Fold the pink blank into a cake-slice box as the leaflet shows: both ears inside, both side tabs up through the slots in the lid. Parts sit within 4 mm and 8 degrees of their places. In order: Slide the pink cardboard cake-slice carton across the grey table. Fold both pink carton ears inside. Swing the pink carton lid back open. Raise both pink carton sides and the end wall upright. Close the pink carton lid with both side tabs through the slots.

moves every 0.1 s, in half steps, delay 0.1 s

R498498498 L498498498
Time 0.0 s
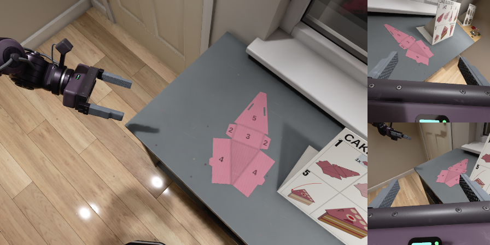C569 R551643199463519591593514535110e537580084 L461649321593533484500456410110e382578269

B500502501
B502509505
R500500498 L500498498 B503517511
R498500504 B505526516
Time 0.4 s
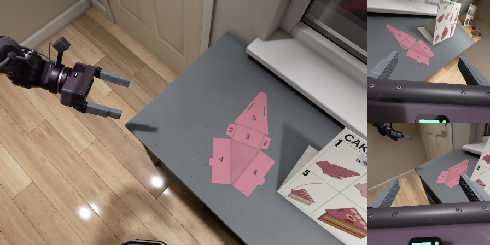C569 R550643201462519590592514536110e537580086 L459649323593533485501457410110e381578270

B506534521
B507541525
B507546528
B508550531
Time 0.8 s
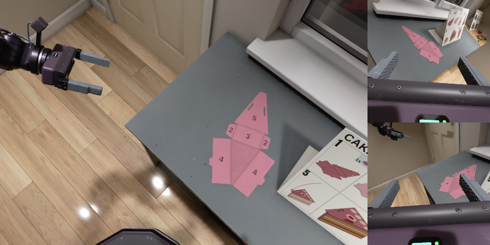C569 R543643225456519588589515542110e538580106 L444649340594533491507456410110e371578280

B509555534
B509557535
B509558535
B509558536
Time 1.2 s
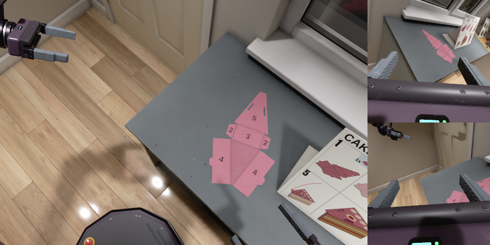C569 R529643258447519582585514551110e537580139 L418649362594533501516456411110e352578295

B509557535
B508554533
B508550531
B507545528
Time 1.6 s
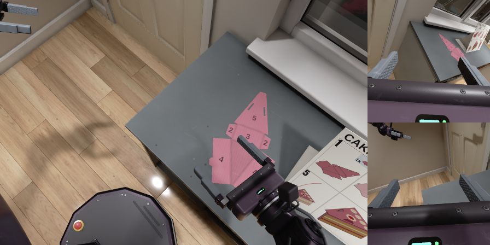C569 R511643291438519576579514560110e531580173 L390650382594533511525456414110e331578308

B507539524
B506532520
B504524515
B503516510
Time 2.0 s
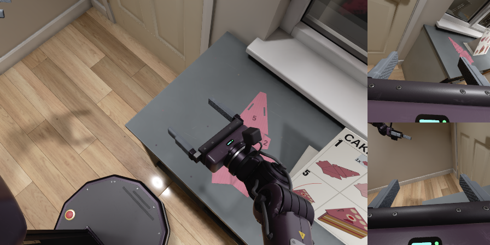C569 R497643311433519572574514565110e525580197 L370650394593533517531456416110e315578316

B502508505
hold
hold
hold
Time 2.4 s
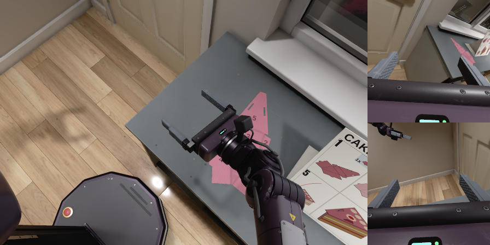C569 R495643314432519571573514566110e524580203 L366649395593533519532456416110e311578318

hold
hold
R506498494500502498460 L518498486502502500460
R516498486498504498460 L541496469504502502460
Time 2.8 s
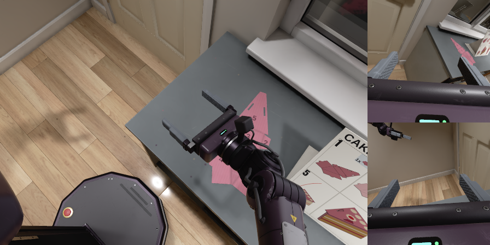C569 R495643314432519571573514566110e524580203 L367649395593533519532457416110e312578318

R527500479496506498460 L563494450506504504460
R535498475496508496500 L582492436506506504500
R535498475498510494500 L588492434506506504500
R533498477496510496460 L588492438508506502460e507524452
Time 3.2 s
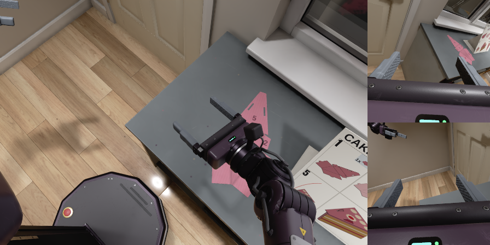C569 R501643310437523574577514562091e524577199 L382649384592535517531461413095e311581308

R533498479496508496460 L586494438508506502460e511524456
R535498479496508494460 L586494438508506504460
R535498477496510494460 L588494436506506504460
R533498477496510496460 L588494436506506504460
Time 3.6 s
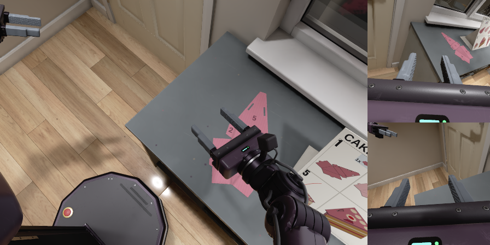C569 R509643306443528577582512556069e523573194 L402647371592537515528467410037e313586298

R533498477496508496460 L586492436508506504470
R535498477496508496460 L586494436508508504500e516524482
R535498477496510496467 L586494438508508502500
R533498477496510494500 L586494440506506502500
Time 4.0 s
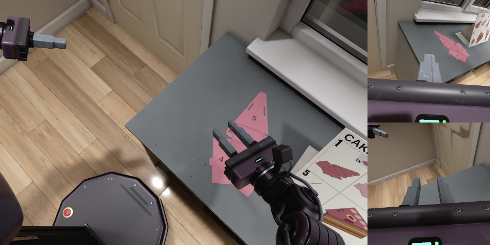C569 R517643301449532580586511550024e523570190 L422646357591539512524473407000e316590293

R531496479496508494500 L584494438506506504500
R533496479496508496500 L584494438508506504500
R533498479496508496500 L586494438508506504500e536536489
R533500477496510496500 L586494438506506504500e542540487
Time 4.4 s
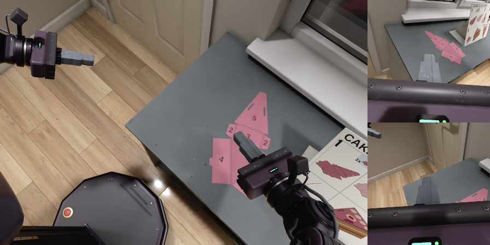C569 R525642296456536582590510543000e522566186 L441645344591541510520479404000e321596292

R533498477496510494500 L586492438506506504500e544540489
R533498477496508494500 L584494438508506504500e548542489
R531496479496508496500 L584494438508506504500e554540487
R531496479496510496500 L584494438506506504500e552536503
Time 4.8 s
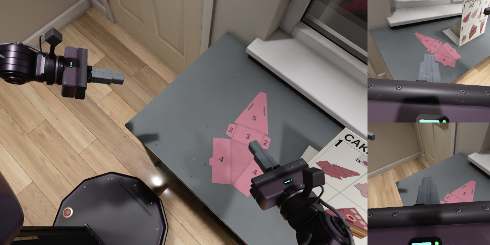C569 R532642291463540584593507537000e521563183 L461644330590543508517485403000e331605289

R533496479496510494500 L584494440506506502500e545534531
R533498479496508494500 L584494440508506502500e547534551
R531498479496508496500 L582494440508506504500e556532558
R533496479496510496500 L582494440506506504500e568530558
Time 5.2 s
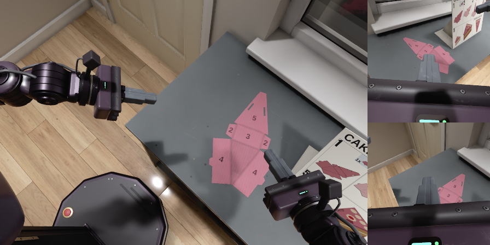C569 R540642287471544585595505530000e520560181 L481643317589545507512490401000e342613294

R533496477496510494500 L584494438506506504500e580528558
R531496477496508494500 L584494438508506504500e591524554
R531498477496508496500 L584494438508506504500e599516551
R531498479496510496500 L580494440506506504500e603508549
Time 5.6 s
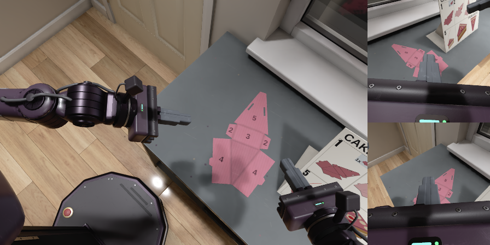C569 R548641282478547585597502524000e520557179 L500642304587548505508496400000e359619306

R524498483496508496500 L563494452504506502500e589502538
R516496488496504496500 L545494467504504502500e565498524
R504496494498502498500 L520494483e536496511
hold
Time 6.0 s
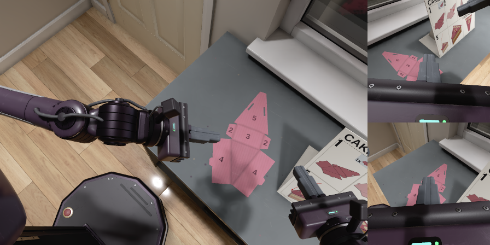C569 R554641278484550585598500519000e519555178 L514641295586550504505500400000e377619315

R494498500
hold
hold
hold
hold
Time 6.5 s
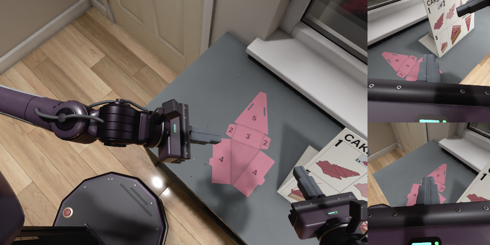C569 R553641278484550585598500518000e519555177 L514641294586550504505500400000e379619315

R496496500
hold
hold
hold
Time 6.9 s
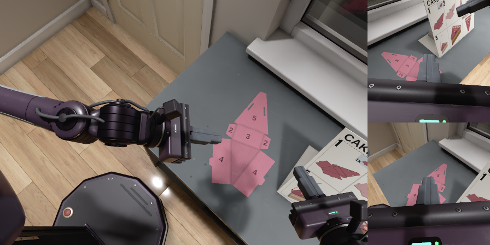C569 R553641278484550585598500518000e519555177 L514641294586550504505500400000e379619315

L498500500
R496504500e500508502 L498504500e504506500
R496512500e500516502 L498512500e504514500
R496520500e500526502 L496520500e502524500
R498528500e500534502 L496528500e502532500
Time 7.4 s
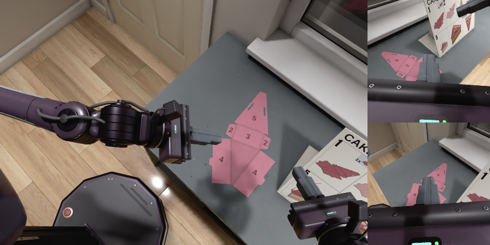C569 R553643278484550585598500518000e519556177 L514643294586550504505500400000e379621315

R496538500e502542502 L496538500e502538500
R496544500e502546504 L498546500e504540500
R498548500e502550504 L498550500e504540498
R498544500e502546504 L498544500e502540498
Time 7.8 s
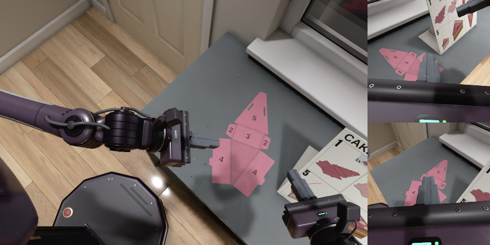C569 R553651278484550585598500518000e519564178 L514652294586550504505500400000e379628315

R496538498e502542502 L496536498e502540500
R498534500e500542500 L496536498e502540500
R496538500e500544502 L496538500e502540500
R496538500e502542502 L498538500e504540500
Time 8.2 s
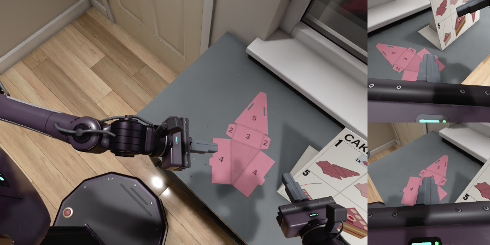C569 R553661278484550585598500518000e519574178 L514661294586550504505500400000e379637315

R500536500e502542502 L498538500e504540500
R498538498e500542502 L498538500e502540498
R496536500e500540500 L498536500e502540498
R496536500e500542502 L496536500e502540500
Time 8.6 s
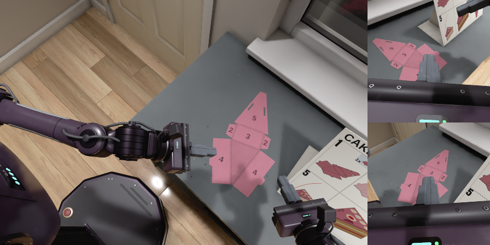C569 R553670278484550585598500518000e519583178 L514670294586550504505500400000e379646315

R498536500e500542502 L496536500e502540500
R498538500e502544502 L498538500e504540500
R498540500e502544502 L498540500e504540500
R496538500e500542502 L498538500e502540500
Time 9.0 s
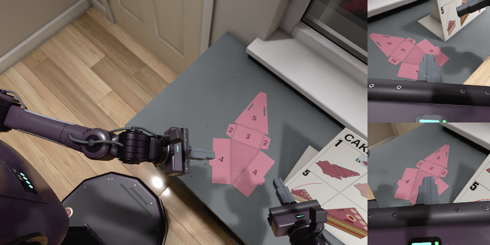C569 R553679278484550585598500518000e519592178 L514679294586550504505500400000e379655315

R496536500e500542502 L498538500e502540498
R498536500e500542502 L496536500e502540498
R498538500e502542502 L496538500e502540500
R498540500e502544502 L498540500e502540500
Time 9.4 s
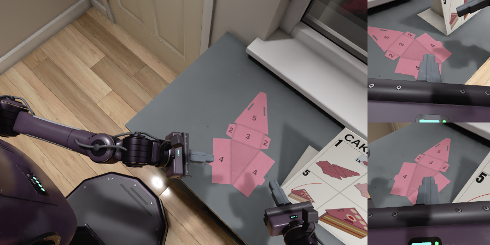C569 R553688278484550585598500518000e519600178 L514688294586550504505500400000e379664315

R498538500e500542502 L498538500e504540500
R496534500e500540500 L498536500e502540500
R496536500e500542500 L498538500e502540500
R498534500e500540500 L498534500e502540500
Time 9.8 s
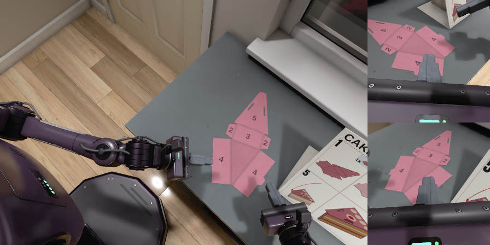C569 R553696278484550585598500519000e519609178 L514697294586550504505500400000e379673315

R498528500e500536498 L498526500e502540500
R498518500e500526498 L498518500e502530500
Le502514498
hold
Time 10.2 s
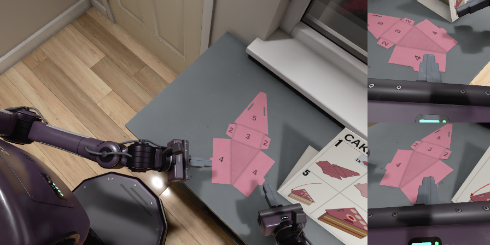C569 R553703278484550585598500518000e519616177 L514703294586550504505500400000e379681315

hold
L496502500
hold
R498500500
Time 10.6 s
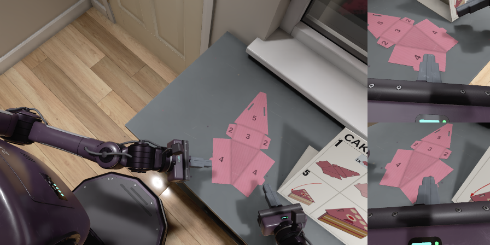C569 R553703278484550585598500518000e519616177 L514703294586550504505500400000e379681315

R496516500 L500516500e508498512
R494540502 L504540500500502500500e517492530
R494554504 L508554500e525488539
R494558504500502500500 L508556500e529486539
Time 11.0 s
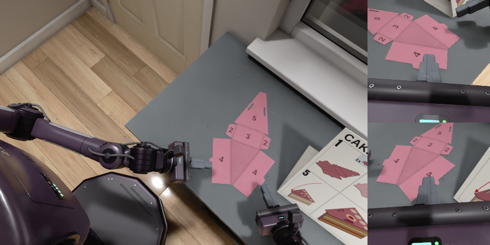C569 R553709279484550585598500519000e520619179 L515709294586550503504500400000e380680318

R494546502 L504544500e525488529
R494526502 L502526500e518492518
R494512502 L500514498e514494510
R496508502 L500510498e512494510
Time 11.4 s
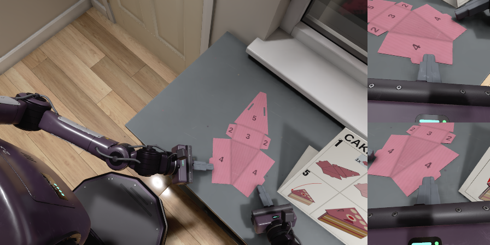C569 R552718279484550585598501518000e520625182 L516718294586550503504500400000e385678325

R498506502 L500506500e510496506
R498506502500500500500 Le506498502
hold
hold
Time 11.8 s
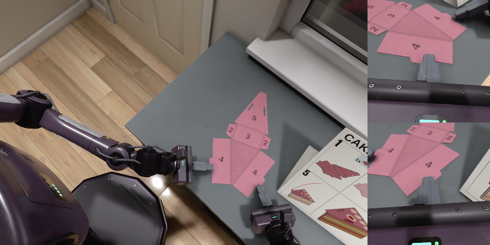C569 R552718279485549586598500518000e520626183 L516718294587550503504500400000e386677326

hold
R496504502 L502504500
R496502502 L502502498
R494502504 L504502498
hold
L506502500
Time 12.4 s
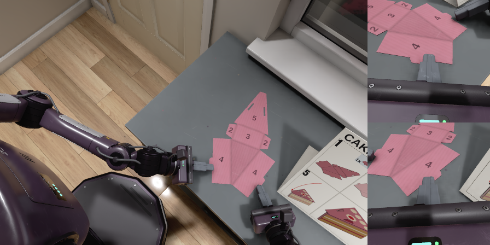C569 R552718279485550585598500518000e520626183 L516718294586550503504500400000e387677327

R492502506 L506502500
hold
R494502506 L504502500
R494502506
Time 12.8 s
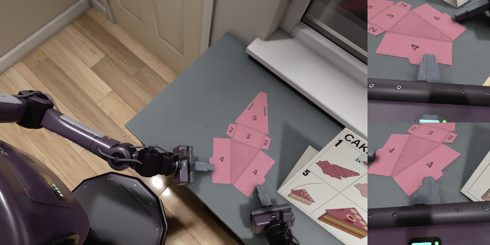C569 R551718279485550585598500518000e520626182 L517718294586550503504500400000e387677326

R492502506 L504502500
R492498506 L504500500
R492496506 L506496500
R494488506 L506488500
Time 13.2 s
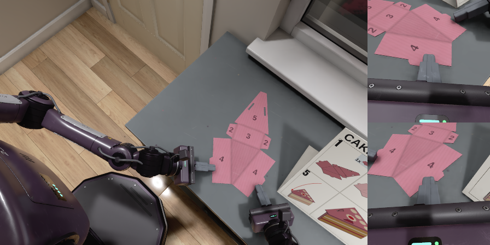C569 R551718280485550585598500518000e520626182 L518718294586550503504500400000e388677326

R494480506 L506480500
R492474504 L504474498
R492474502 L502474498
R494476504 L504476498
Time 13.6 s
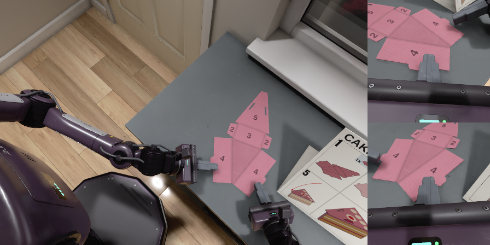C569 R550714281484550585598500518000e520624181 L519714294586550503504500400000e389677327

R496482504 L502484500
R504496494 L490496500
R512510486 L478508501
R512522484 L476522501
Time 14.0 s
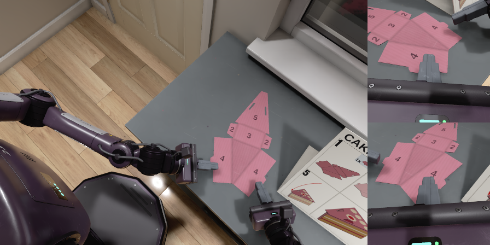C569 R550712281485550585598500518000e520622180 L519712294586550503504500400000e389676327

R506528488 L482530500
R502520494 L490522500
R500506498
hold
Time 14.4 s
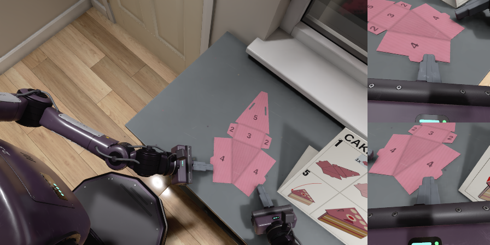C569 R552717279484550585598500518000e520625182 L516717294586550503504500400000e386677327

hold
hold
hold
L496498500
L496496500
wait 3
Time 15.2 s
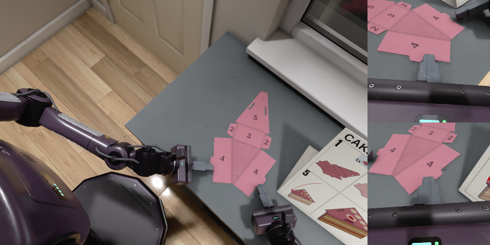C569 R552717279484550585598500518000e520625182 L515716294586550503504500400000e386677328

R500500504 L506502502
R500502510 L512506506502502498500
R498504510 L510506504
R496504504 L504504500500500500500
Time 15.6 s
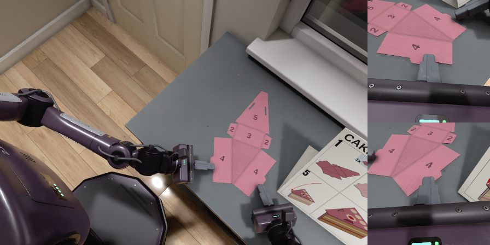C569 R552717280484550585598500518000e520626182 L517718295587550503503501400000e387676327

hold
R496500500 L500502500
R494500502
L502502500
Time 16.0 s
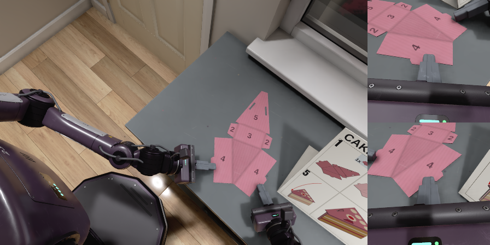C569 R552718280485550585598500518000e521627183 L518718295587550503503500400000e388676327

R494500504500500500500
R492500504 L502502500
R492500506500500500500
L504502498
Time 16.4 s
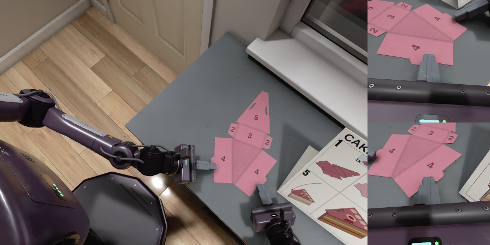C569 R552718280485550585599500517000e520626183 L518718295587550503504500400000e388676327

hold
L502502500
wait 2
R492500508
L502500500
R492498510
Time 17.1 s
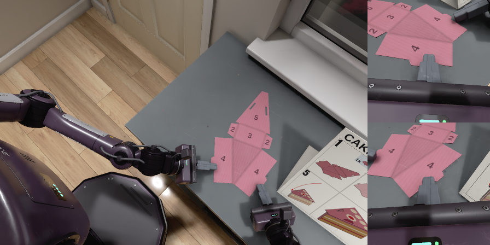C569 R552718280486550585599499517000e520626183 L519718295587550503504500400000e389676327

R490498510 L504500500
R490496510 L504498500
R490496506 L504496498
R492488504 L504488498
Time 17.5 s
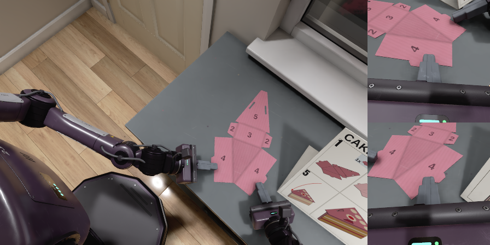C569 R552718282486550585599499517000e521626183 L519718295586550503504500400000e389676327

R492482502 L506480498
R494476502 L506474498
R496474502 L504474498e504502496
R494476502 L506476498
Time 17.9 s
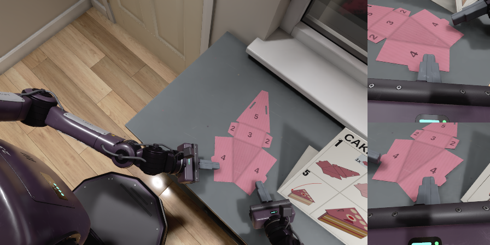C569 R551714282485550585598500517000e520624182 L521714295587550503504500400000e390676327

R498482500 L502484500
R506494494 L490496502
R514508486 L478510501
R512522486 L478522501
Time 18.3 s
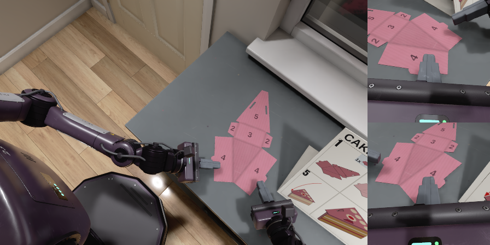C569 R552712281485550585598500517000e520623181 L520712295587550503503500400000e390676327

R508528488 L482528502
R502520494 L488520500
hold
L498500500
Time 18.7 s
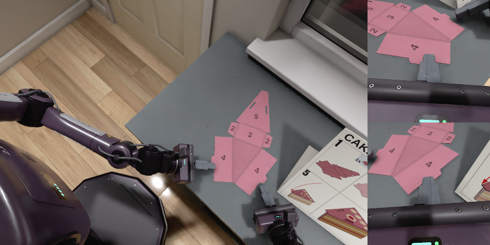C569 R554717279485550585598500517000e520626182 L517716295587550503503500400000e387677327

hold
R498498498
Le515488520
Le527474541
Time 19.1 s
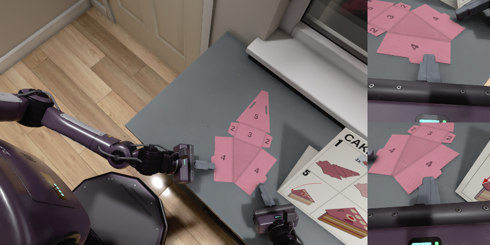C569 R554717279485550585598500517000e520626182 L517717295587550503503500400000e387677327

Le533468547
Le535466545
Le537464543
Le539462539
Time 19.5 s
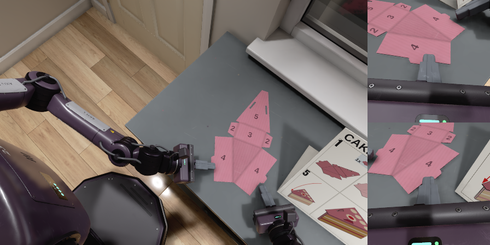C569 R554717279485550585598500517000e520626182 L517717295587550503503500400000e393670337

Le539462531
R498498500502506500500 L496498498500492498500
R498498502502512500500 L496498498500482498500e520502487
R498496500504516500500 L494500498500474496500
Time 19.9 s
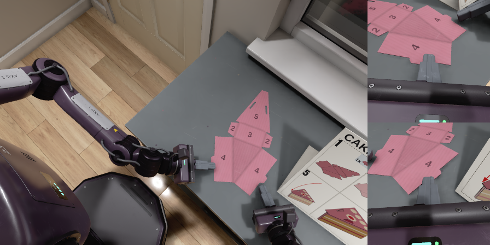C569 R553717279487549586599500514000e520625182 L517717295587549507508500400000e400664343

R500496500506520500500 L498496500500468494500
R500498500506522500500 L494500498502464496500
R498498500506522500500 L494498498502462496500
R500498500506522498500 L496500498502464494500
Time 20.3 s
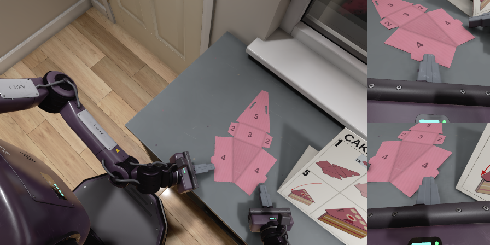C569 R554717279500546589600500499000e519625180 L517717295584546528532500405000e406667335

R498498502504520498500 L496500498502468494500
R496498502502516500500 L496498498502476496500
R498500502502510500500 L496498498502484498500
R496504502 L498504500500490500500
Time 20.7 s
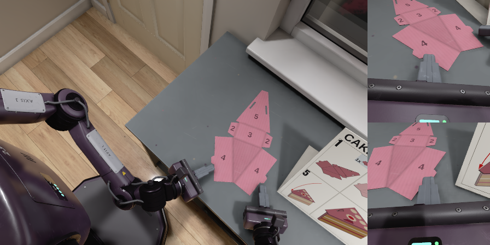C569 R554717280513544589599500486000e518625178 L516717294578543546551500414000e415668322

R496508502 L500508500500496500500
R496506502 L500506500
hold
hold
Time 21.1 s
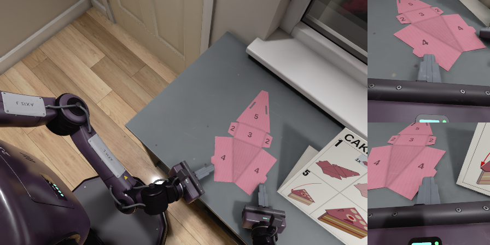C569 R554718280514543589599500485000e518627179 L517718294576543548553500416000e416669319

R496500500500500500500
hold
R496500502 L500502500
R496498502 L500500500
R494498504 L502500498
L504500498
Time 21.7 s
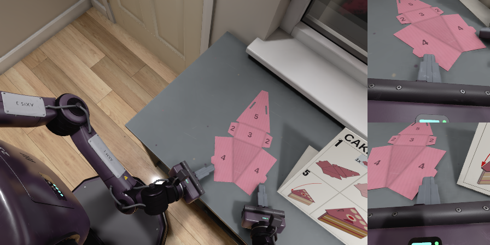C569 R553718280514543589599500485000e518627179 L517718294576543548554500416000e416669319

R496498504 L504500500
hold
R496498504 L504500500
hold
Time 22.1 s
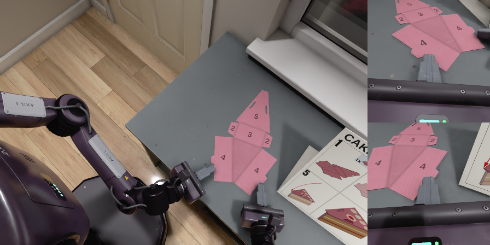C569 R553718281514543589599500485000e518627179 L517718294576543548553500415000e416669319

R496498502 L504500500
R494498502 L506500500
R494498504 L506498500
R492494504 L508494500
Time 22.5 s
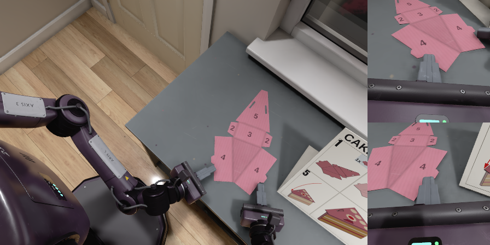C569 R553718281514543589599500485000e518627179 L518718294576543548554500416000e416668318

R492488504 L508488500
R492482502 L504482500
R496476502 L500476498
R494474504 L502474500
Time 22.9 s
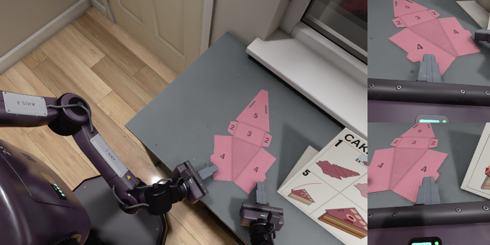C569 R552715282514543589599500485000e518625178 L519715294576543548553500415000e417668319

R494476504 L504478500
R494482504 L504482500
R494488504 L502488498
hold
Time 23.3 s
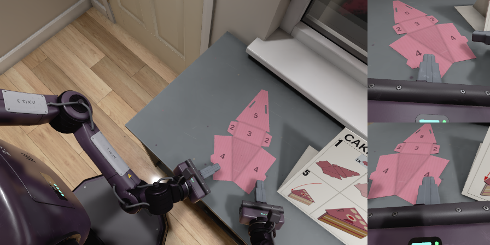C569 R551711282514543589599500485000e518622177 L520711294576543548553500415000e418667320

L498498500
hold
R498500500 L496500500
R502506496 L488506502
R508514492 L480514505
R510520490500502500500 L478520505
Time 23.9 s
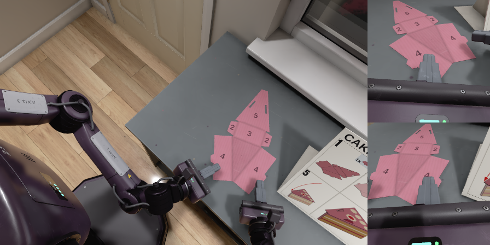C569 R551711282514543589599500485000e518622177 L520712294576543548553500415000e418667320

R506522492 L478522505
R502518496 L486520504
R500514498 L494514502
R496508502 L500508500
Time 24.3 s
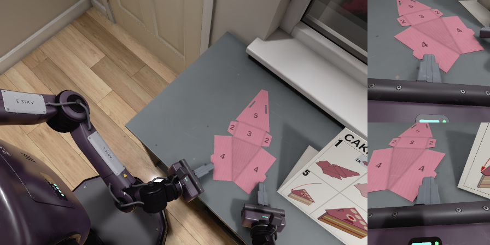C569 R553716281514543589599500484000e518626178 L516716295576543548553500415000e416668321

R496504502 L500504500
L500500498
R496500502 L500500498
L502500500500502500500
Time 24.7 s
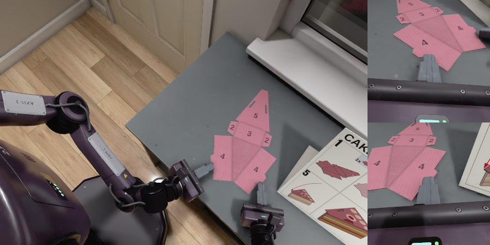C569 R553718281514543589599500484000e518627179 L516718295576543548553500415000e416668320

R496498502 L502500500
L502500500
hold
hold
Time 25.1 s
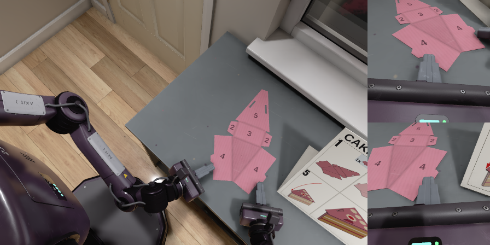C569 R552718281514543589599500484000e518627179 L517718295577543548553500415000e416668320

L502498500
R496498502 L504498500
hold
R494498502 L502498500
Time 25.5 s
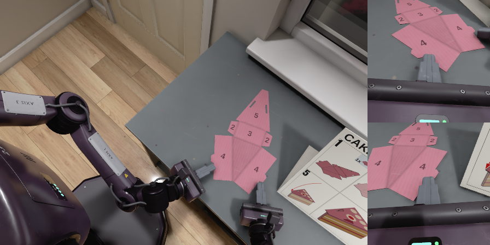C569 R553718281515543589599500484000e518627179 L517718295577543548553500415000e416668320

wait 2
R494498502 L502498500
hold
R494496502 L502496500
R492496502
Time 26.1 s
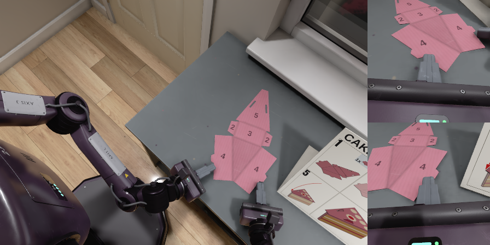C569 R553718282515543589599500484000e518627179 L517718295576543548553500415000e416668320

L502494500
R492498502
hold
hold
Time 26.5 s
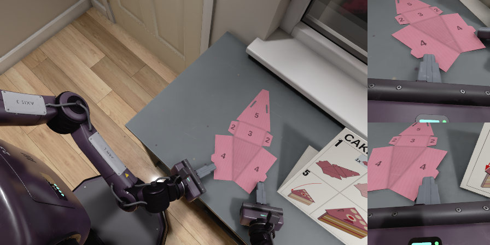C569 R553717282515543589599500484000e518627179 L518717295576543548553500415000e416668320

R492496502 L502494498
R492494502 L502492498
R492490502 L502488498
R492488504 L502486498
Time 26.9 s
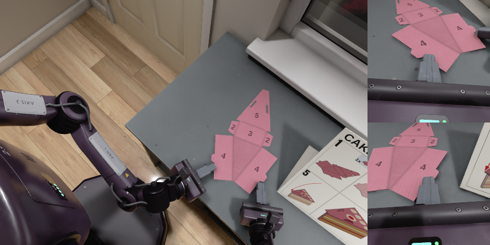C569 R553717282515543589599499484000e518626179 L518717295576543548553500415000e416668320

R490486504 L504484498
R490488504 L504484500
R490492504
L502494498
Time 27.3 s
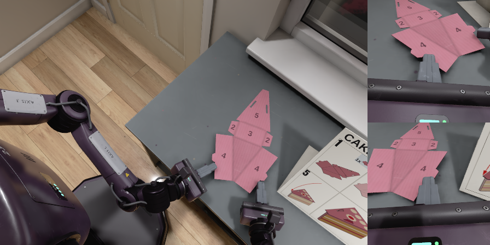C569 R552714282515543589599499483000e518624178 L518715295576543548553500415000e417667321

hold
hold
R490492504 L504488498
R488486506 L508480498
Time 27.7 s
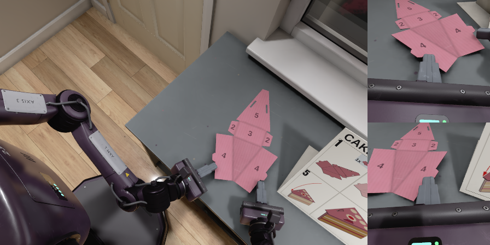C569 R552714282515543589599499483000e518624178 L518714295576543548553500415000e417667321

R486482508 L510480498
R488486506 L508484498
R498498498 L496496500
R510512490 L482512502
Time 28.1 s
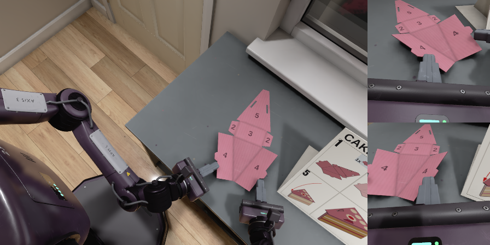C569 R551711283515543589599499483000e518622177 L520711295576543548553500415000e418666322

R512524486500500500500 L478524503
R506528488 L482528500
R502518494 L490520498
R500504498
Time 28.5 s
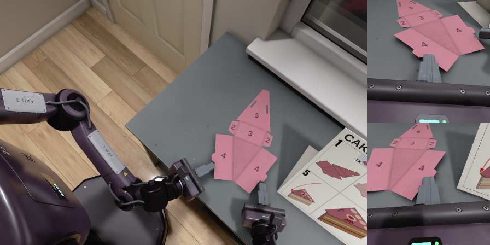C569 R553716281515543589599500484000e518625178 L516716295577543547553500415000e416668322

L498498500
hold
hold
R494498502500502500500 L500498502500502500500
R492498506 L504498502
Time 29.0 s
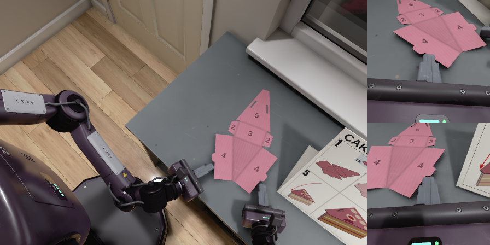C569 R554717280515543589599500484000e518626178 L516717295577543547552500415000e416668321

R490498508 L506498502
R490498508 L506498500
R486500508500502500500 L498498504500502500500
R476500513 L488498510
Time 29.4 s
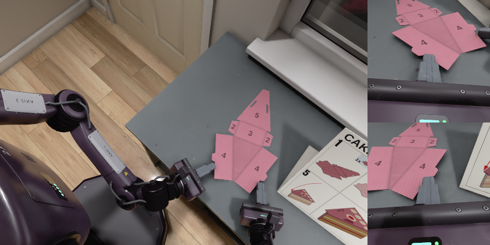C569 R553717282516543589598500482000e518626178 L517717296577543547552500414000e416668321

R459500521500502500500 L471498523500504500500
R445500531500504500500 L459498533500506498500
R431500538500506502500 L445498545500508498500
R421500544500506502500 L437498550500510500500
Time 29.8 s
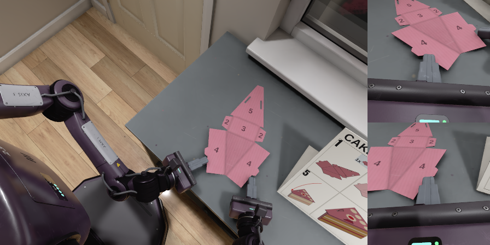C569 R545717287520543588598499478000e517627179 L510717301578543544549500413000e411668329

R411500550500508502500 L428498558500510500500
R406498556500508502500 L422498562500512498500
R404500555500508502500e495550526 L420498564500512498500
R404500555500508502500 L422500562500510498500
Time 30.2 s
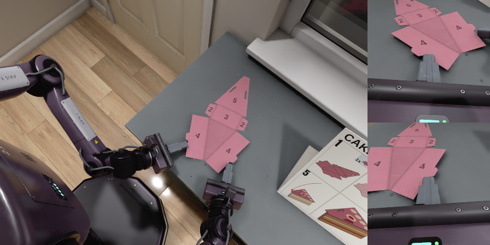C569 R527716297526543586596499471000e516635181 L494717315582543538542501409000e397663345

R411500552500508500500 L426500560498510498500
R417500548500506500500 L433498554498510498500
R427500540502506502500 L443498544500510500500
R439500534502504502500 L453498537500508500500
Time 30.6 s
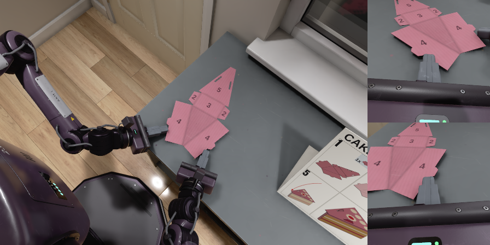C569 R510717308532543584594499465000e513647187 L478717328584543533536500407000e379654358

R455500523500502502500 L467500525
R472500513 L480498513500504498500
R488496498500500500500 L482494508e472490503
R500494488 L480492505e468494499
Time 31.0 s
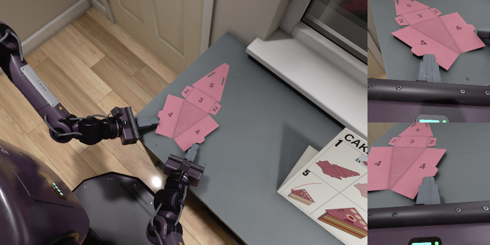C569 R503716312534543584593500463000e509655191 L471716333585543530533500406000e370649361

R506494488 L484496504
hold
hold
hold
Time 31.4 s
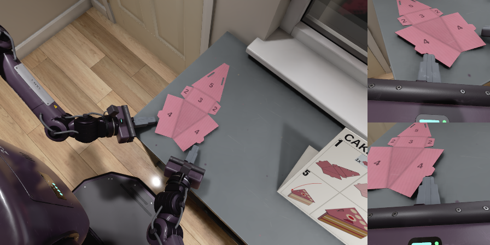C569 R504716310534543584593500463000e510653190 L469716334585543530533500405000e366648361

L498498498
hold
R498498498 L498498496
R500500496
hold
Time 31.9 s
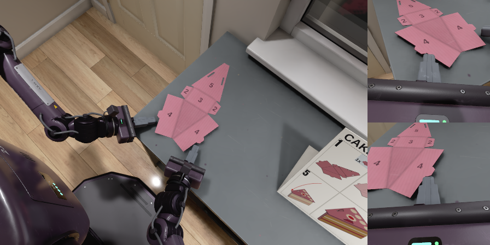C569 R504716310534543584593500463000e510653190 L469716333585543529533500405000e366648361

hold
R498498500
hold
R500490504500496500500 L500490502500502500500
R504476510500488500500 L506476508500508500500
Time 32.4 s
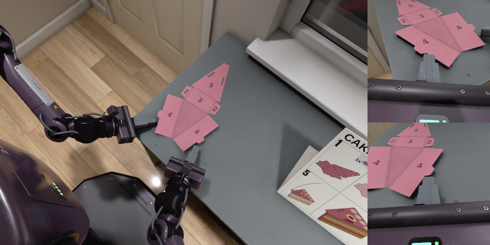C569 R504716310533543584593500463000e510653190 L469715333585543529532500405000e366648361

R507472520500480500500 L514474516500514500500
R513484528500472500500 L519486523500520500500
R515496532500466500500 L521496527500524500500
R515500532500464500500 L521498529500524500500
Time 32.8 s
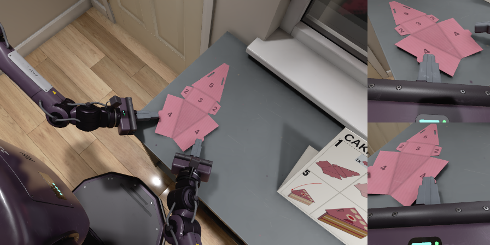C569 R506712315519543588598500479000e514647190 L472712337588543519521500402000e364641365

R515498530500464500500 L521498527500524500500
R515498530500464500500 L521498529500524502500
R515498530500464500500 L519498527500524502500
R515498530500464500500 L519498527500526500500
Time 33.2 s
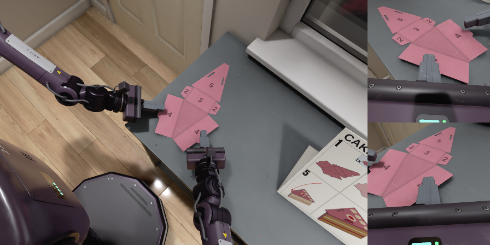C569 R510712323494543590600500507000e519644194 L478712344590544503503500400000e363634368

R515498528498464500500 L519500527500526500500
R515498528498464500500 L521498527500524500500
R517498528500464500500 L521498527500524500500
R515498526500466500500 L519498527500524500500
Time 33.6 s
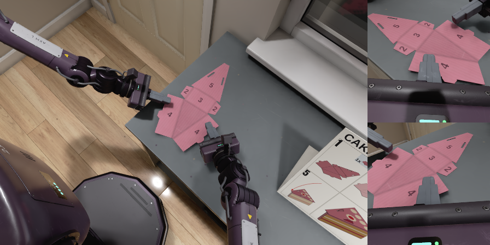C569 R514712329470543585594500534000e523643203 L482712350589543485484500401000e366630370

R515498526500466500500 L517498526500524500500
R515498526500464500500 L517498526500524500500
R515498528500464500500 L519498529500524500500
R515498526498464500500 L519500527500524502500
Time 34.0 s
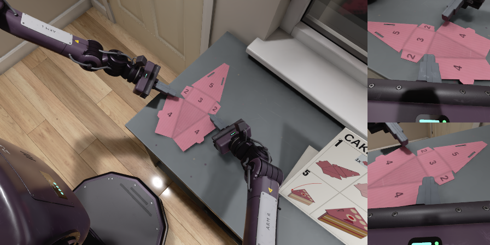C569 R517712336448543574582500558000e526642218 L487712356585543469466500406000e371628371

R515502524498466500500 L519502527500524502500
R517508524500466500500 L517506526500524500500
R515514522500470500500e456490637 L515512522500522500500
R513514520500478498500 L512518516500516500500
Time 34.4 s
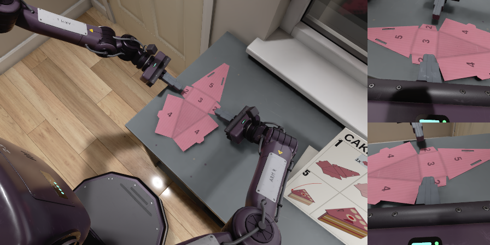C569 R521714342430543558564501577000e525638245 L491713362577544454449499414000e381628371

R506512510500484498500 L508516508500510500500
R496510502 L506512500
R492510498e480518513 L502512496
R494510496 L500512496
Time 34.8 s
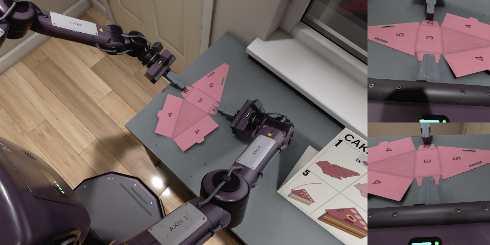C569 R523717345425543550556501583000e514640262 L493717364574544449443499418000e388632369

R496508494 L502506498
hold
hold
R494500498
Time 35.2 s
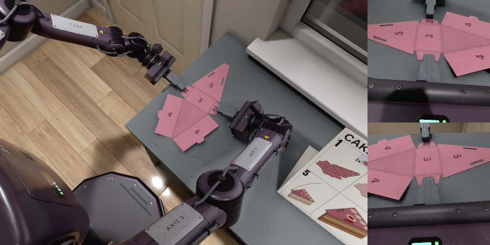C569 R523718344425543551556500583000e512642263 L493718364574543449443499418000e389633368

L504502498
R492498500 L506502498
L506502496
R492498500 L506502494
R492498500 L506502494
R492498500 L506502492
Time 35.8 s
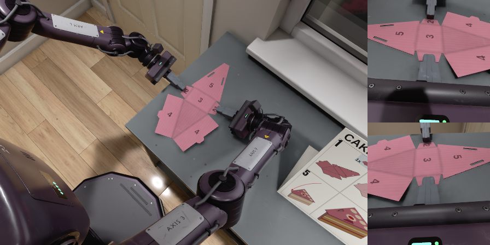C569 R522718345426543551557501582000e513642263 L493718364574544449444499417000e389633368

R492498500
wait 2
L504500492
R492496500 L506498492
R492494500 L506494492
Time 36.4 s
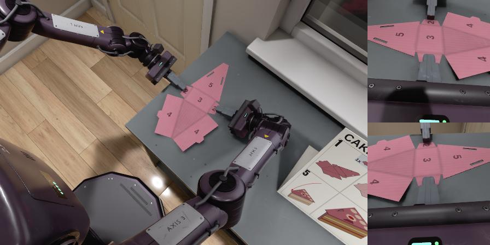C569 R522718345426543551557501582000e513642263 L494718364574544449444499417000e389633368

R492490500 L506492490
R488488500 L506488490
R486484502500498498500 L506484490502500500500
R484484502 L508484490
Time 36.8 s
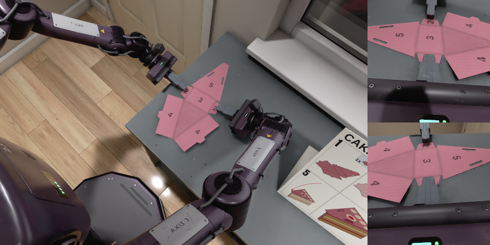C569 R522717345426544551557501582000e515640261 L494717364574545449444499417000e389632369

R484486502498500498500 L508486490502502502500
R490490500498500496500 L504490494
R498488498498500496500 L500490498504500504500
R498486496496500496500 L488494504504498506500
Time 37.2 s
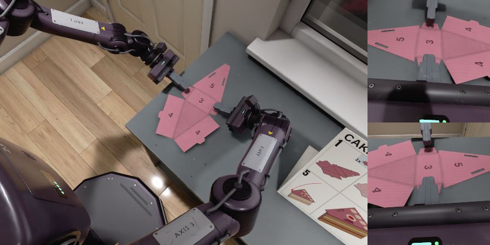C569 R520714346427546550556500583000e519636259 L496714363573546450444499417000e389629369

R498484496496500494500 L480494509504498504500
R498488496 L484498506
L494498502
hold
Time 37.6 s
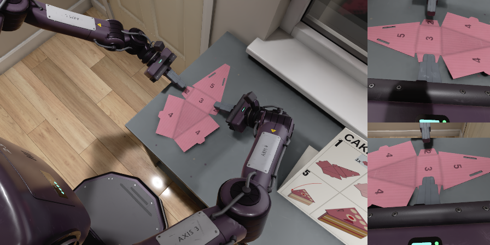C569 R520712346428550548556500583000e521633257 L493714364572550452445500417000e387627371

hold
hold
hold
R496496496
L500498500
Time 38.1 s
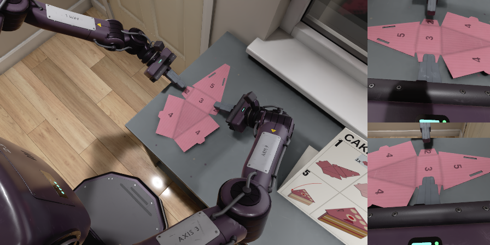C569 R520712346428550548556500583000e521633257 L493714364572550452444500417000e387627370

R498496496
L500498498
hold
hold
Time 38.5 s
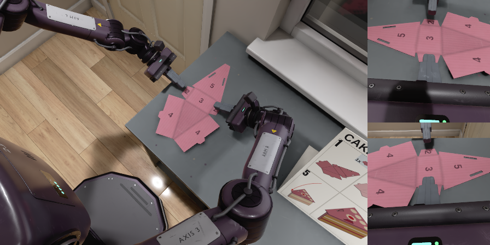C569 R520712346428550548556500583000e522633256 L493714364572550452444500417000e388627370

R504504492502500502500 L500502498
R512512488 L502506498498502498500
R514518486502502504500 L504510496498502496500
R510518486504502504500 L502510496498500496500
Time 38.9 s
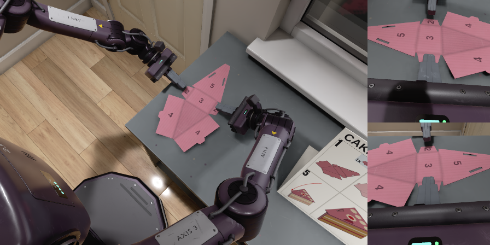C569 R522714345428548549556500583000e520634257 L494715364572549451444499417000e388628370

R502514490504500504500 L500510496496500496500
R496510496 L502510496
L502508496498500498500
R494500498 L502502498500500498500
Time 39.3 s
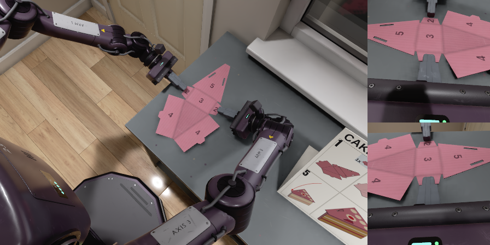C569 R523717344426546550556500583000e516639260 L494718364573546449443499418000e390632369

R494498498 L500500496
R494498498 L502500496
R494498498
R494496498 L504498494
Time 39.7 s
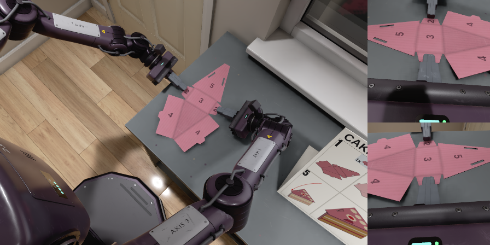C569 R523718344426546550556500583000e515640261 L494718364573545449443500418000e390632368

R492496500
L504498494
R490494500 L504496492
R488492500 L506494492
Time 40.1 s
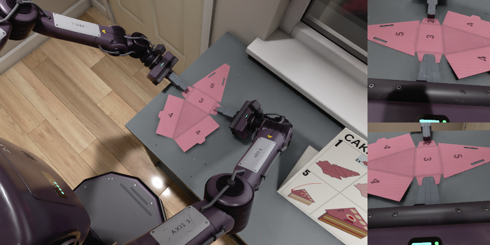C569 R523718344427546550556500583000e516640261 L495718364573546450444499417000e390632368

R488490502502500502500 L506490492
R488488502 L506488490
R486488502500500500500 L506488490
R484490504 L508488490500500500500
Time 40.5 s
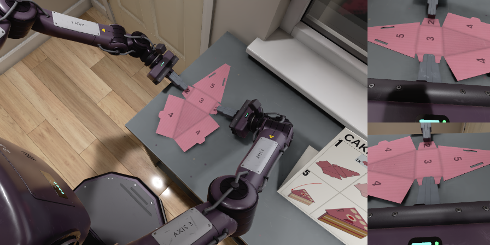C569 R523716344427546551557500582000e517638259 L495716363573546450444500417000e390631369

R486490504498498498500 L508490490502500502500
R492488500498500496500 L504492494502500504500
R500484496498500496500 L490492502504500504500
R502482492496500496500 L482490508504500504500
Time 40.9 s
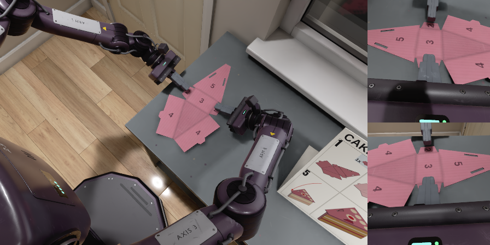C569 R521714345428548550557500583000e520635257 L496715362572548450444499417000e390629369

R500484494 L488492508
hold
hold
hold
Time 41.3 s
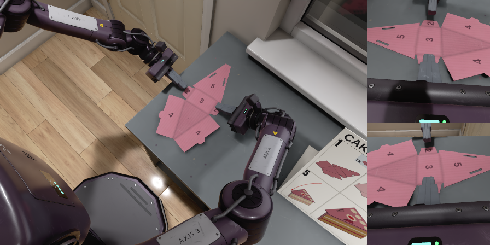C569 R522712345428550549556500583000e522633256 L494714364572550451444500417000e389627370

R502504494502500502500 L498502498
R506510490504500504500 L498506500498502496500
R508514490504500506500 L498508500496502494500
R506516492504502506500 L498510498496500494500
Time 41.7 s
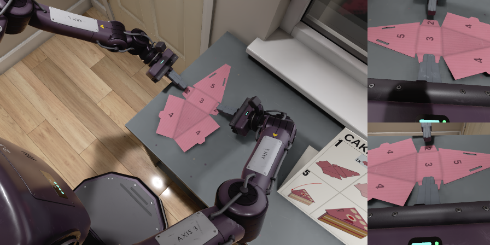C569 R523714344427547550556500583000e520635257 L494715364572548450443500418000e389628370

R500514496504502504500 L500510498496500494500
R496510496504500502500 L500512496
R492504498502500502500 L502506496498500498500
R492500498 L502502496
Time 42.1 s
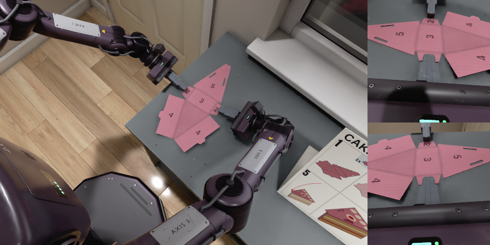C569 R524717344426544551557500582000e515640260 L495718364574544449443500418000e390633368

L502500496
R494498498 L502500496
L502500494
R494496498 L504498494
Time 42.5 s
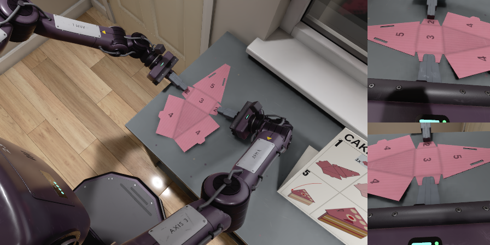C569 R523718344426544551557500582000e514641261 L495718364574544449443499418000e390634368

L504498494
R492496500 L504498492
R490496500 L506498492
R488496500 L506498490
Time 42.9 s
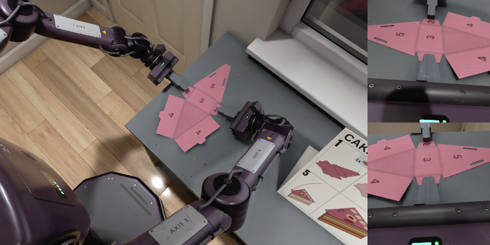C569 R523718344426544551557500582000e514641261 L495718364574544449443499418000e390633368

L506496490
R486494502 L508496488
R486492502 L508494488
R486490504 L508492488
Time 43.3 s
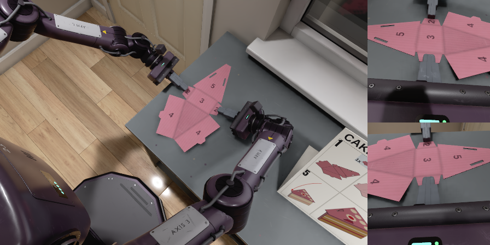C569 R523717344426544551557500582000e515640260 L495718364574545449444499417000e390633368

R484490504 L508490488
R484490504 L508490488
L508494488
hold
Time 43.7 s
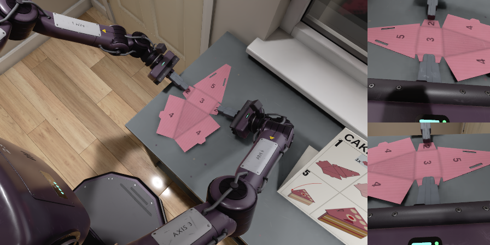C569 R523716344426544551557500582000e517639259 L496716363574544449443499417000e390632368

hold
hold
hold
R502496494500508500500 L496496502500492500500
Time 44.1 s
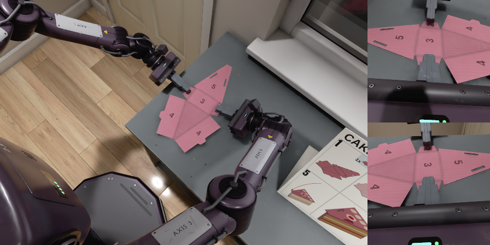C569 R522716345426544551557500582000e517639260 L497716362574544449443499418000e391633368

R508496494500518500500 L496496508500482500500
R512494494500524500500 L494496510500476500500e480496505
R512496494500528500500 L496496512502474500500
R512496494500530500500 L496496512502472500500
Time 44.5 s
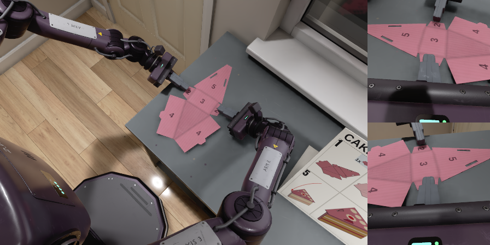C569 R524716345434544561568501573000e522638251 L496716364580544459455499411000e387632369

R508496494500530500500 L496498508500472500500
R506496496502528500500 L496500504500474500500
R502498498502526500500e495524450 L496500502500474498500
R500502498500526500500 L498500500500474498500
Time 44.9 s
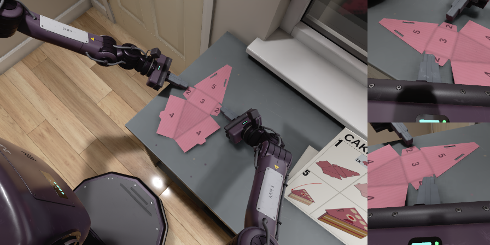C569 R526716344449543574582500557000e526641236 L496716366587544477474500403000e381632370

R500504496500526500500 L496504500500474500500
R500502498500524500500 L498502498500476500500
R500502498500522500500 L498504498500478500500
R498502500500518500500 L498504500500482500500
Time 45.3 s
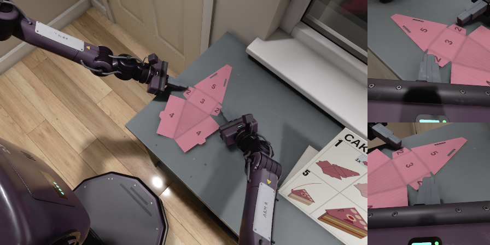C569 R526716344464544582592501540000e525645225 L495717366590544494493499400000e377634369

R496504500500514500500 L498504498500486500500
L500502498
R496502500 L502500496
R496500500 L502500496
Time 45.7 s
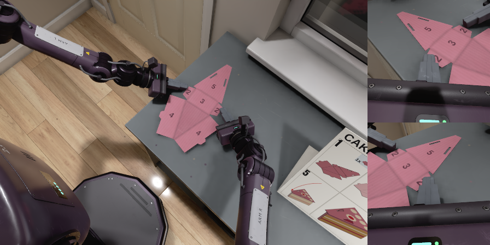C569 R526717344471544585595501532000e523647222 L496718366590544501501499400000e377636368

R494500500 L502500496
R494498502 L504500496500500500500
L504498494
R494498504 L506498494
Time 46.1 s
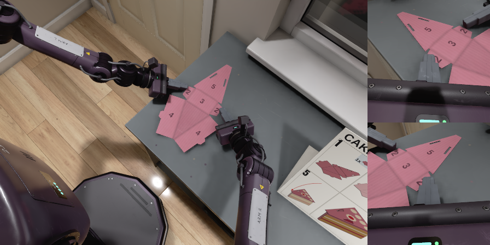C569 R526718344471544585595500532000e523647222 L496718366590544502502500400000e377636368

hold
R492496504 L506496492
R494496500 L504496494
R496492500 L502492496
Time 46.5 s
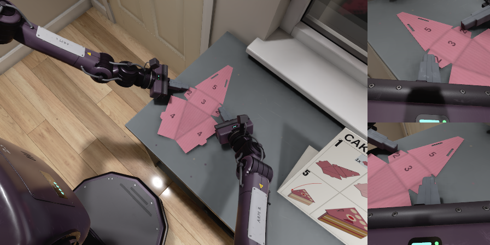C569 R525717345470544585595501533000e523647222 L497718365590544501502499400000e378636368

R496490500 L502490498
R496488502 L502488498
R496490502 L502488496
R496490502 L502490496
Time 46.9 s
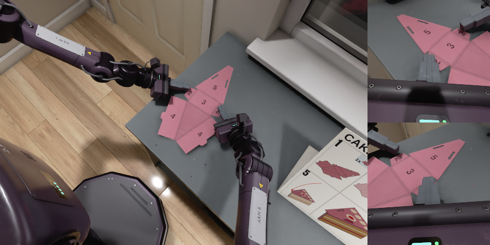C569 R524716345470544585595501533000e524647222 L498716364590544501501500400000e378635368

R494492500 L502492496
hold
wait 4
R500498500 L498500500
hold
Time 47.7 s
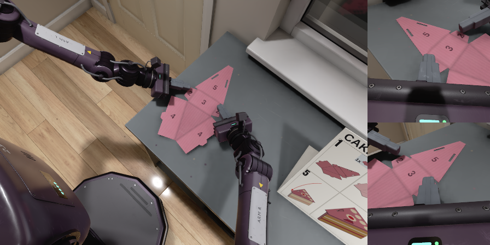C569 R524715346470544585595501533000e524646221 L498715364590544501501499400000e378635369

R498498500
hold
R498498500
R498498500500502500500 L498498500500498500500
R502498496500508498500 L496498500500492502500
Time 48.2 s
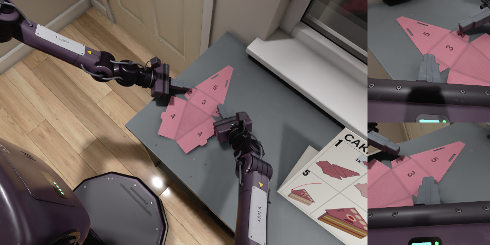C569 R524715346471544585595501532000e524647222 L498715364590544501502500400000e378635369

R506500490498516498500 L494500502500484502500
R510500488496522500500 L492500502500478502500
R514498488496526500500 L490500504500474504500
R512500488496530500500 L490500506500470506500
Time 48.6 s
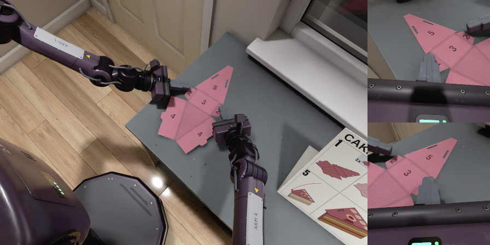C569 R525715344482546587598501520000e523647218 L497715365588546513515499401000e377636368

R512500486494532498500 L490500504500468506500
R510500488494532500500 L492500502500470504500
R508500492496532500500 L494502500498470504500
R502502496496532500500 L496502500498468506500
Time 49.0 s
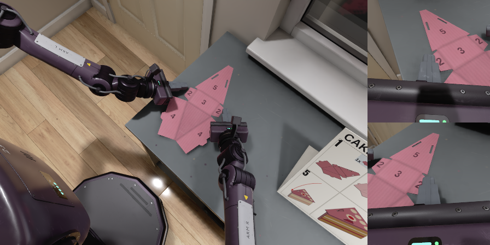C569 R528715342503549587600501496000e522649212 L495715366581549532537500407000e377639367

R500502498494532500500 L494504500498468506500
R500504498494532502500 L496502498498468504500
R498504498494532502500 L496504498498468506500
R496504498494528502500 L498504498496472506500
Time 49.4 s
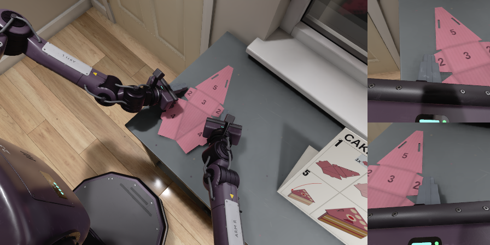C569 R529716341524553581596501472000e519652212 L494716366568553550559500419000e382643365

R498504496496522500500 L498506498498478504500
R496508498498516500500 L498508498500484502500
R496508500498510500500 L500506498500488500500
R498504500498506500500 L500504498
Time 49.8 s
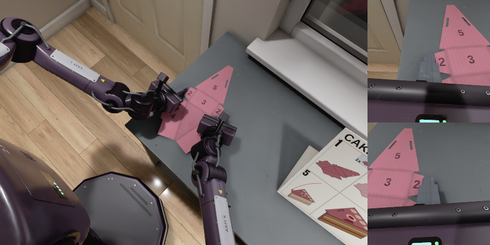C569 R528718341535556575590501457000e517656215 L494718365559556559571500429000e386647362

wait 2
R498500500
L502502498
R496500502 L502502496
L504502496
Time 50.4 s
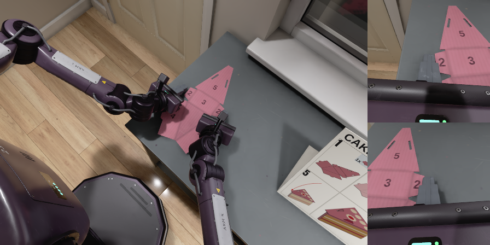C569 R528718341537556574590500455000e516656216 L494718365557556560572500431000e387648361

R494500504 L504502494
R494500504 L504502494498502500500
R492500504 L506502494
hold
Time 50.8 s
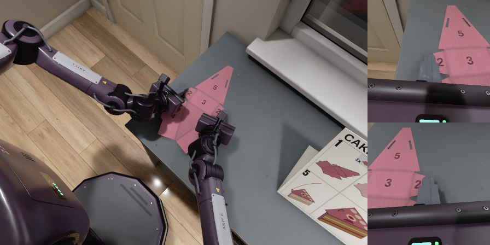C569 R528718341537556574589500455000e516657216 L495718365557556560572500431000e388648361

hold
R494498504 L504498496
R494494504 L506496496
R492492504 L506492494
R492488506 L506488492
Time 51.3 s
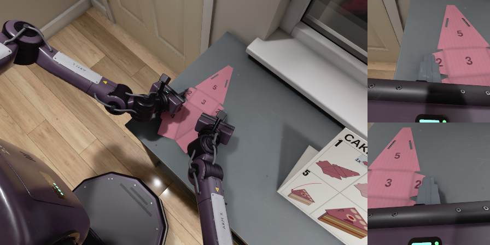C569 R528718342537557574589500455000e516657216 L495718365557556560572501431000e388648361

R488486506502494500500 L506486492500506498500
R486486508502490502500 L508486492500510498500
R486488508502484502500 L508488492498514498500
R488490508502482500500 L510488492498518498500
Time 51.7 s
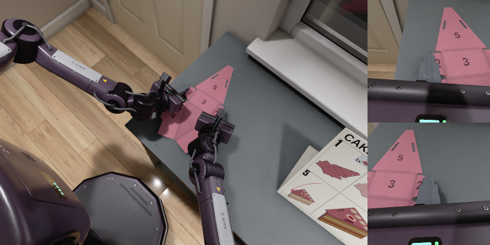C569 R527716342535556575591500458000e517656216 L496716364559556558570501429000e387647362

R490496506500488500500
L504498494500506500500
hold
hold
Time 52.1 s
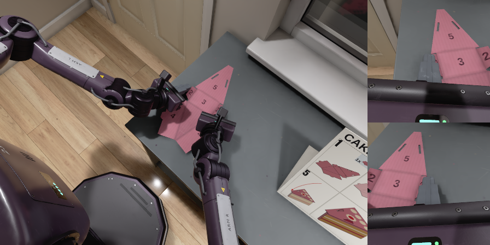C569 R526714343529556578594500465000e518654215 L497714364563556554565500424000e385646363

hold
R492500504502486502500 L504498494500514500500
R492498506502474500500 L508496492500526498500
R496500504502470500500 L504498496500530498500
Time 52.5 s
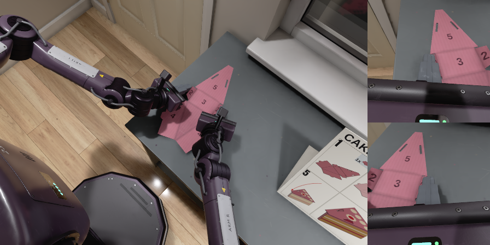C569 R526714343526555579595500468000e519654215 L498713363565556551562500421000e385645363

R500502500502468500500 L498502502500532498500
R506500496502466500500 L490502508500536498500
R508498494502464500500 L486500510502536498500e472468515
R504494496502464500500 L488498506502536496500e480470513
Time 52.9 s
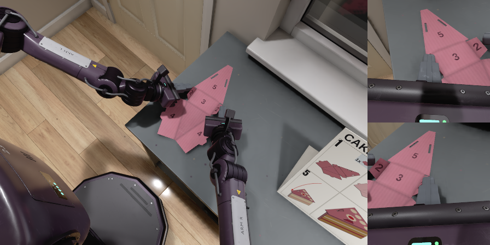C569 R526714343507554584600500492000e521650214 L498714364576555534541500409000e379641366

R500494496502464500500 L494498502500536496500
R496496498502464500500 L496500498500536498500
R494496500502464500500 L496502496500536498500
R494494500502464500500 L496500498500538498500
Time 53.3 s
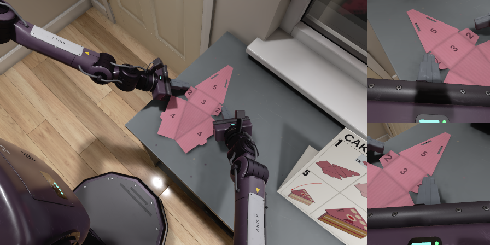C569 R527714343483553583598500519000e524646217 L496714364584553512515500401000e375635368

R492496500502462500500 L494502498500538500500
R490496500502464502500 L496500498500536498500
R492496502502464502500 L498502496498536498500
R492496500502466500500 L498500496498534498500
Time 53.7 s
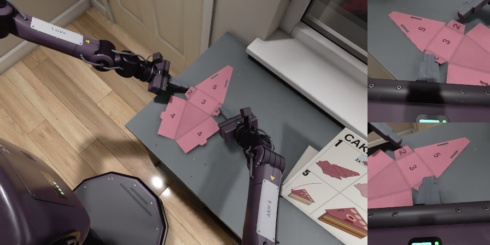C569 R525713343461551576589500546000e526642226 L496715364585552488486500401000e376632370

R492496500500468500500 L498500496500532498500
R490496500500468500500 L496500496500532498500
R490496502502470500500 L496498498500530500500
R492498500500474500500 L496500498500526500500
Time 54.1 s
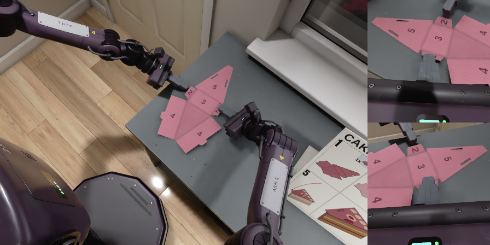C569 R524713344442550564574500567000e526637240 L496715364580551467462500408000e381631370

R494496500500478500500 L498500496500524498500
R494496498500480500500 L498500496498520500500
R494496498500484500500 L498498498500516500500
R494496498500490500500
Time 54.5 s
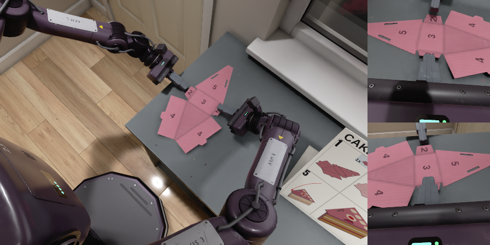C569 R523712344431550553561500579000e522634254 L495715363572550453446499416000e387630369

L498498498500502500500
hold
R498498496
L500500498
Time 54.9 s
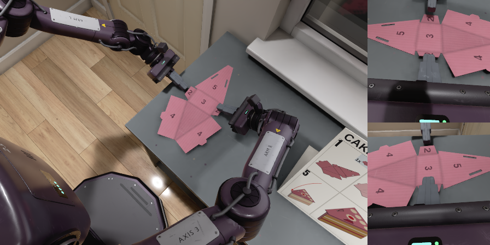C569 R522712344429550550558500582000e521634257 L495715363571550450442500418000e389630369

hold
R496498496
hold
hold
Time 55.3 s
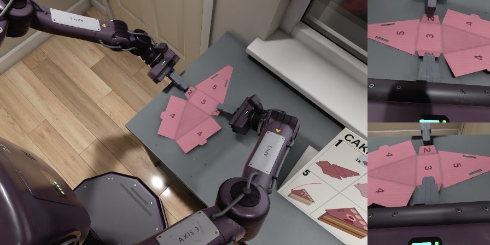C569 R523712344429550550558500582000e521634257 L495716363571550450442499418000e389631369

R496498496
hold
hold
R488504504 L500500498
R480510511 L500502498
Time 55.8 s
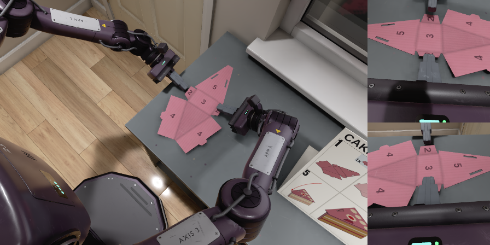C569 R522712344429550550558500582000e521634257 L495716363571550450443500418000e389631369

R478518511 L502504496
R482520508 L504504496
R488520504 L504502496
R494516500 L502500494
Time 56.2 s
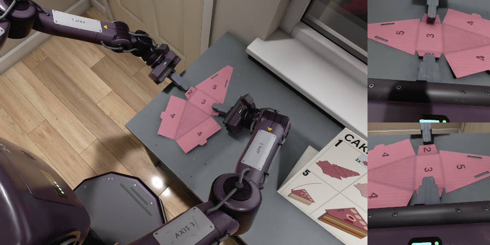C569 R518717347429550550558500582000e518636260 L496717363571550450442500418000e390631369

L502498494
R496506494 L504498494
L506496496
L506492494
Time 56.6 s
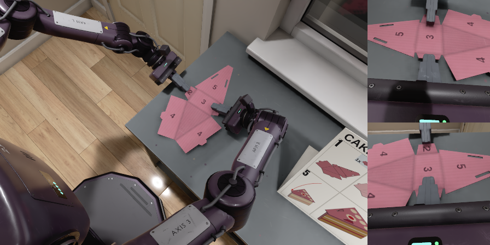C569 R518718347429549550558500582000e516638262 L497717362571550450443500418000e391632368

L508488492
L510486490
L512488490
L512488488
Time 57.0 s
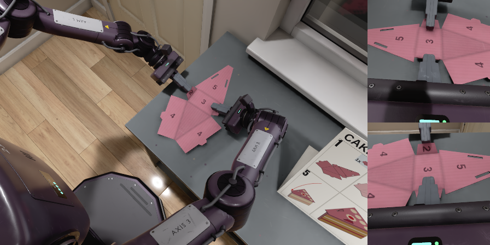C569 R518718347429549550558500582000e516638262 L499714361571550450443499418000e391631369

L514490488
L514494488
L514500490
L512504490
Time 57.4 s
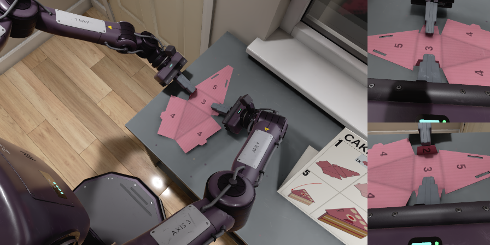C569 R518718347429549550558500582000e516638262 L502713359571550450442500418000e393630368

L508510490
L506516492
R498500494 L504518494
R498492492 L502518496
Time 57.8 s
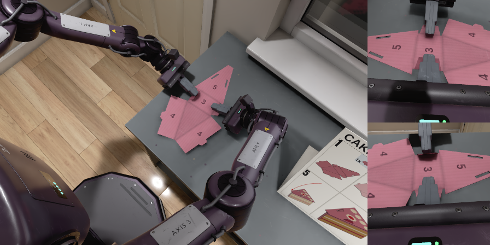C569 R518718347429549550558500582000e516638262 L504716357571550450442500418000e395632367

R506480490e516486484 L502514498
R514472486 L498510498
R525480477
R531492473
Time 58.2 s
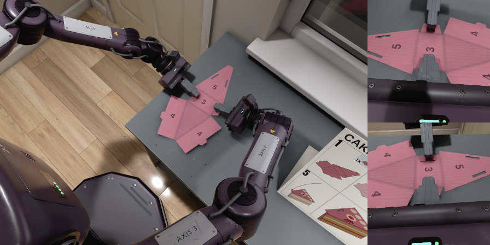C569 R521714345429550550558500582000e520635258 L505717357571549450442500418000e396634366

R525508481
R512518488
R498514496
R494506500
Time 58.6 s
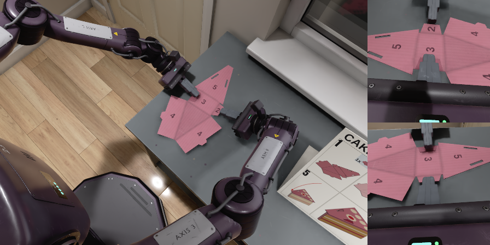C569 R525716342429550550558500582000e519636258 L505717357571549450442500418000e396634366

R492502500
R494500500
R494498502
R492498502
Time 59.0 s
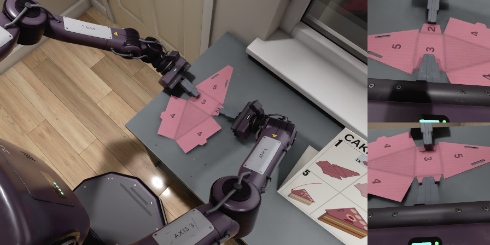C569 R525717342429550550558500582000e518637259 L505717357571549450442500418000e396634366

R490494504
R488490504
R486488506
R484488508
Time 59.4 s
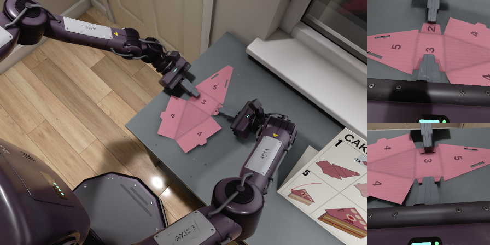C569 R524716343429550550558500582000e519636258 L505717357571549450442500418000e396634366

R482488508
R480488509
R480490509
R484494508
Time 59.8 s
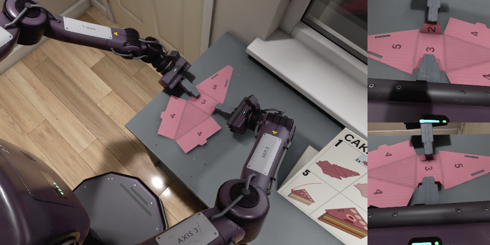C569 R521713345429550550558500582000e521634257 L505717357571549450442500418000e396634366

R486498506
R486502508
R488510506
R490516504
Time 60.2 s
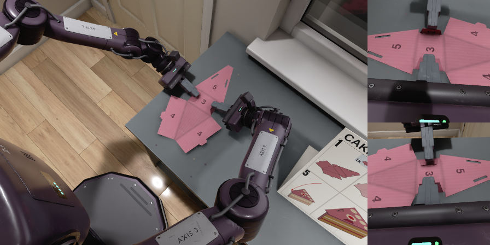C569 R518714347429550550558500582000e520634257 L505717357571549450442500418000e396634366

R490518502 L496508496
R494514500 L496504498
R498500498 L494496500
R502484494 L492488502
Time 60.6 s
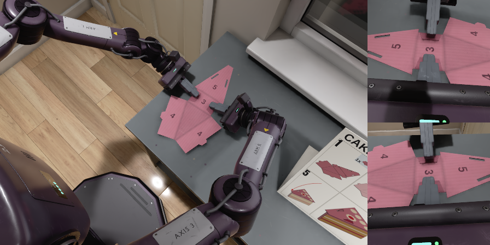C569 R517717348429550550558500582000e518637259 L504717357571550450442500418000e396634366

R508476490 L488478506
R514474484 L482474510
R519476480 L476476513
R521480481 L476480513
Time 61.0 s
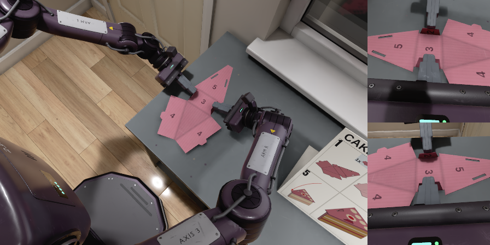C569 R520713346429550550558500582000e521634256 L502713359571550450443500418000e393631368

R512488486 L484490508
L494496502
hold
hold
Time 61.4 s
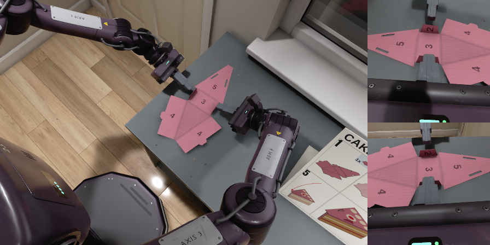C569 R522711344429550550558500582000e523632255 L499711361571550450443500418000e390629370

hold
R480500491500510500536 L504498494500494500540
R462500485498520498500 L508498488500488500540
R453498477498528496500e525528395 L512498482500484500540
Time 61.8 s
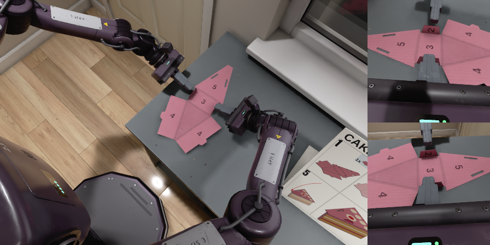C569 R520711343432550553562501579000e524632251 L500711361572550452445499416000e389629370

R449498475498534496500 L512498482500482498540
R449498475496534496500 L512498486502484498540
R449498479496532496500 L510500488500488500540
R448506483498530498500 L508506490500494500531
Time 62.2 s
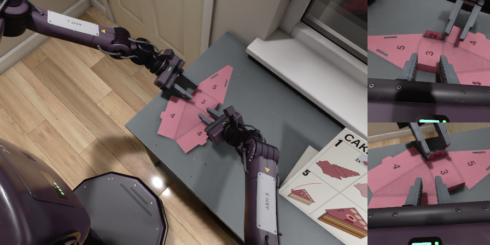C569 R509711338448554566579500561030e528638226 L503711357578550461455500411046e387630369

R450514483498526500500 L506512492
R458518485500522500500 L506512496
R466516487500520500500 L504512498
R478510491 L500508496
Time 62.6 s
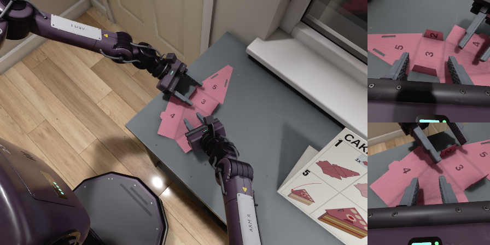C569 R499715335462555574589500545036e526642215 L505714356578550463457500410070e388632369

hold
R498498500500500498500
L498498500
R498498498500500500500
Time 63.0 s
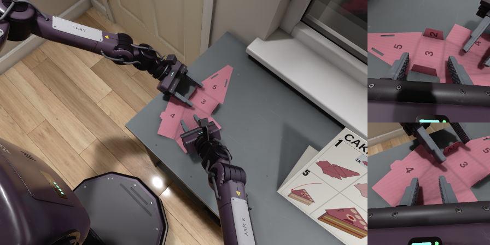C569 R497715334465556575591500542036e525643213 L505715356578550463457500410070e389633368

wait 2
R500500500
R500502502
hold
R498498500
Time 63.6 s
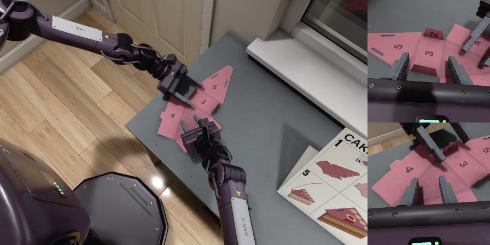C569 R498716334465556575591500542036e525643213 L505715356578550463457500410070e389633368

hold
hold
R500506498 L498500498500498500500
R500512496 L496500496
R498518496 L492500494
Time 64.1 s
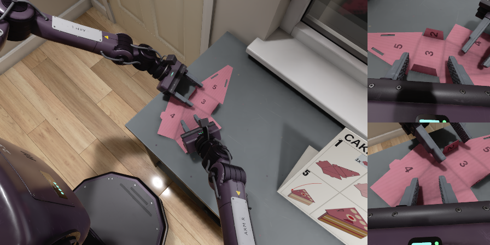C569 R498717334465556575591500542036e525644214 L504715356578550463458500409070e389633368

R498518498 L492502492
R498514498 L492500490
L492498490
R498514494 L492490490498500498500
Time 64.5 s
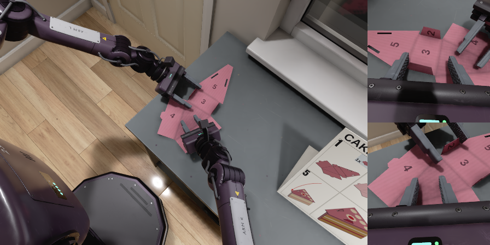C569 R498718335465554576591500542036e524645214 L503715354579550464458501409071e388633368

L490484488496500496500
L486480484492500488500
L484478482488502482500
L485480480487502478500
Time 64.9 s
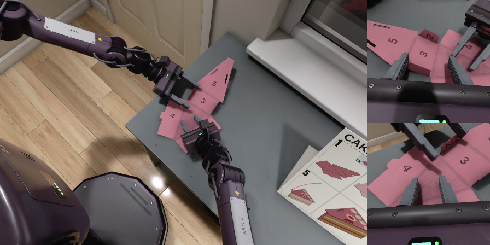C569 R498718335465554576591500542036e524645214 L502711352582543463458501409071e384633369

L485482476487502478500
L483484474489502478500
L481488473489500480500
L481492473490500486500
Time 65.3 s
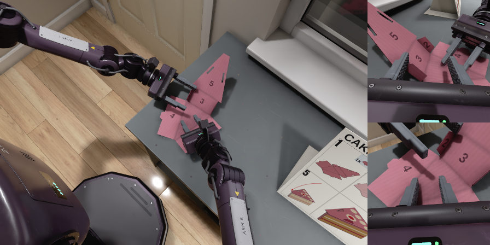C569 R497718335465554576591500542036e524645214 L499706349588524460458501409070e378639367

L481496473492502492500
L481500473
L481504473
L483508474
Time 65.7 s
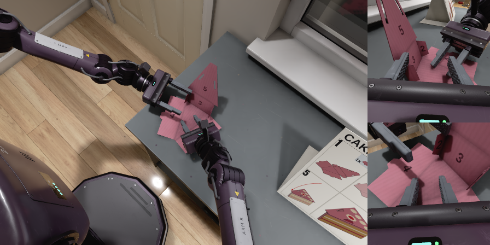C569 R497718335465554576591500542036e524645214 L495704344590517459458501409070e374641366

L483510476
L483514476e500500500
L487516480
L498508494
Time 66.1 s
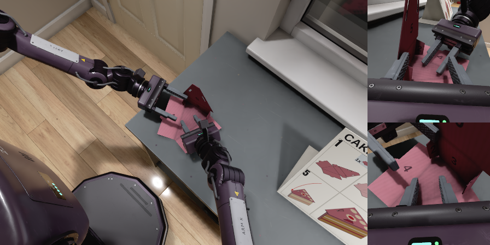C569 R497718335465554576591500542036e524645214 L492705339590516459458501409070e372641366

L508502510
L517498522
L521498529
L523500531500500506500
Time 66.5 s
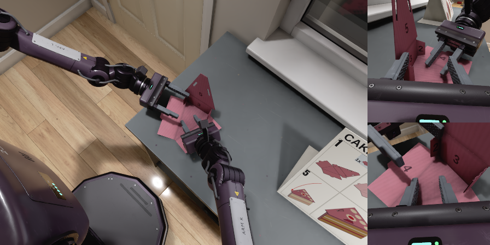C569 R497718335465554576591500542036e524645214 L494704342589517459458501409070e373641366

R498512494 L523500533502500508500
R498498492 L513492530504500508500
R498484492 L505484522504500508500
R498480498 L500486512
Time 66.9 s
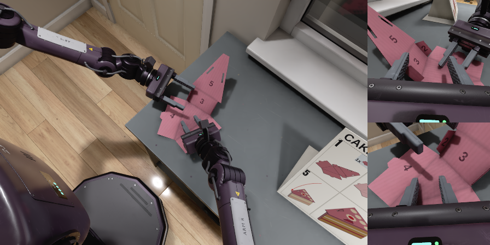C569 R498717334465555576591500542036e524644214 L498704349588522459458500409070e377639367

L498492502502500502500
hold
hold
R516498486504496500464 L472506499502496504460
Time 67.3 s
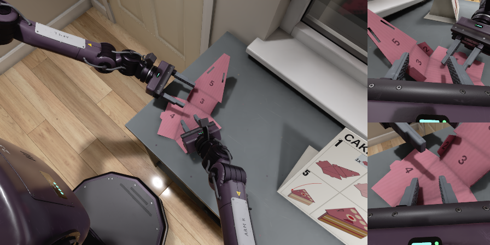C569 R498715334465556575591500542036e525643213 L498703350588524459458500409070e376636368

R535498473508490502500 L444514499504490510460
R549496463512486506500 L432518498506488512460
R557496460514484508500 L432522496506488512460
R561498458514482508500 L444528497504488510460
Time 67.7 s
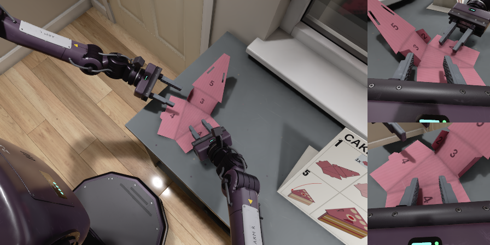C569 R506715328457549576587500549033e526641210 L487706350589532466465500406046e368634369

R555498459512482508500 L458532495502490510461
R543498469510488506500 L470534495502494508500
R529500479508492504500 L480532497502496504500
R510506490 L492524496
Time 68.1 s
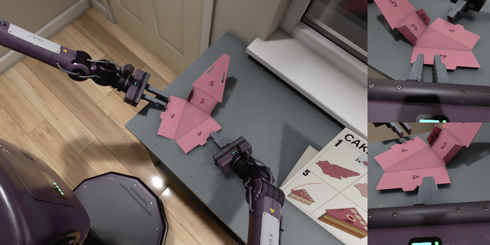C569 R517715321447540575581500558000e526639210 L478713349588539473471500404010e361633368

R498510502 L500516496
R494508504 L502508498
hold
hold
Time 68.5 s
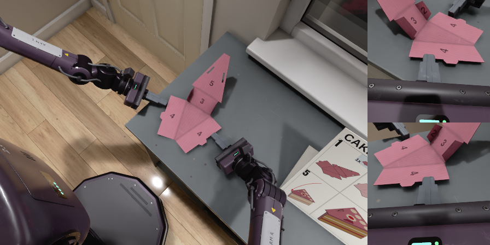C569 R518716321446539574581500559000e526640211 L478716349588539473471500404000e362635367

hold
R496500502500498500500 L502498498
R494502506 L506498496500498502500
R494502508 L506500496
R494502506 L506500496
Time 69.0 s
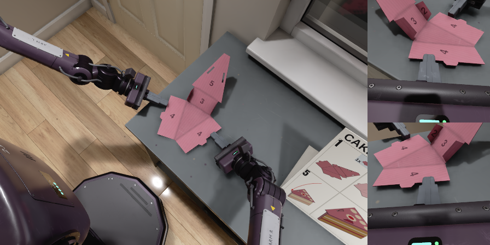C569 R517717322445539574580500560000e526641212 L479716348588539474472499404000e363635367

R494498504 L504496496
R496494502 L504492496
R496486504 L504486498
R494480506 L506480498
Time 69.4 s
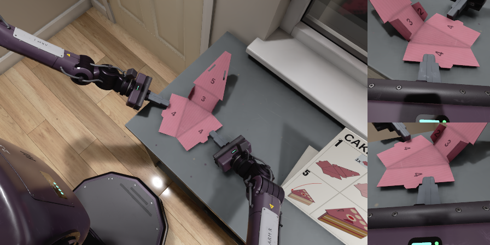C569 R516716323445540574580500560000e526641213 L480716348588540474472499404000e363635367

R492474508496500498500 L510474498502500502500
R490472510494500496500 L512472494502500506500
R488472516492500494500 L516472492504500510500
R486476518490500492500 L520476493504500512500
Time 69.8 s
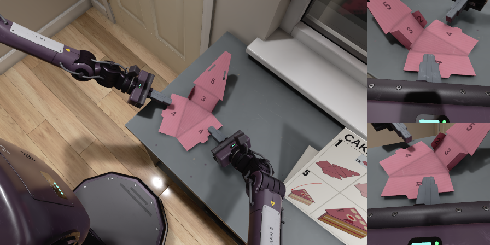C569 R514711325446543572580500560000e527638212 L483710347587543475472499404000e363633368

R483476520490500492500 L524478493504500512500e528480511
R481480522492500494500 L526482491504500510500
R481486524 L528486491
R481490524 L528490491
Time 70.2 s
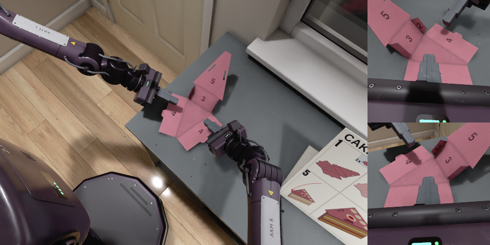C569 R511707330449550570580500560000e529636214 L489706346583550476472500404000e367629370

R481494520 L522494491
R486496514 L516498494
R498498496 L496498500
R513500480 L476500505
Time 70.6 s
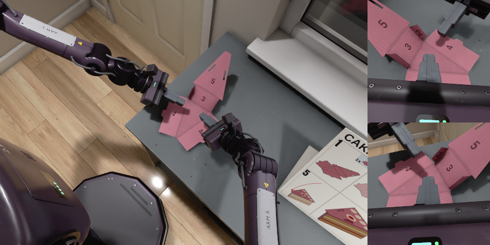C569 R508706334448550569580500560000e529637217 L494705344583550476472500404000e372629370

R519506468 L464504507
R521510467 L460510509
R521512471 L464512509
R519510474 L470510509
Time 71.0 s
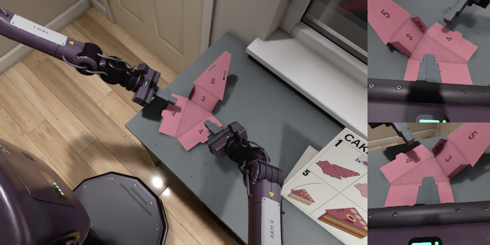C569 R513707327448550570580500560000e529636213 L486707346583550476472500404000e366628370

R515502476 L474500507
R511492480 L478492505
R506490488 L486492502
hold
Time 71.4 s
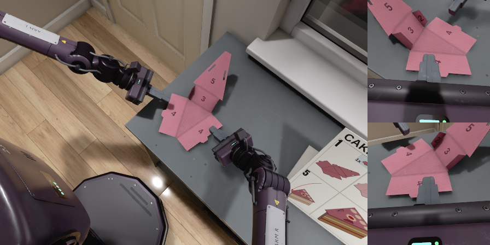C569 R516708323449550570580500560000e529634210 L481707348583550476472500404000e362627370

hold
hold
hold
R504502500500508500500 L498500504500494500500
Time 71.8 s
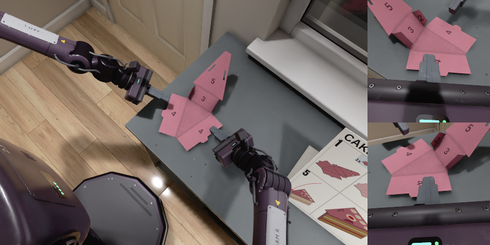C569 R516707323448550570580500560000e529634210 L481707348583550476472500404000e361627369

R510504500502516502500 L496502510500486498500
R514506498502522502500 L492506516498478496500
R518506498502526502500 L492508518498474496500
R518508500504528500500 L492508518500470496500
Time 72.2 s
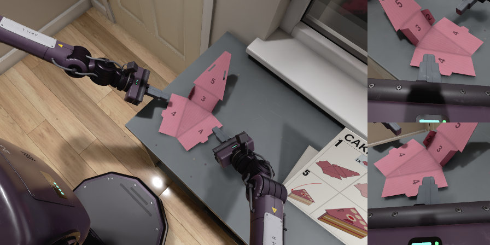C569 R519709323457549576587500549000e528635207 L480708351586549486484499401000e359629369

R518510500504530500500 L494508518500470496500
R514508500504532502500 L494510514500470496500
R508510500504532502500 L496510510502470496500e510522494
R504510500504532500500 L498510504502468496500
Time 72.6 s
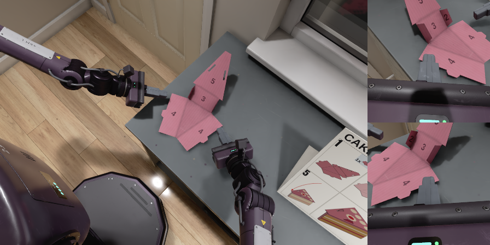C569 R522711324475546585596501527000e525638201 L479710354588546506507500400000e357633367

R502510500504532500500 L498510500500468496500
R500512498506532500500 L498512498500466496500
R496512498506534498500 L498512498502466496500
R496512498504534498500 L498512498502468496500
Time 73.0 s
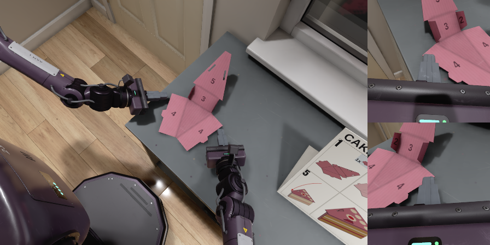C569 R523714323497543590600500503000e522641197 L478713355585544528532500405000e361640365

R498510500504530500500 L498512498502470496500
R496508500504524500500 L500510498502474496500
R496506498502518500500 L500506498502480498500
R494504502500512500500 L502504496502488500500
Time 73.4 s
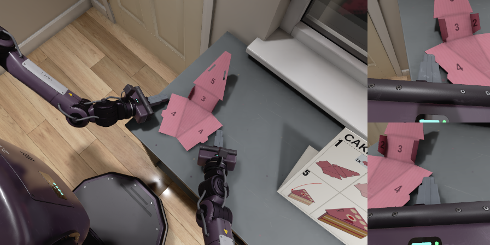C569 R523716323516541590598500482000e518647197 L479715354579541546551500414000e367649360

R494502504500506498500 L504502496500494500500
R494500506 L504500496
R494500506500502500500 L506500496
R494498504 L504498498
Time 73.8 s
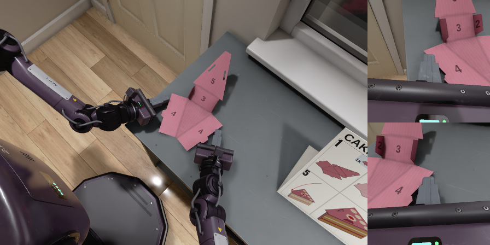C569 R522717324520541589598500478000e517649198 L480716354577541549554500416000e370652359

R494496502 L504496498
R494492504 L504492496
R494488506500496500500 L504488496
R492482508498490500500 L508482494500508500500
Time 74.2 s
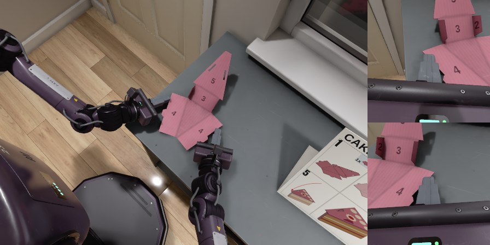C569 R522716325521541589597500477000e517649198 L480715354576541550555500416000e370653359

R490480508498486502500 L510480494498514502500
R490488506498488502500 L508486494498512502500
hold
hold
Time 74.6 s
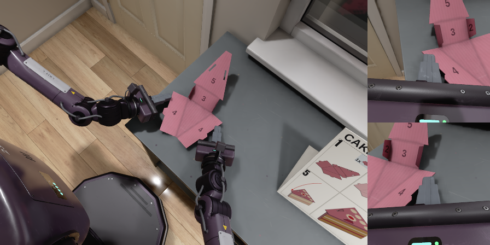C569 R521713326515543589599500484000e519647198 L482712354579543545549500413000e368649361

R490488508498490502500 L508490494498512502500
R486480516496478502500 L516480492496522504500
R481476522494472500500 L522476491496528504500
R479480521492468500500 L526478489498532506500e497458522
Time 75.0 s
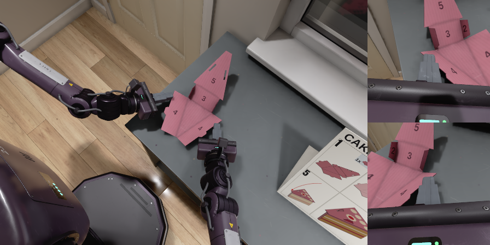C569 R520710328506545589600500494000e520644198 L484709353582545536540500408000e367646363

R477484523492468502500 L530482489498532506500
R477488525492470502500 L530486487498530506500
R475492525494474500500 L528492487498526506500
R475496523496480500500 L528498489498520506500
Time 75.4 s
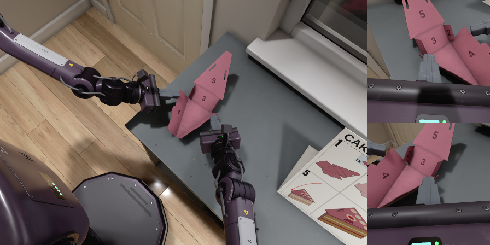C569 R516706333486549586599500516000e524641203 L490705352586548517519500402000e366638367

R479502521498484500500 L526502489500516504500
R484504518498490500500 L520504491500512502500
R498500500498494500500 L500500498500510500500
R511498480 L478498503500510500500
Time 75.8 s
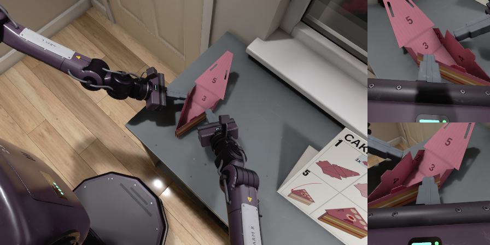C569 R513706338478550583597501526000e525642209 L495705350586550507508500400000e370636368

R519502468 L464504507500514500500
R521508467 L462508509500520500500
R523512471 L466512511500524500500
R521512473 L470510509500526500500
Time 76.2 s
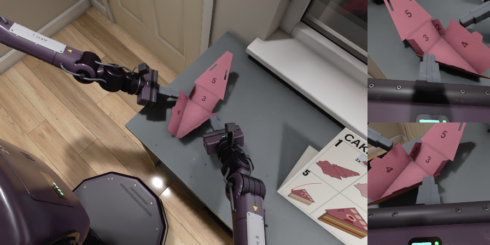C569 R517707331477551583596500526000e525640205 L488706352586550496496500400000e364633368

R515502476 L474502507500526500500
R511492480 L478492505500522500500
R506490488 L488492504500514500500
hold
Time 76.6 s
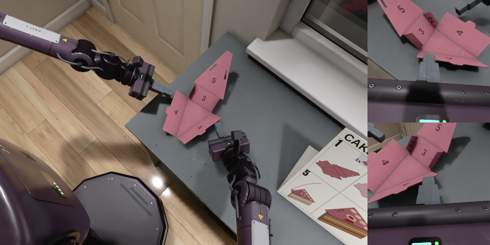C569 R521707327477551583596501526000e525638201 L483707354584550481479500402000e361629369

L500498498
hold
hold
hold
R480494487500502498540 L506498506500504498500
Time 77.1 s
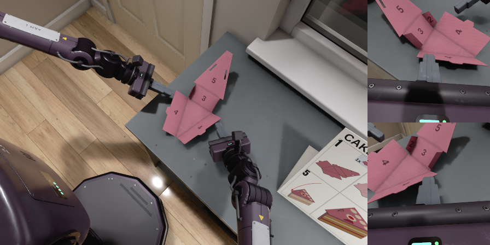C569 R521707327477551583596501526000e525638201 L483707354584550480477500403000e361629369

R461488475498502498540 L514498512500508498500
R447486467498500498540 L520496519500512498500
R439486462496500498540 L521496523500514498500
R439488462496502500540 L523498525500514498500
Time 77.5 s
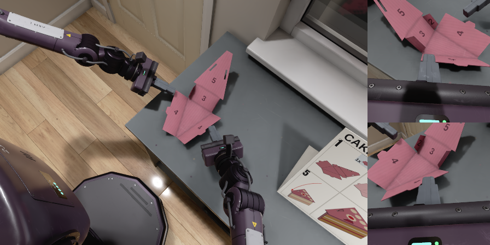C569 R514705322478552583597500526005e524635196 L486706356583549475472500404000e364629369

R443490466496504500540 L523498525500514498500
R449496475496508500540 L523500527500514498500
R452500481496512498540 L521504527500512498500
R452504485496518498540e496506498 L521506529500510498500
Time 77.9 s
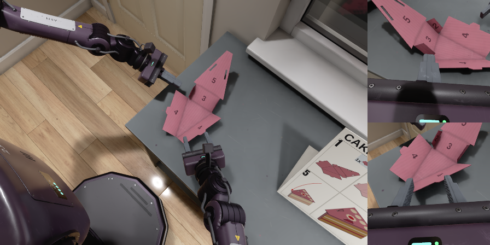C569 R502704315482555582598500522062e523632190 L491706362581548466461500408000e372629370

R454506489496526500534 L521510529500510498500
R458506493496532500500 L523512529500510498500
R462506493496534500500 L521512527498510498500
R472506497496532500500 L521510523498508498500
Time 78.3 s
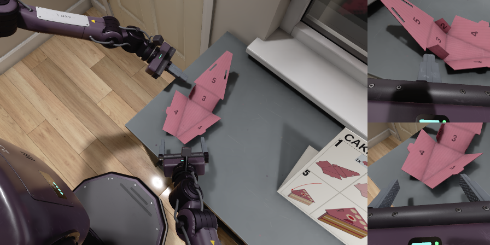C569 R492705313497558582600500503110e521636190 L496709369579547459454500411000e381631370

R478508501496532500500 L522510517500508498500
R486510504496532500500 L522510511500508498500
R490510504494530502500 L522508507500508498500
R494512506494530502500 L524506505500508500500
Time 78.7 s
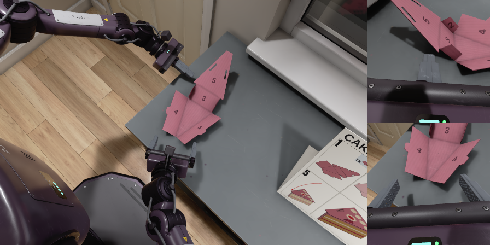C569 R487707313517560578598500479110e517647194 L501711373576545454448500415000e392635367

R494512508494532502500 L524506501500508500500
R492514508494530502500 L522506499500506498500
R494514508494528502500 L518506496500506498500
R494512508494522502500 L516504496500506500500
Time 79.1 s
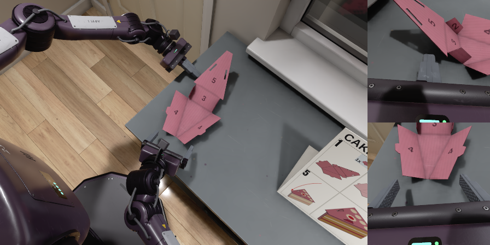C569 R486710314533565569590500457110e511659203 L507713374574544449443500418000e402637363

R494508510494516504500 L512500496500504500500
R502506516494512504500 L506498496
R511504522494508504500
R515504524494506504500 L498498500
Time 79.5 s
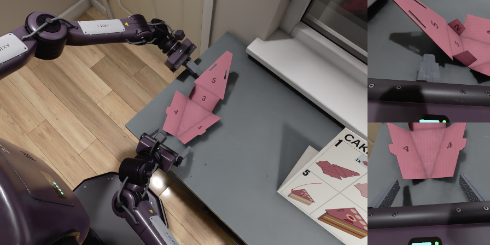C569 R486712317540569561584500445110e507665212 L510714373572544446440500420000e408639359

R517504522
R510500514498502502500
R502500502
R498498498
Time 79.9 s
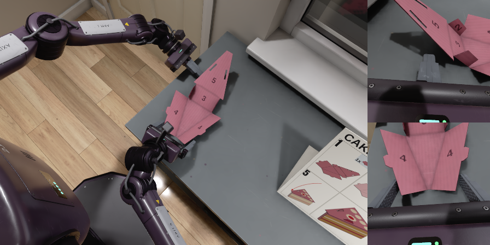C569 R489714322540572557582500443110e505667213 L510714374572544447441500420000e409639359

hold
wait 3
L498496496
hold
hold
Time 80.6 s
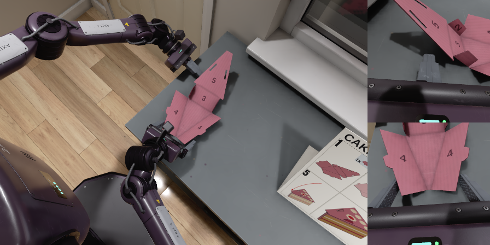C569 R489713322540572557582500443110e505667213 L510714373572544447441500420000e408639359

hold
R498496498500500500460 L500498494
R498494498500498500460 L504498492
R498494500500498500460 L508498488
R498494500 L510498486
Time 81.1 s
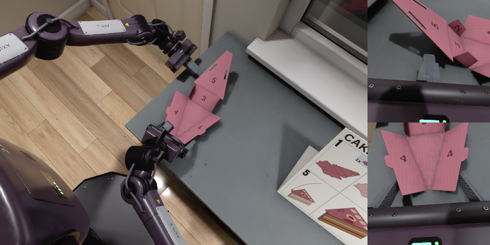C569 R489713322539572557582500443110e505667212 L511714373572544447441500420000e409639359

R496494500500500500490 L510498484500502500500
R496494498500500498490 L508496484
R498496498500500498490 L506496482500502500500
R498498498500500500490 L505496480500502500500
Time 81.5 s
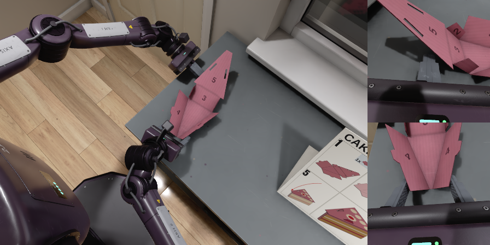C569 R489712322540572557582500443070e505667213 L513714370572544446440500420000e411640357

R498500498500500500490 L503498476500504500500
R496498498502500500490 L501498474500504500500
R498498500502500500490 L499498474500506500500
R498500500500500500473 L497496474500506500500
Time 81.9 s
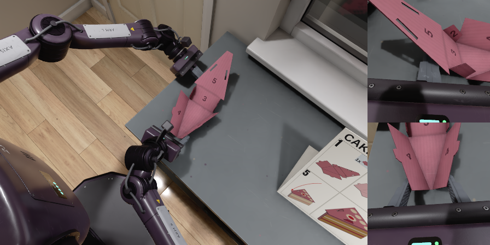C569 R489712322540572557582500443060e505667213 L514714366570544444438500422000e411639357

L497494470500506500500
L493492468500506500500
R498500498502500498500 L487488468500506500500
L483486466
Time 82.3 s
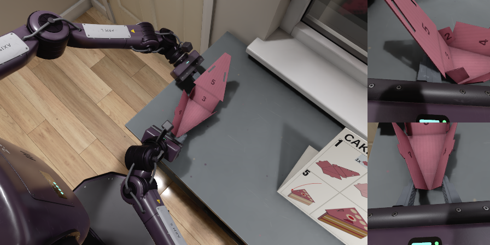C569 R489712322540572557582500443037e505667213 L514713360568544441434500425000e409638359

R498502498502500498500 L483488468500504500500
R498502498504500498500 L485490472
R498502498504500498500 L485496476
R498502500 L487500480
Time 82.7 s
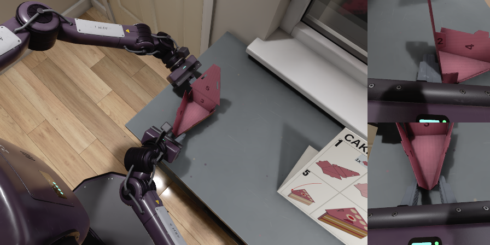C569 R489713322540570559582500443034e506666213 L511711353566544439432500427000e404635363

R498502500502500498500 L488502484
L490502486
R498498498502500498500
R498498500
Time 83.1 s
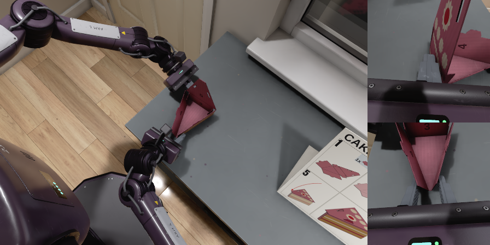C569 R489713322541569560582500443033e506666214 L509712350566544439432500427000e401635364

hold
hold
R498498498500500500490
R498498498500500500490 L500498500
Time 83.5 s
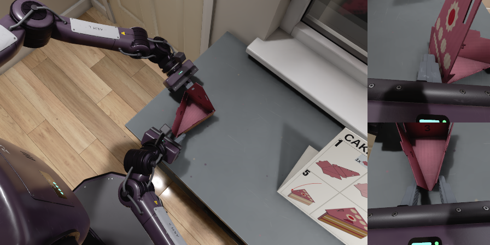C569 R489713322542568560582500443033e506666214 L508712350566544439432500427000e401635364

R498500498500500500490
R498500498500500500490
R498498498500500500493
hold
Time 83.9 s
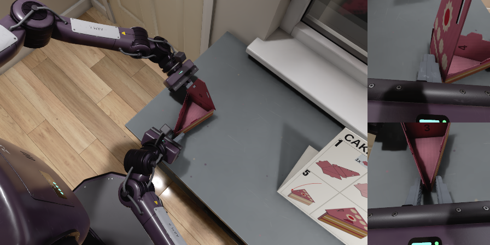C569 R489713322542568560582500443024e506666214 L509712350566544439432499427000e401635364

hold
hold
hold
hold
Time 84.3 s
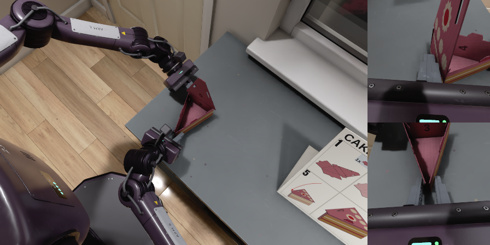C569 R489713322542568560582500443020e506666214 L509712350566544439432499427000e401635364

L502482500502504500500
L506460500502506500500
L506432498502502500500
L498414494502500502500
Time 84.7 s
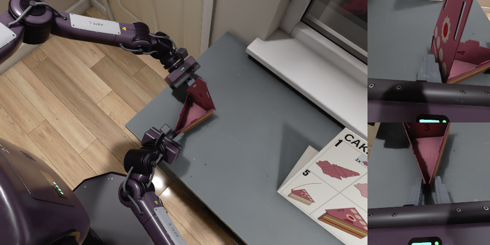C569 R489713322542568560582500443020e506666214 L510706350564544438430500428000e402632365

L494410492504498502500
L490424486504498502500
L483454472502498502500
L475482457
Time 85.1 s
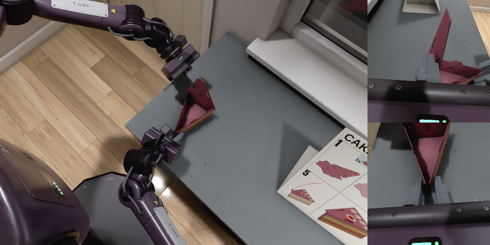C569 R489713322542568560582500443020e506666214 L508689348565547440432501427000e395621370

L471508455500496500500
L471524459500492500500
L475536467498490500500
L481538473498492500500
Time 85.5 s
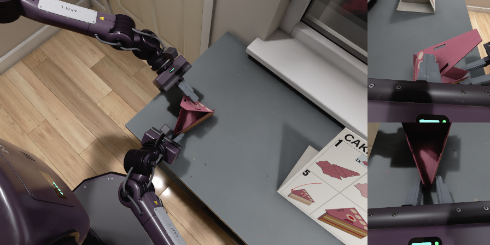C569 R489713322542568560582500443025e506666214 L503691339567547443435501424000e387621372

L485538480500496500500
L488538486
L492538490500498502500
L494536494
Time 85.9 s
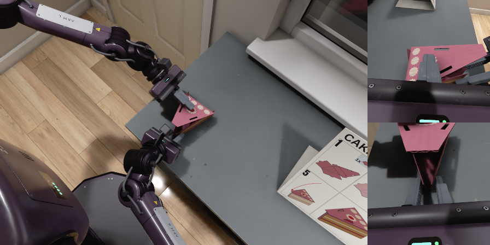C569 R489713322542568560582499443024e506666214 L500697336570545445438501422000e385625371

L496536494
R498498500 L496540494
L498540494
L498538494504500508500
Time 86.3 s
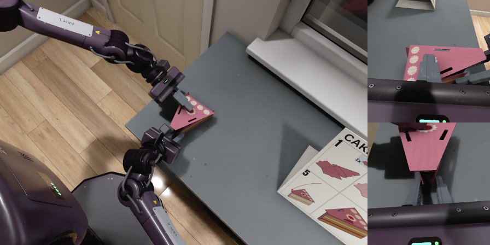C569 R489713322542568560582499443024e506666215 L500698336571544445438501422000e384627371

hold
L500532496
hold
hold
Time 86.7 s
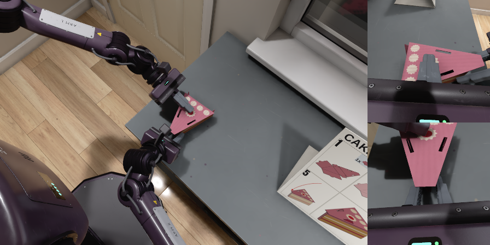C569 R489713322542568560582499443024e506666215 L500701336570545445438501422000e385627370

hold
R500498498502500500504
hold
hold
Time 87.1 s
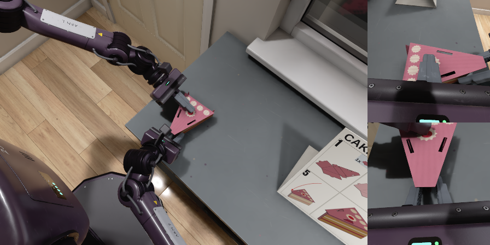C569 R489713322542568560582499443024e506666214 L501701336571545445438502421000e386628370

hold
hold
hold
hold
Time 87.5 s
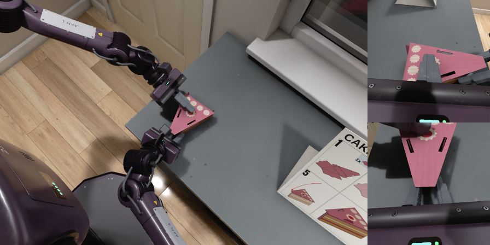C569 R489713322542568560582499443024e506666214 L501701336571545445438502421000e386627370

R498498500
hold
hold
hold
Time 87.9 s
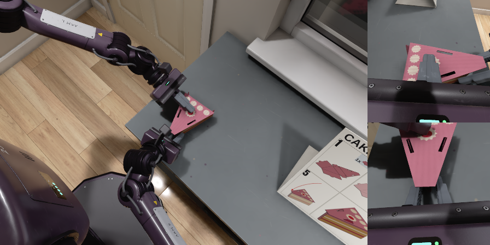C569 R489713322542568560582499443023e506666214 L501701336571545445438502421000e385627370

hold
hold
hold
hold
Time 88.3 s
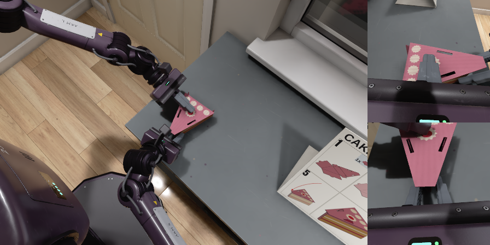C569 R489713322542568560582499443023e506666215 L501701336571545445438502421000e385627370

hold
hold
hold
hold
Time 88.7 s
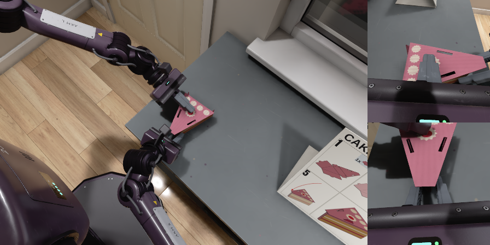C569 R489713322542568560582499443023e506666215 L501701336571545445438502421000e385627370

hold
R500498500
hold
hold
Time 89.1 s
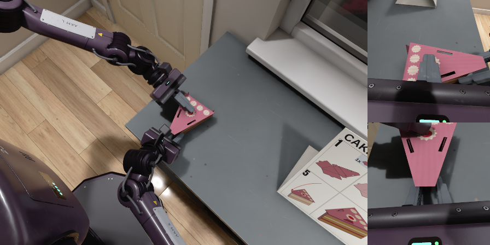C569 R489713322542568560582499443023e506666215 L501701336571545445438502421000e385627370

hold
hold
hold
hold
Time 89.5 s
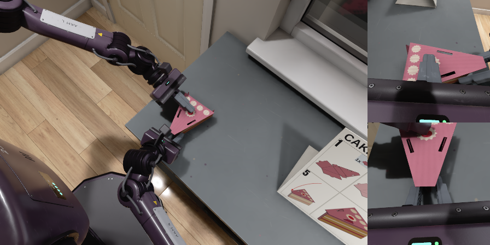C569 R489713322542568560582499443023e506666215 L501701336571545445438502421000e385627370

hold
hold
hold
hold
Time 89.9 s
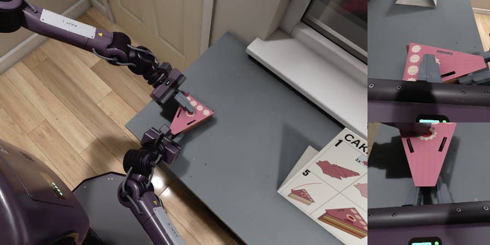C569 R489713322542568560582499443023e506666215 L501701336571545445438502421000e385627370

hold
R500498500500500500506 L494518498
L496516500
L498514502
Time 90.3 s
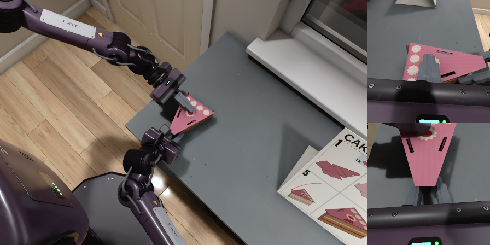C569 R489713322542568560582499443023e506666215 L501701336570545445438501422000e386627370

R500498500502500500500 L500514504
L500514504
L500514504
hold
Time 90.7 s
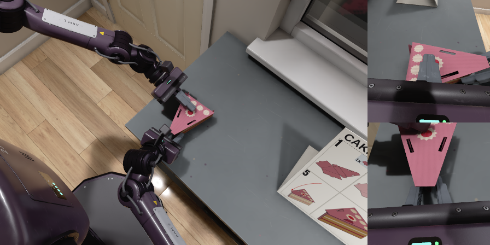C569 R489713322542568560582500443023e506666214 L502701337570546445438501421000e386627370

L496514500
L496516500
L496516498
hold
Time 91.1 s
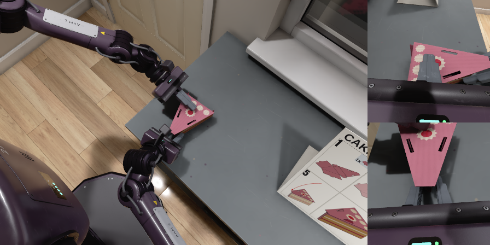C569 R489713322542568560582500443023e506666214 L502701338570545445438501422000e387628370

hold
R500498500500500500510 L494508496
R500498500500500500505 L494500496502504504500
L496492498
L498484500502504502500
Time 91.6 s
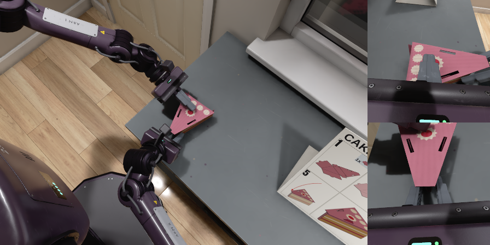C569 R489713322542568560582500443023e506666214 L501701337569546444437501422000e387627370

L498480500500504502500
L498480500500504500500
L500482500
L500484498500502500500
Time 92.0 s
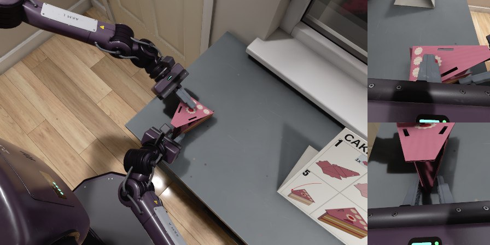C569 R489713322542568560582500443028e506666214 L501697337567547443435501424000e387625371

L500488498
L500490500
L500492500
hold
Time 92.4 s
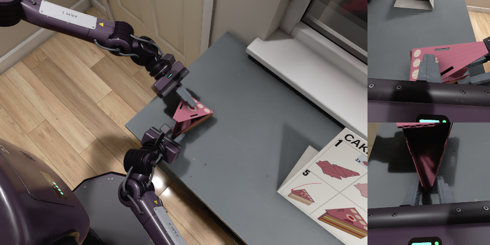C569 R489713322542568560582500443028e506666214 L501695338567547442435500424000e387623371

hold
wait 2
L500500498
L500502498
hold
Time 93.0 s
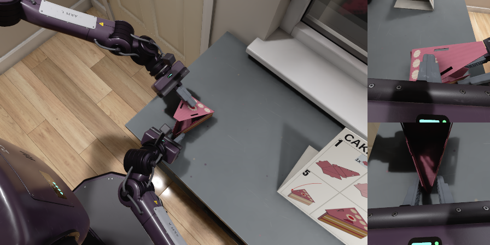C569 R489713322542568560582500443028e506666214 L502695338567547442434500424000e387623371

hold
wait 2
R496500496 L500496500
L502494502
R496500494 L502492502
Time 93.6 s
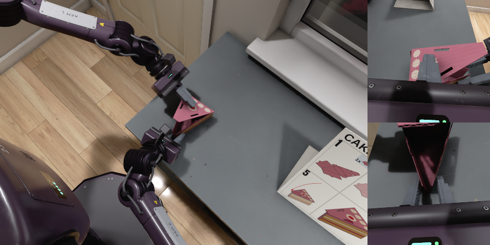C569 R489713322542568560582500443028e506666214 L502695338567547442434500424000e387623371

R496500494 L502494500
L500496500
hold
hold
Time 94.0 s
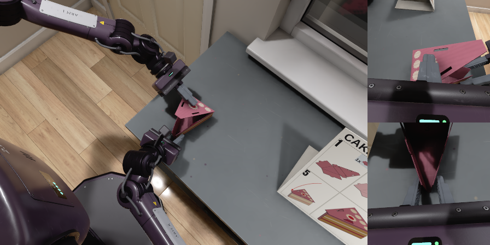C569 R488714321542568560582500443028e506666214 L502694338567547442434500424000e387623371

hold
R498498498502500500490
L498500496
hold
L496500496
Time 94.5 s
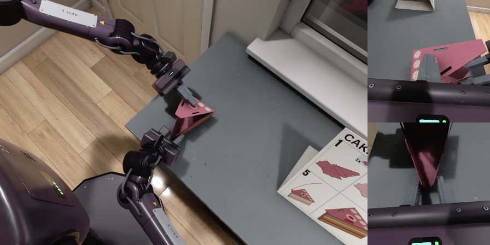C569 R488714321542568561582500443028e506666214 L502694338567547442435500424000e387623371

hold
L498500498
hold
R498498500500500500496
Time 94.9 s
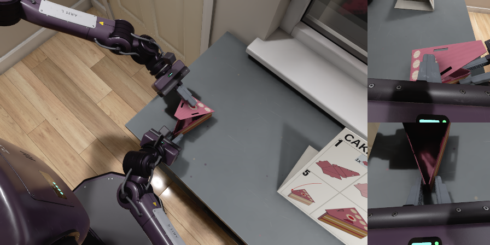C569 R488714321542568561582500443021e506666214 L502694338567547442435500424000e387623371

hold
hold
hold
hold
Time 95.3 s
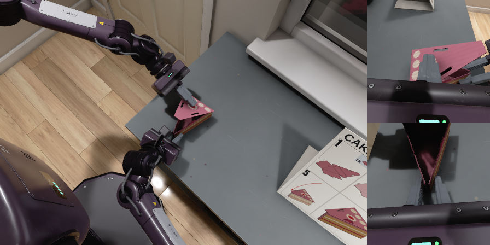C569 R488714321542568560582500443021e506666214 L502694338567547442435500424000e387623371

L496504496500498500500
L492508492500496500500
L492510490500496500500
L494510492500496500500
L494512492
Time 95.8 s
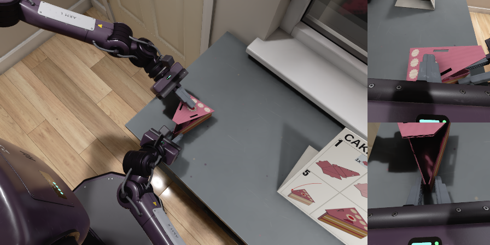C569 R488714321542568561582500443021e506666214 L501696337568547444436500423000e386624371

L494514494500498500500
L496512494
L496508496
L498504498
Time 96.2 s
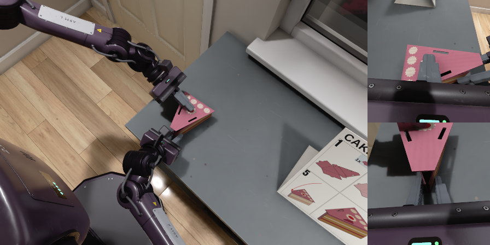C569 R488714321541568561582500443021e506666214 L500699336569547445438500422000e385626371

hold
hold
hold
L498502498
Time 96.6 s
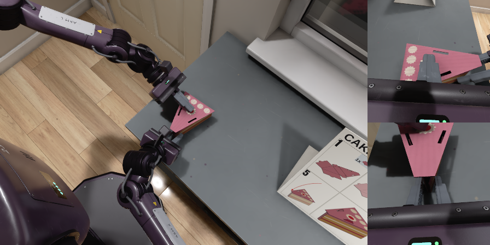C569 R488714321541568561582500443021e506666214 L500699336569547445438500422000e385626371

L498506498
L498510496
L498508496
L498508498
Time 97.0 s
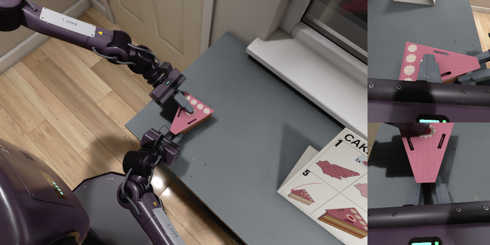C569 R488714321541568561582500443021e506666214 L500701335569547445438500422000e385627371

L498508498
L498508498
L498506498
hold
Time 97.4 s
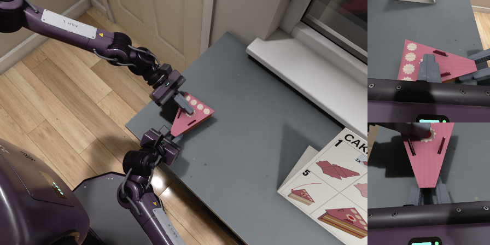C569 R488714321541568561582500443021e506666214 L500702335569547445437500422000e386628370

R498498498
L498504500
hold
R498498498500500500540 L498504498502500502540
R498498498500500500540 L496498498502500502540
R498498498500500500540 L492494500500500500540
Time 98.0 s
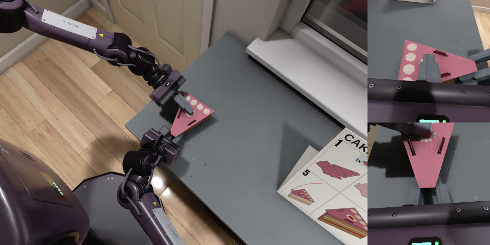C569 R488714321541568561582500443021e506666214 L500702335569547445437501422000e386628370

R498498498500500500540 L490486502500500500540
R498498498500500500538 L490478502500500500540
L488476504500500500540
R498498496500500498500 L484476506500500500535
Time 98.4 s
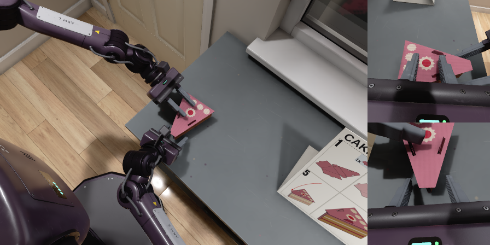C569 R488714321541568560582500443061e506666214 L498699336569547445438500422042e384626371

R492486484502498498500 L474472513502498502500
R487470468506496496500 L463468523504494504500e464464509
R479454449510494494500 L449464533506490506500e446460507
R474444437512494492500 L441462540506488508500
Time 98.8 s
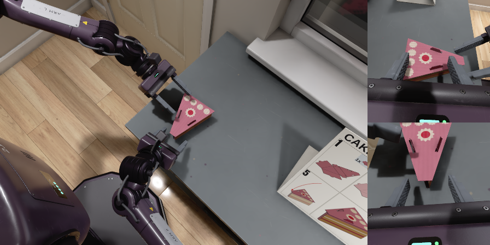C569 R486709316541565563584500445070e508664213 L491693340570550448440501420070e377621373

R476446437510494492500 L445466539506488508500
R479456447508496494500e508494490 L455476533506490508500
R491474470e512494506 L476486517
R498492492502500498500 L494496506500498502500
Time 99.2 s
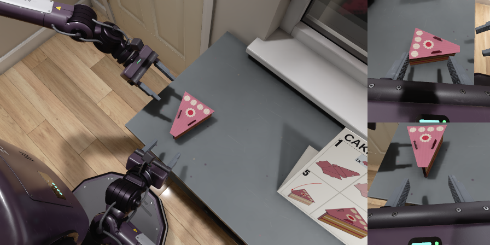C569 R481699304541559570586501449070e510662209 L480687348571556457447501415070e363614372

hold
R500500498
hold
hold
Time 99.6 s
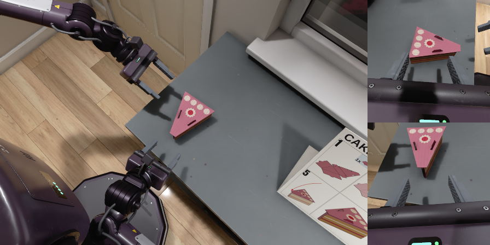C569 R482698304541558570586500449070e510662210 L480687348571556457448500415070e362613372

R498498498
hold
hold
hold
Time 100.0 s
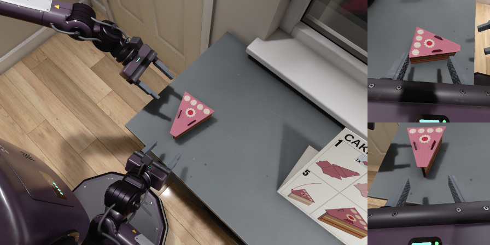C569 R482698304541559570586500449070e510662210 L480687348571556457448500415070e362613372

hold
hold
hold
hold
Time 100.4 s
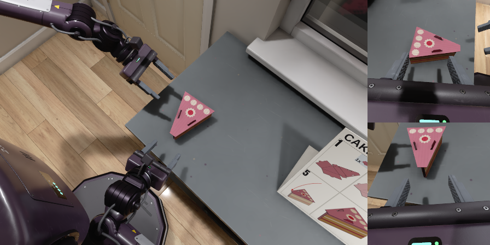C569 R482698304541559570586500449070e510662210 L480687348571556457447500415070e362613372

done
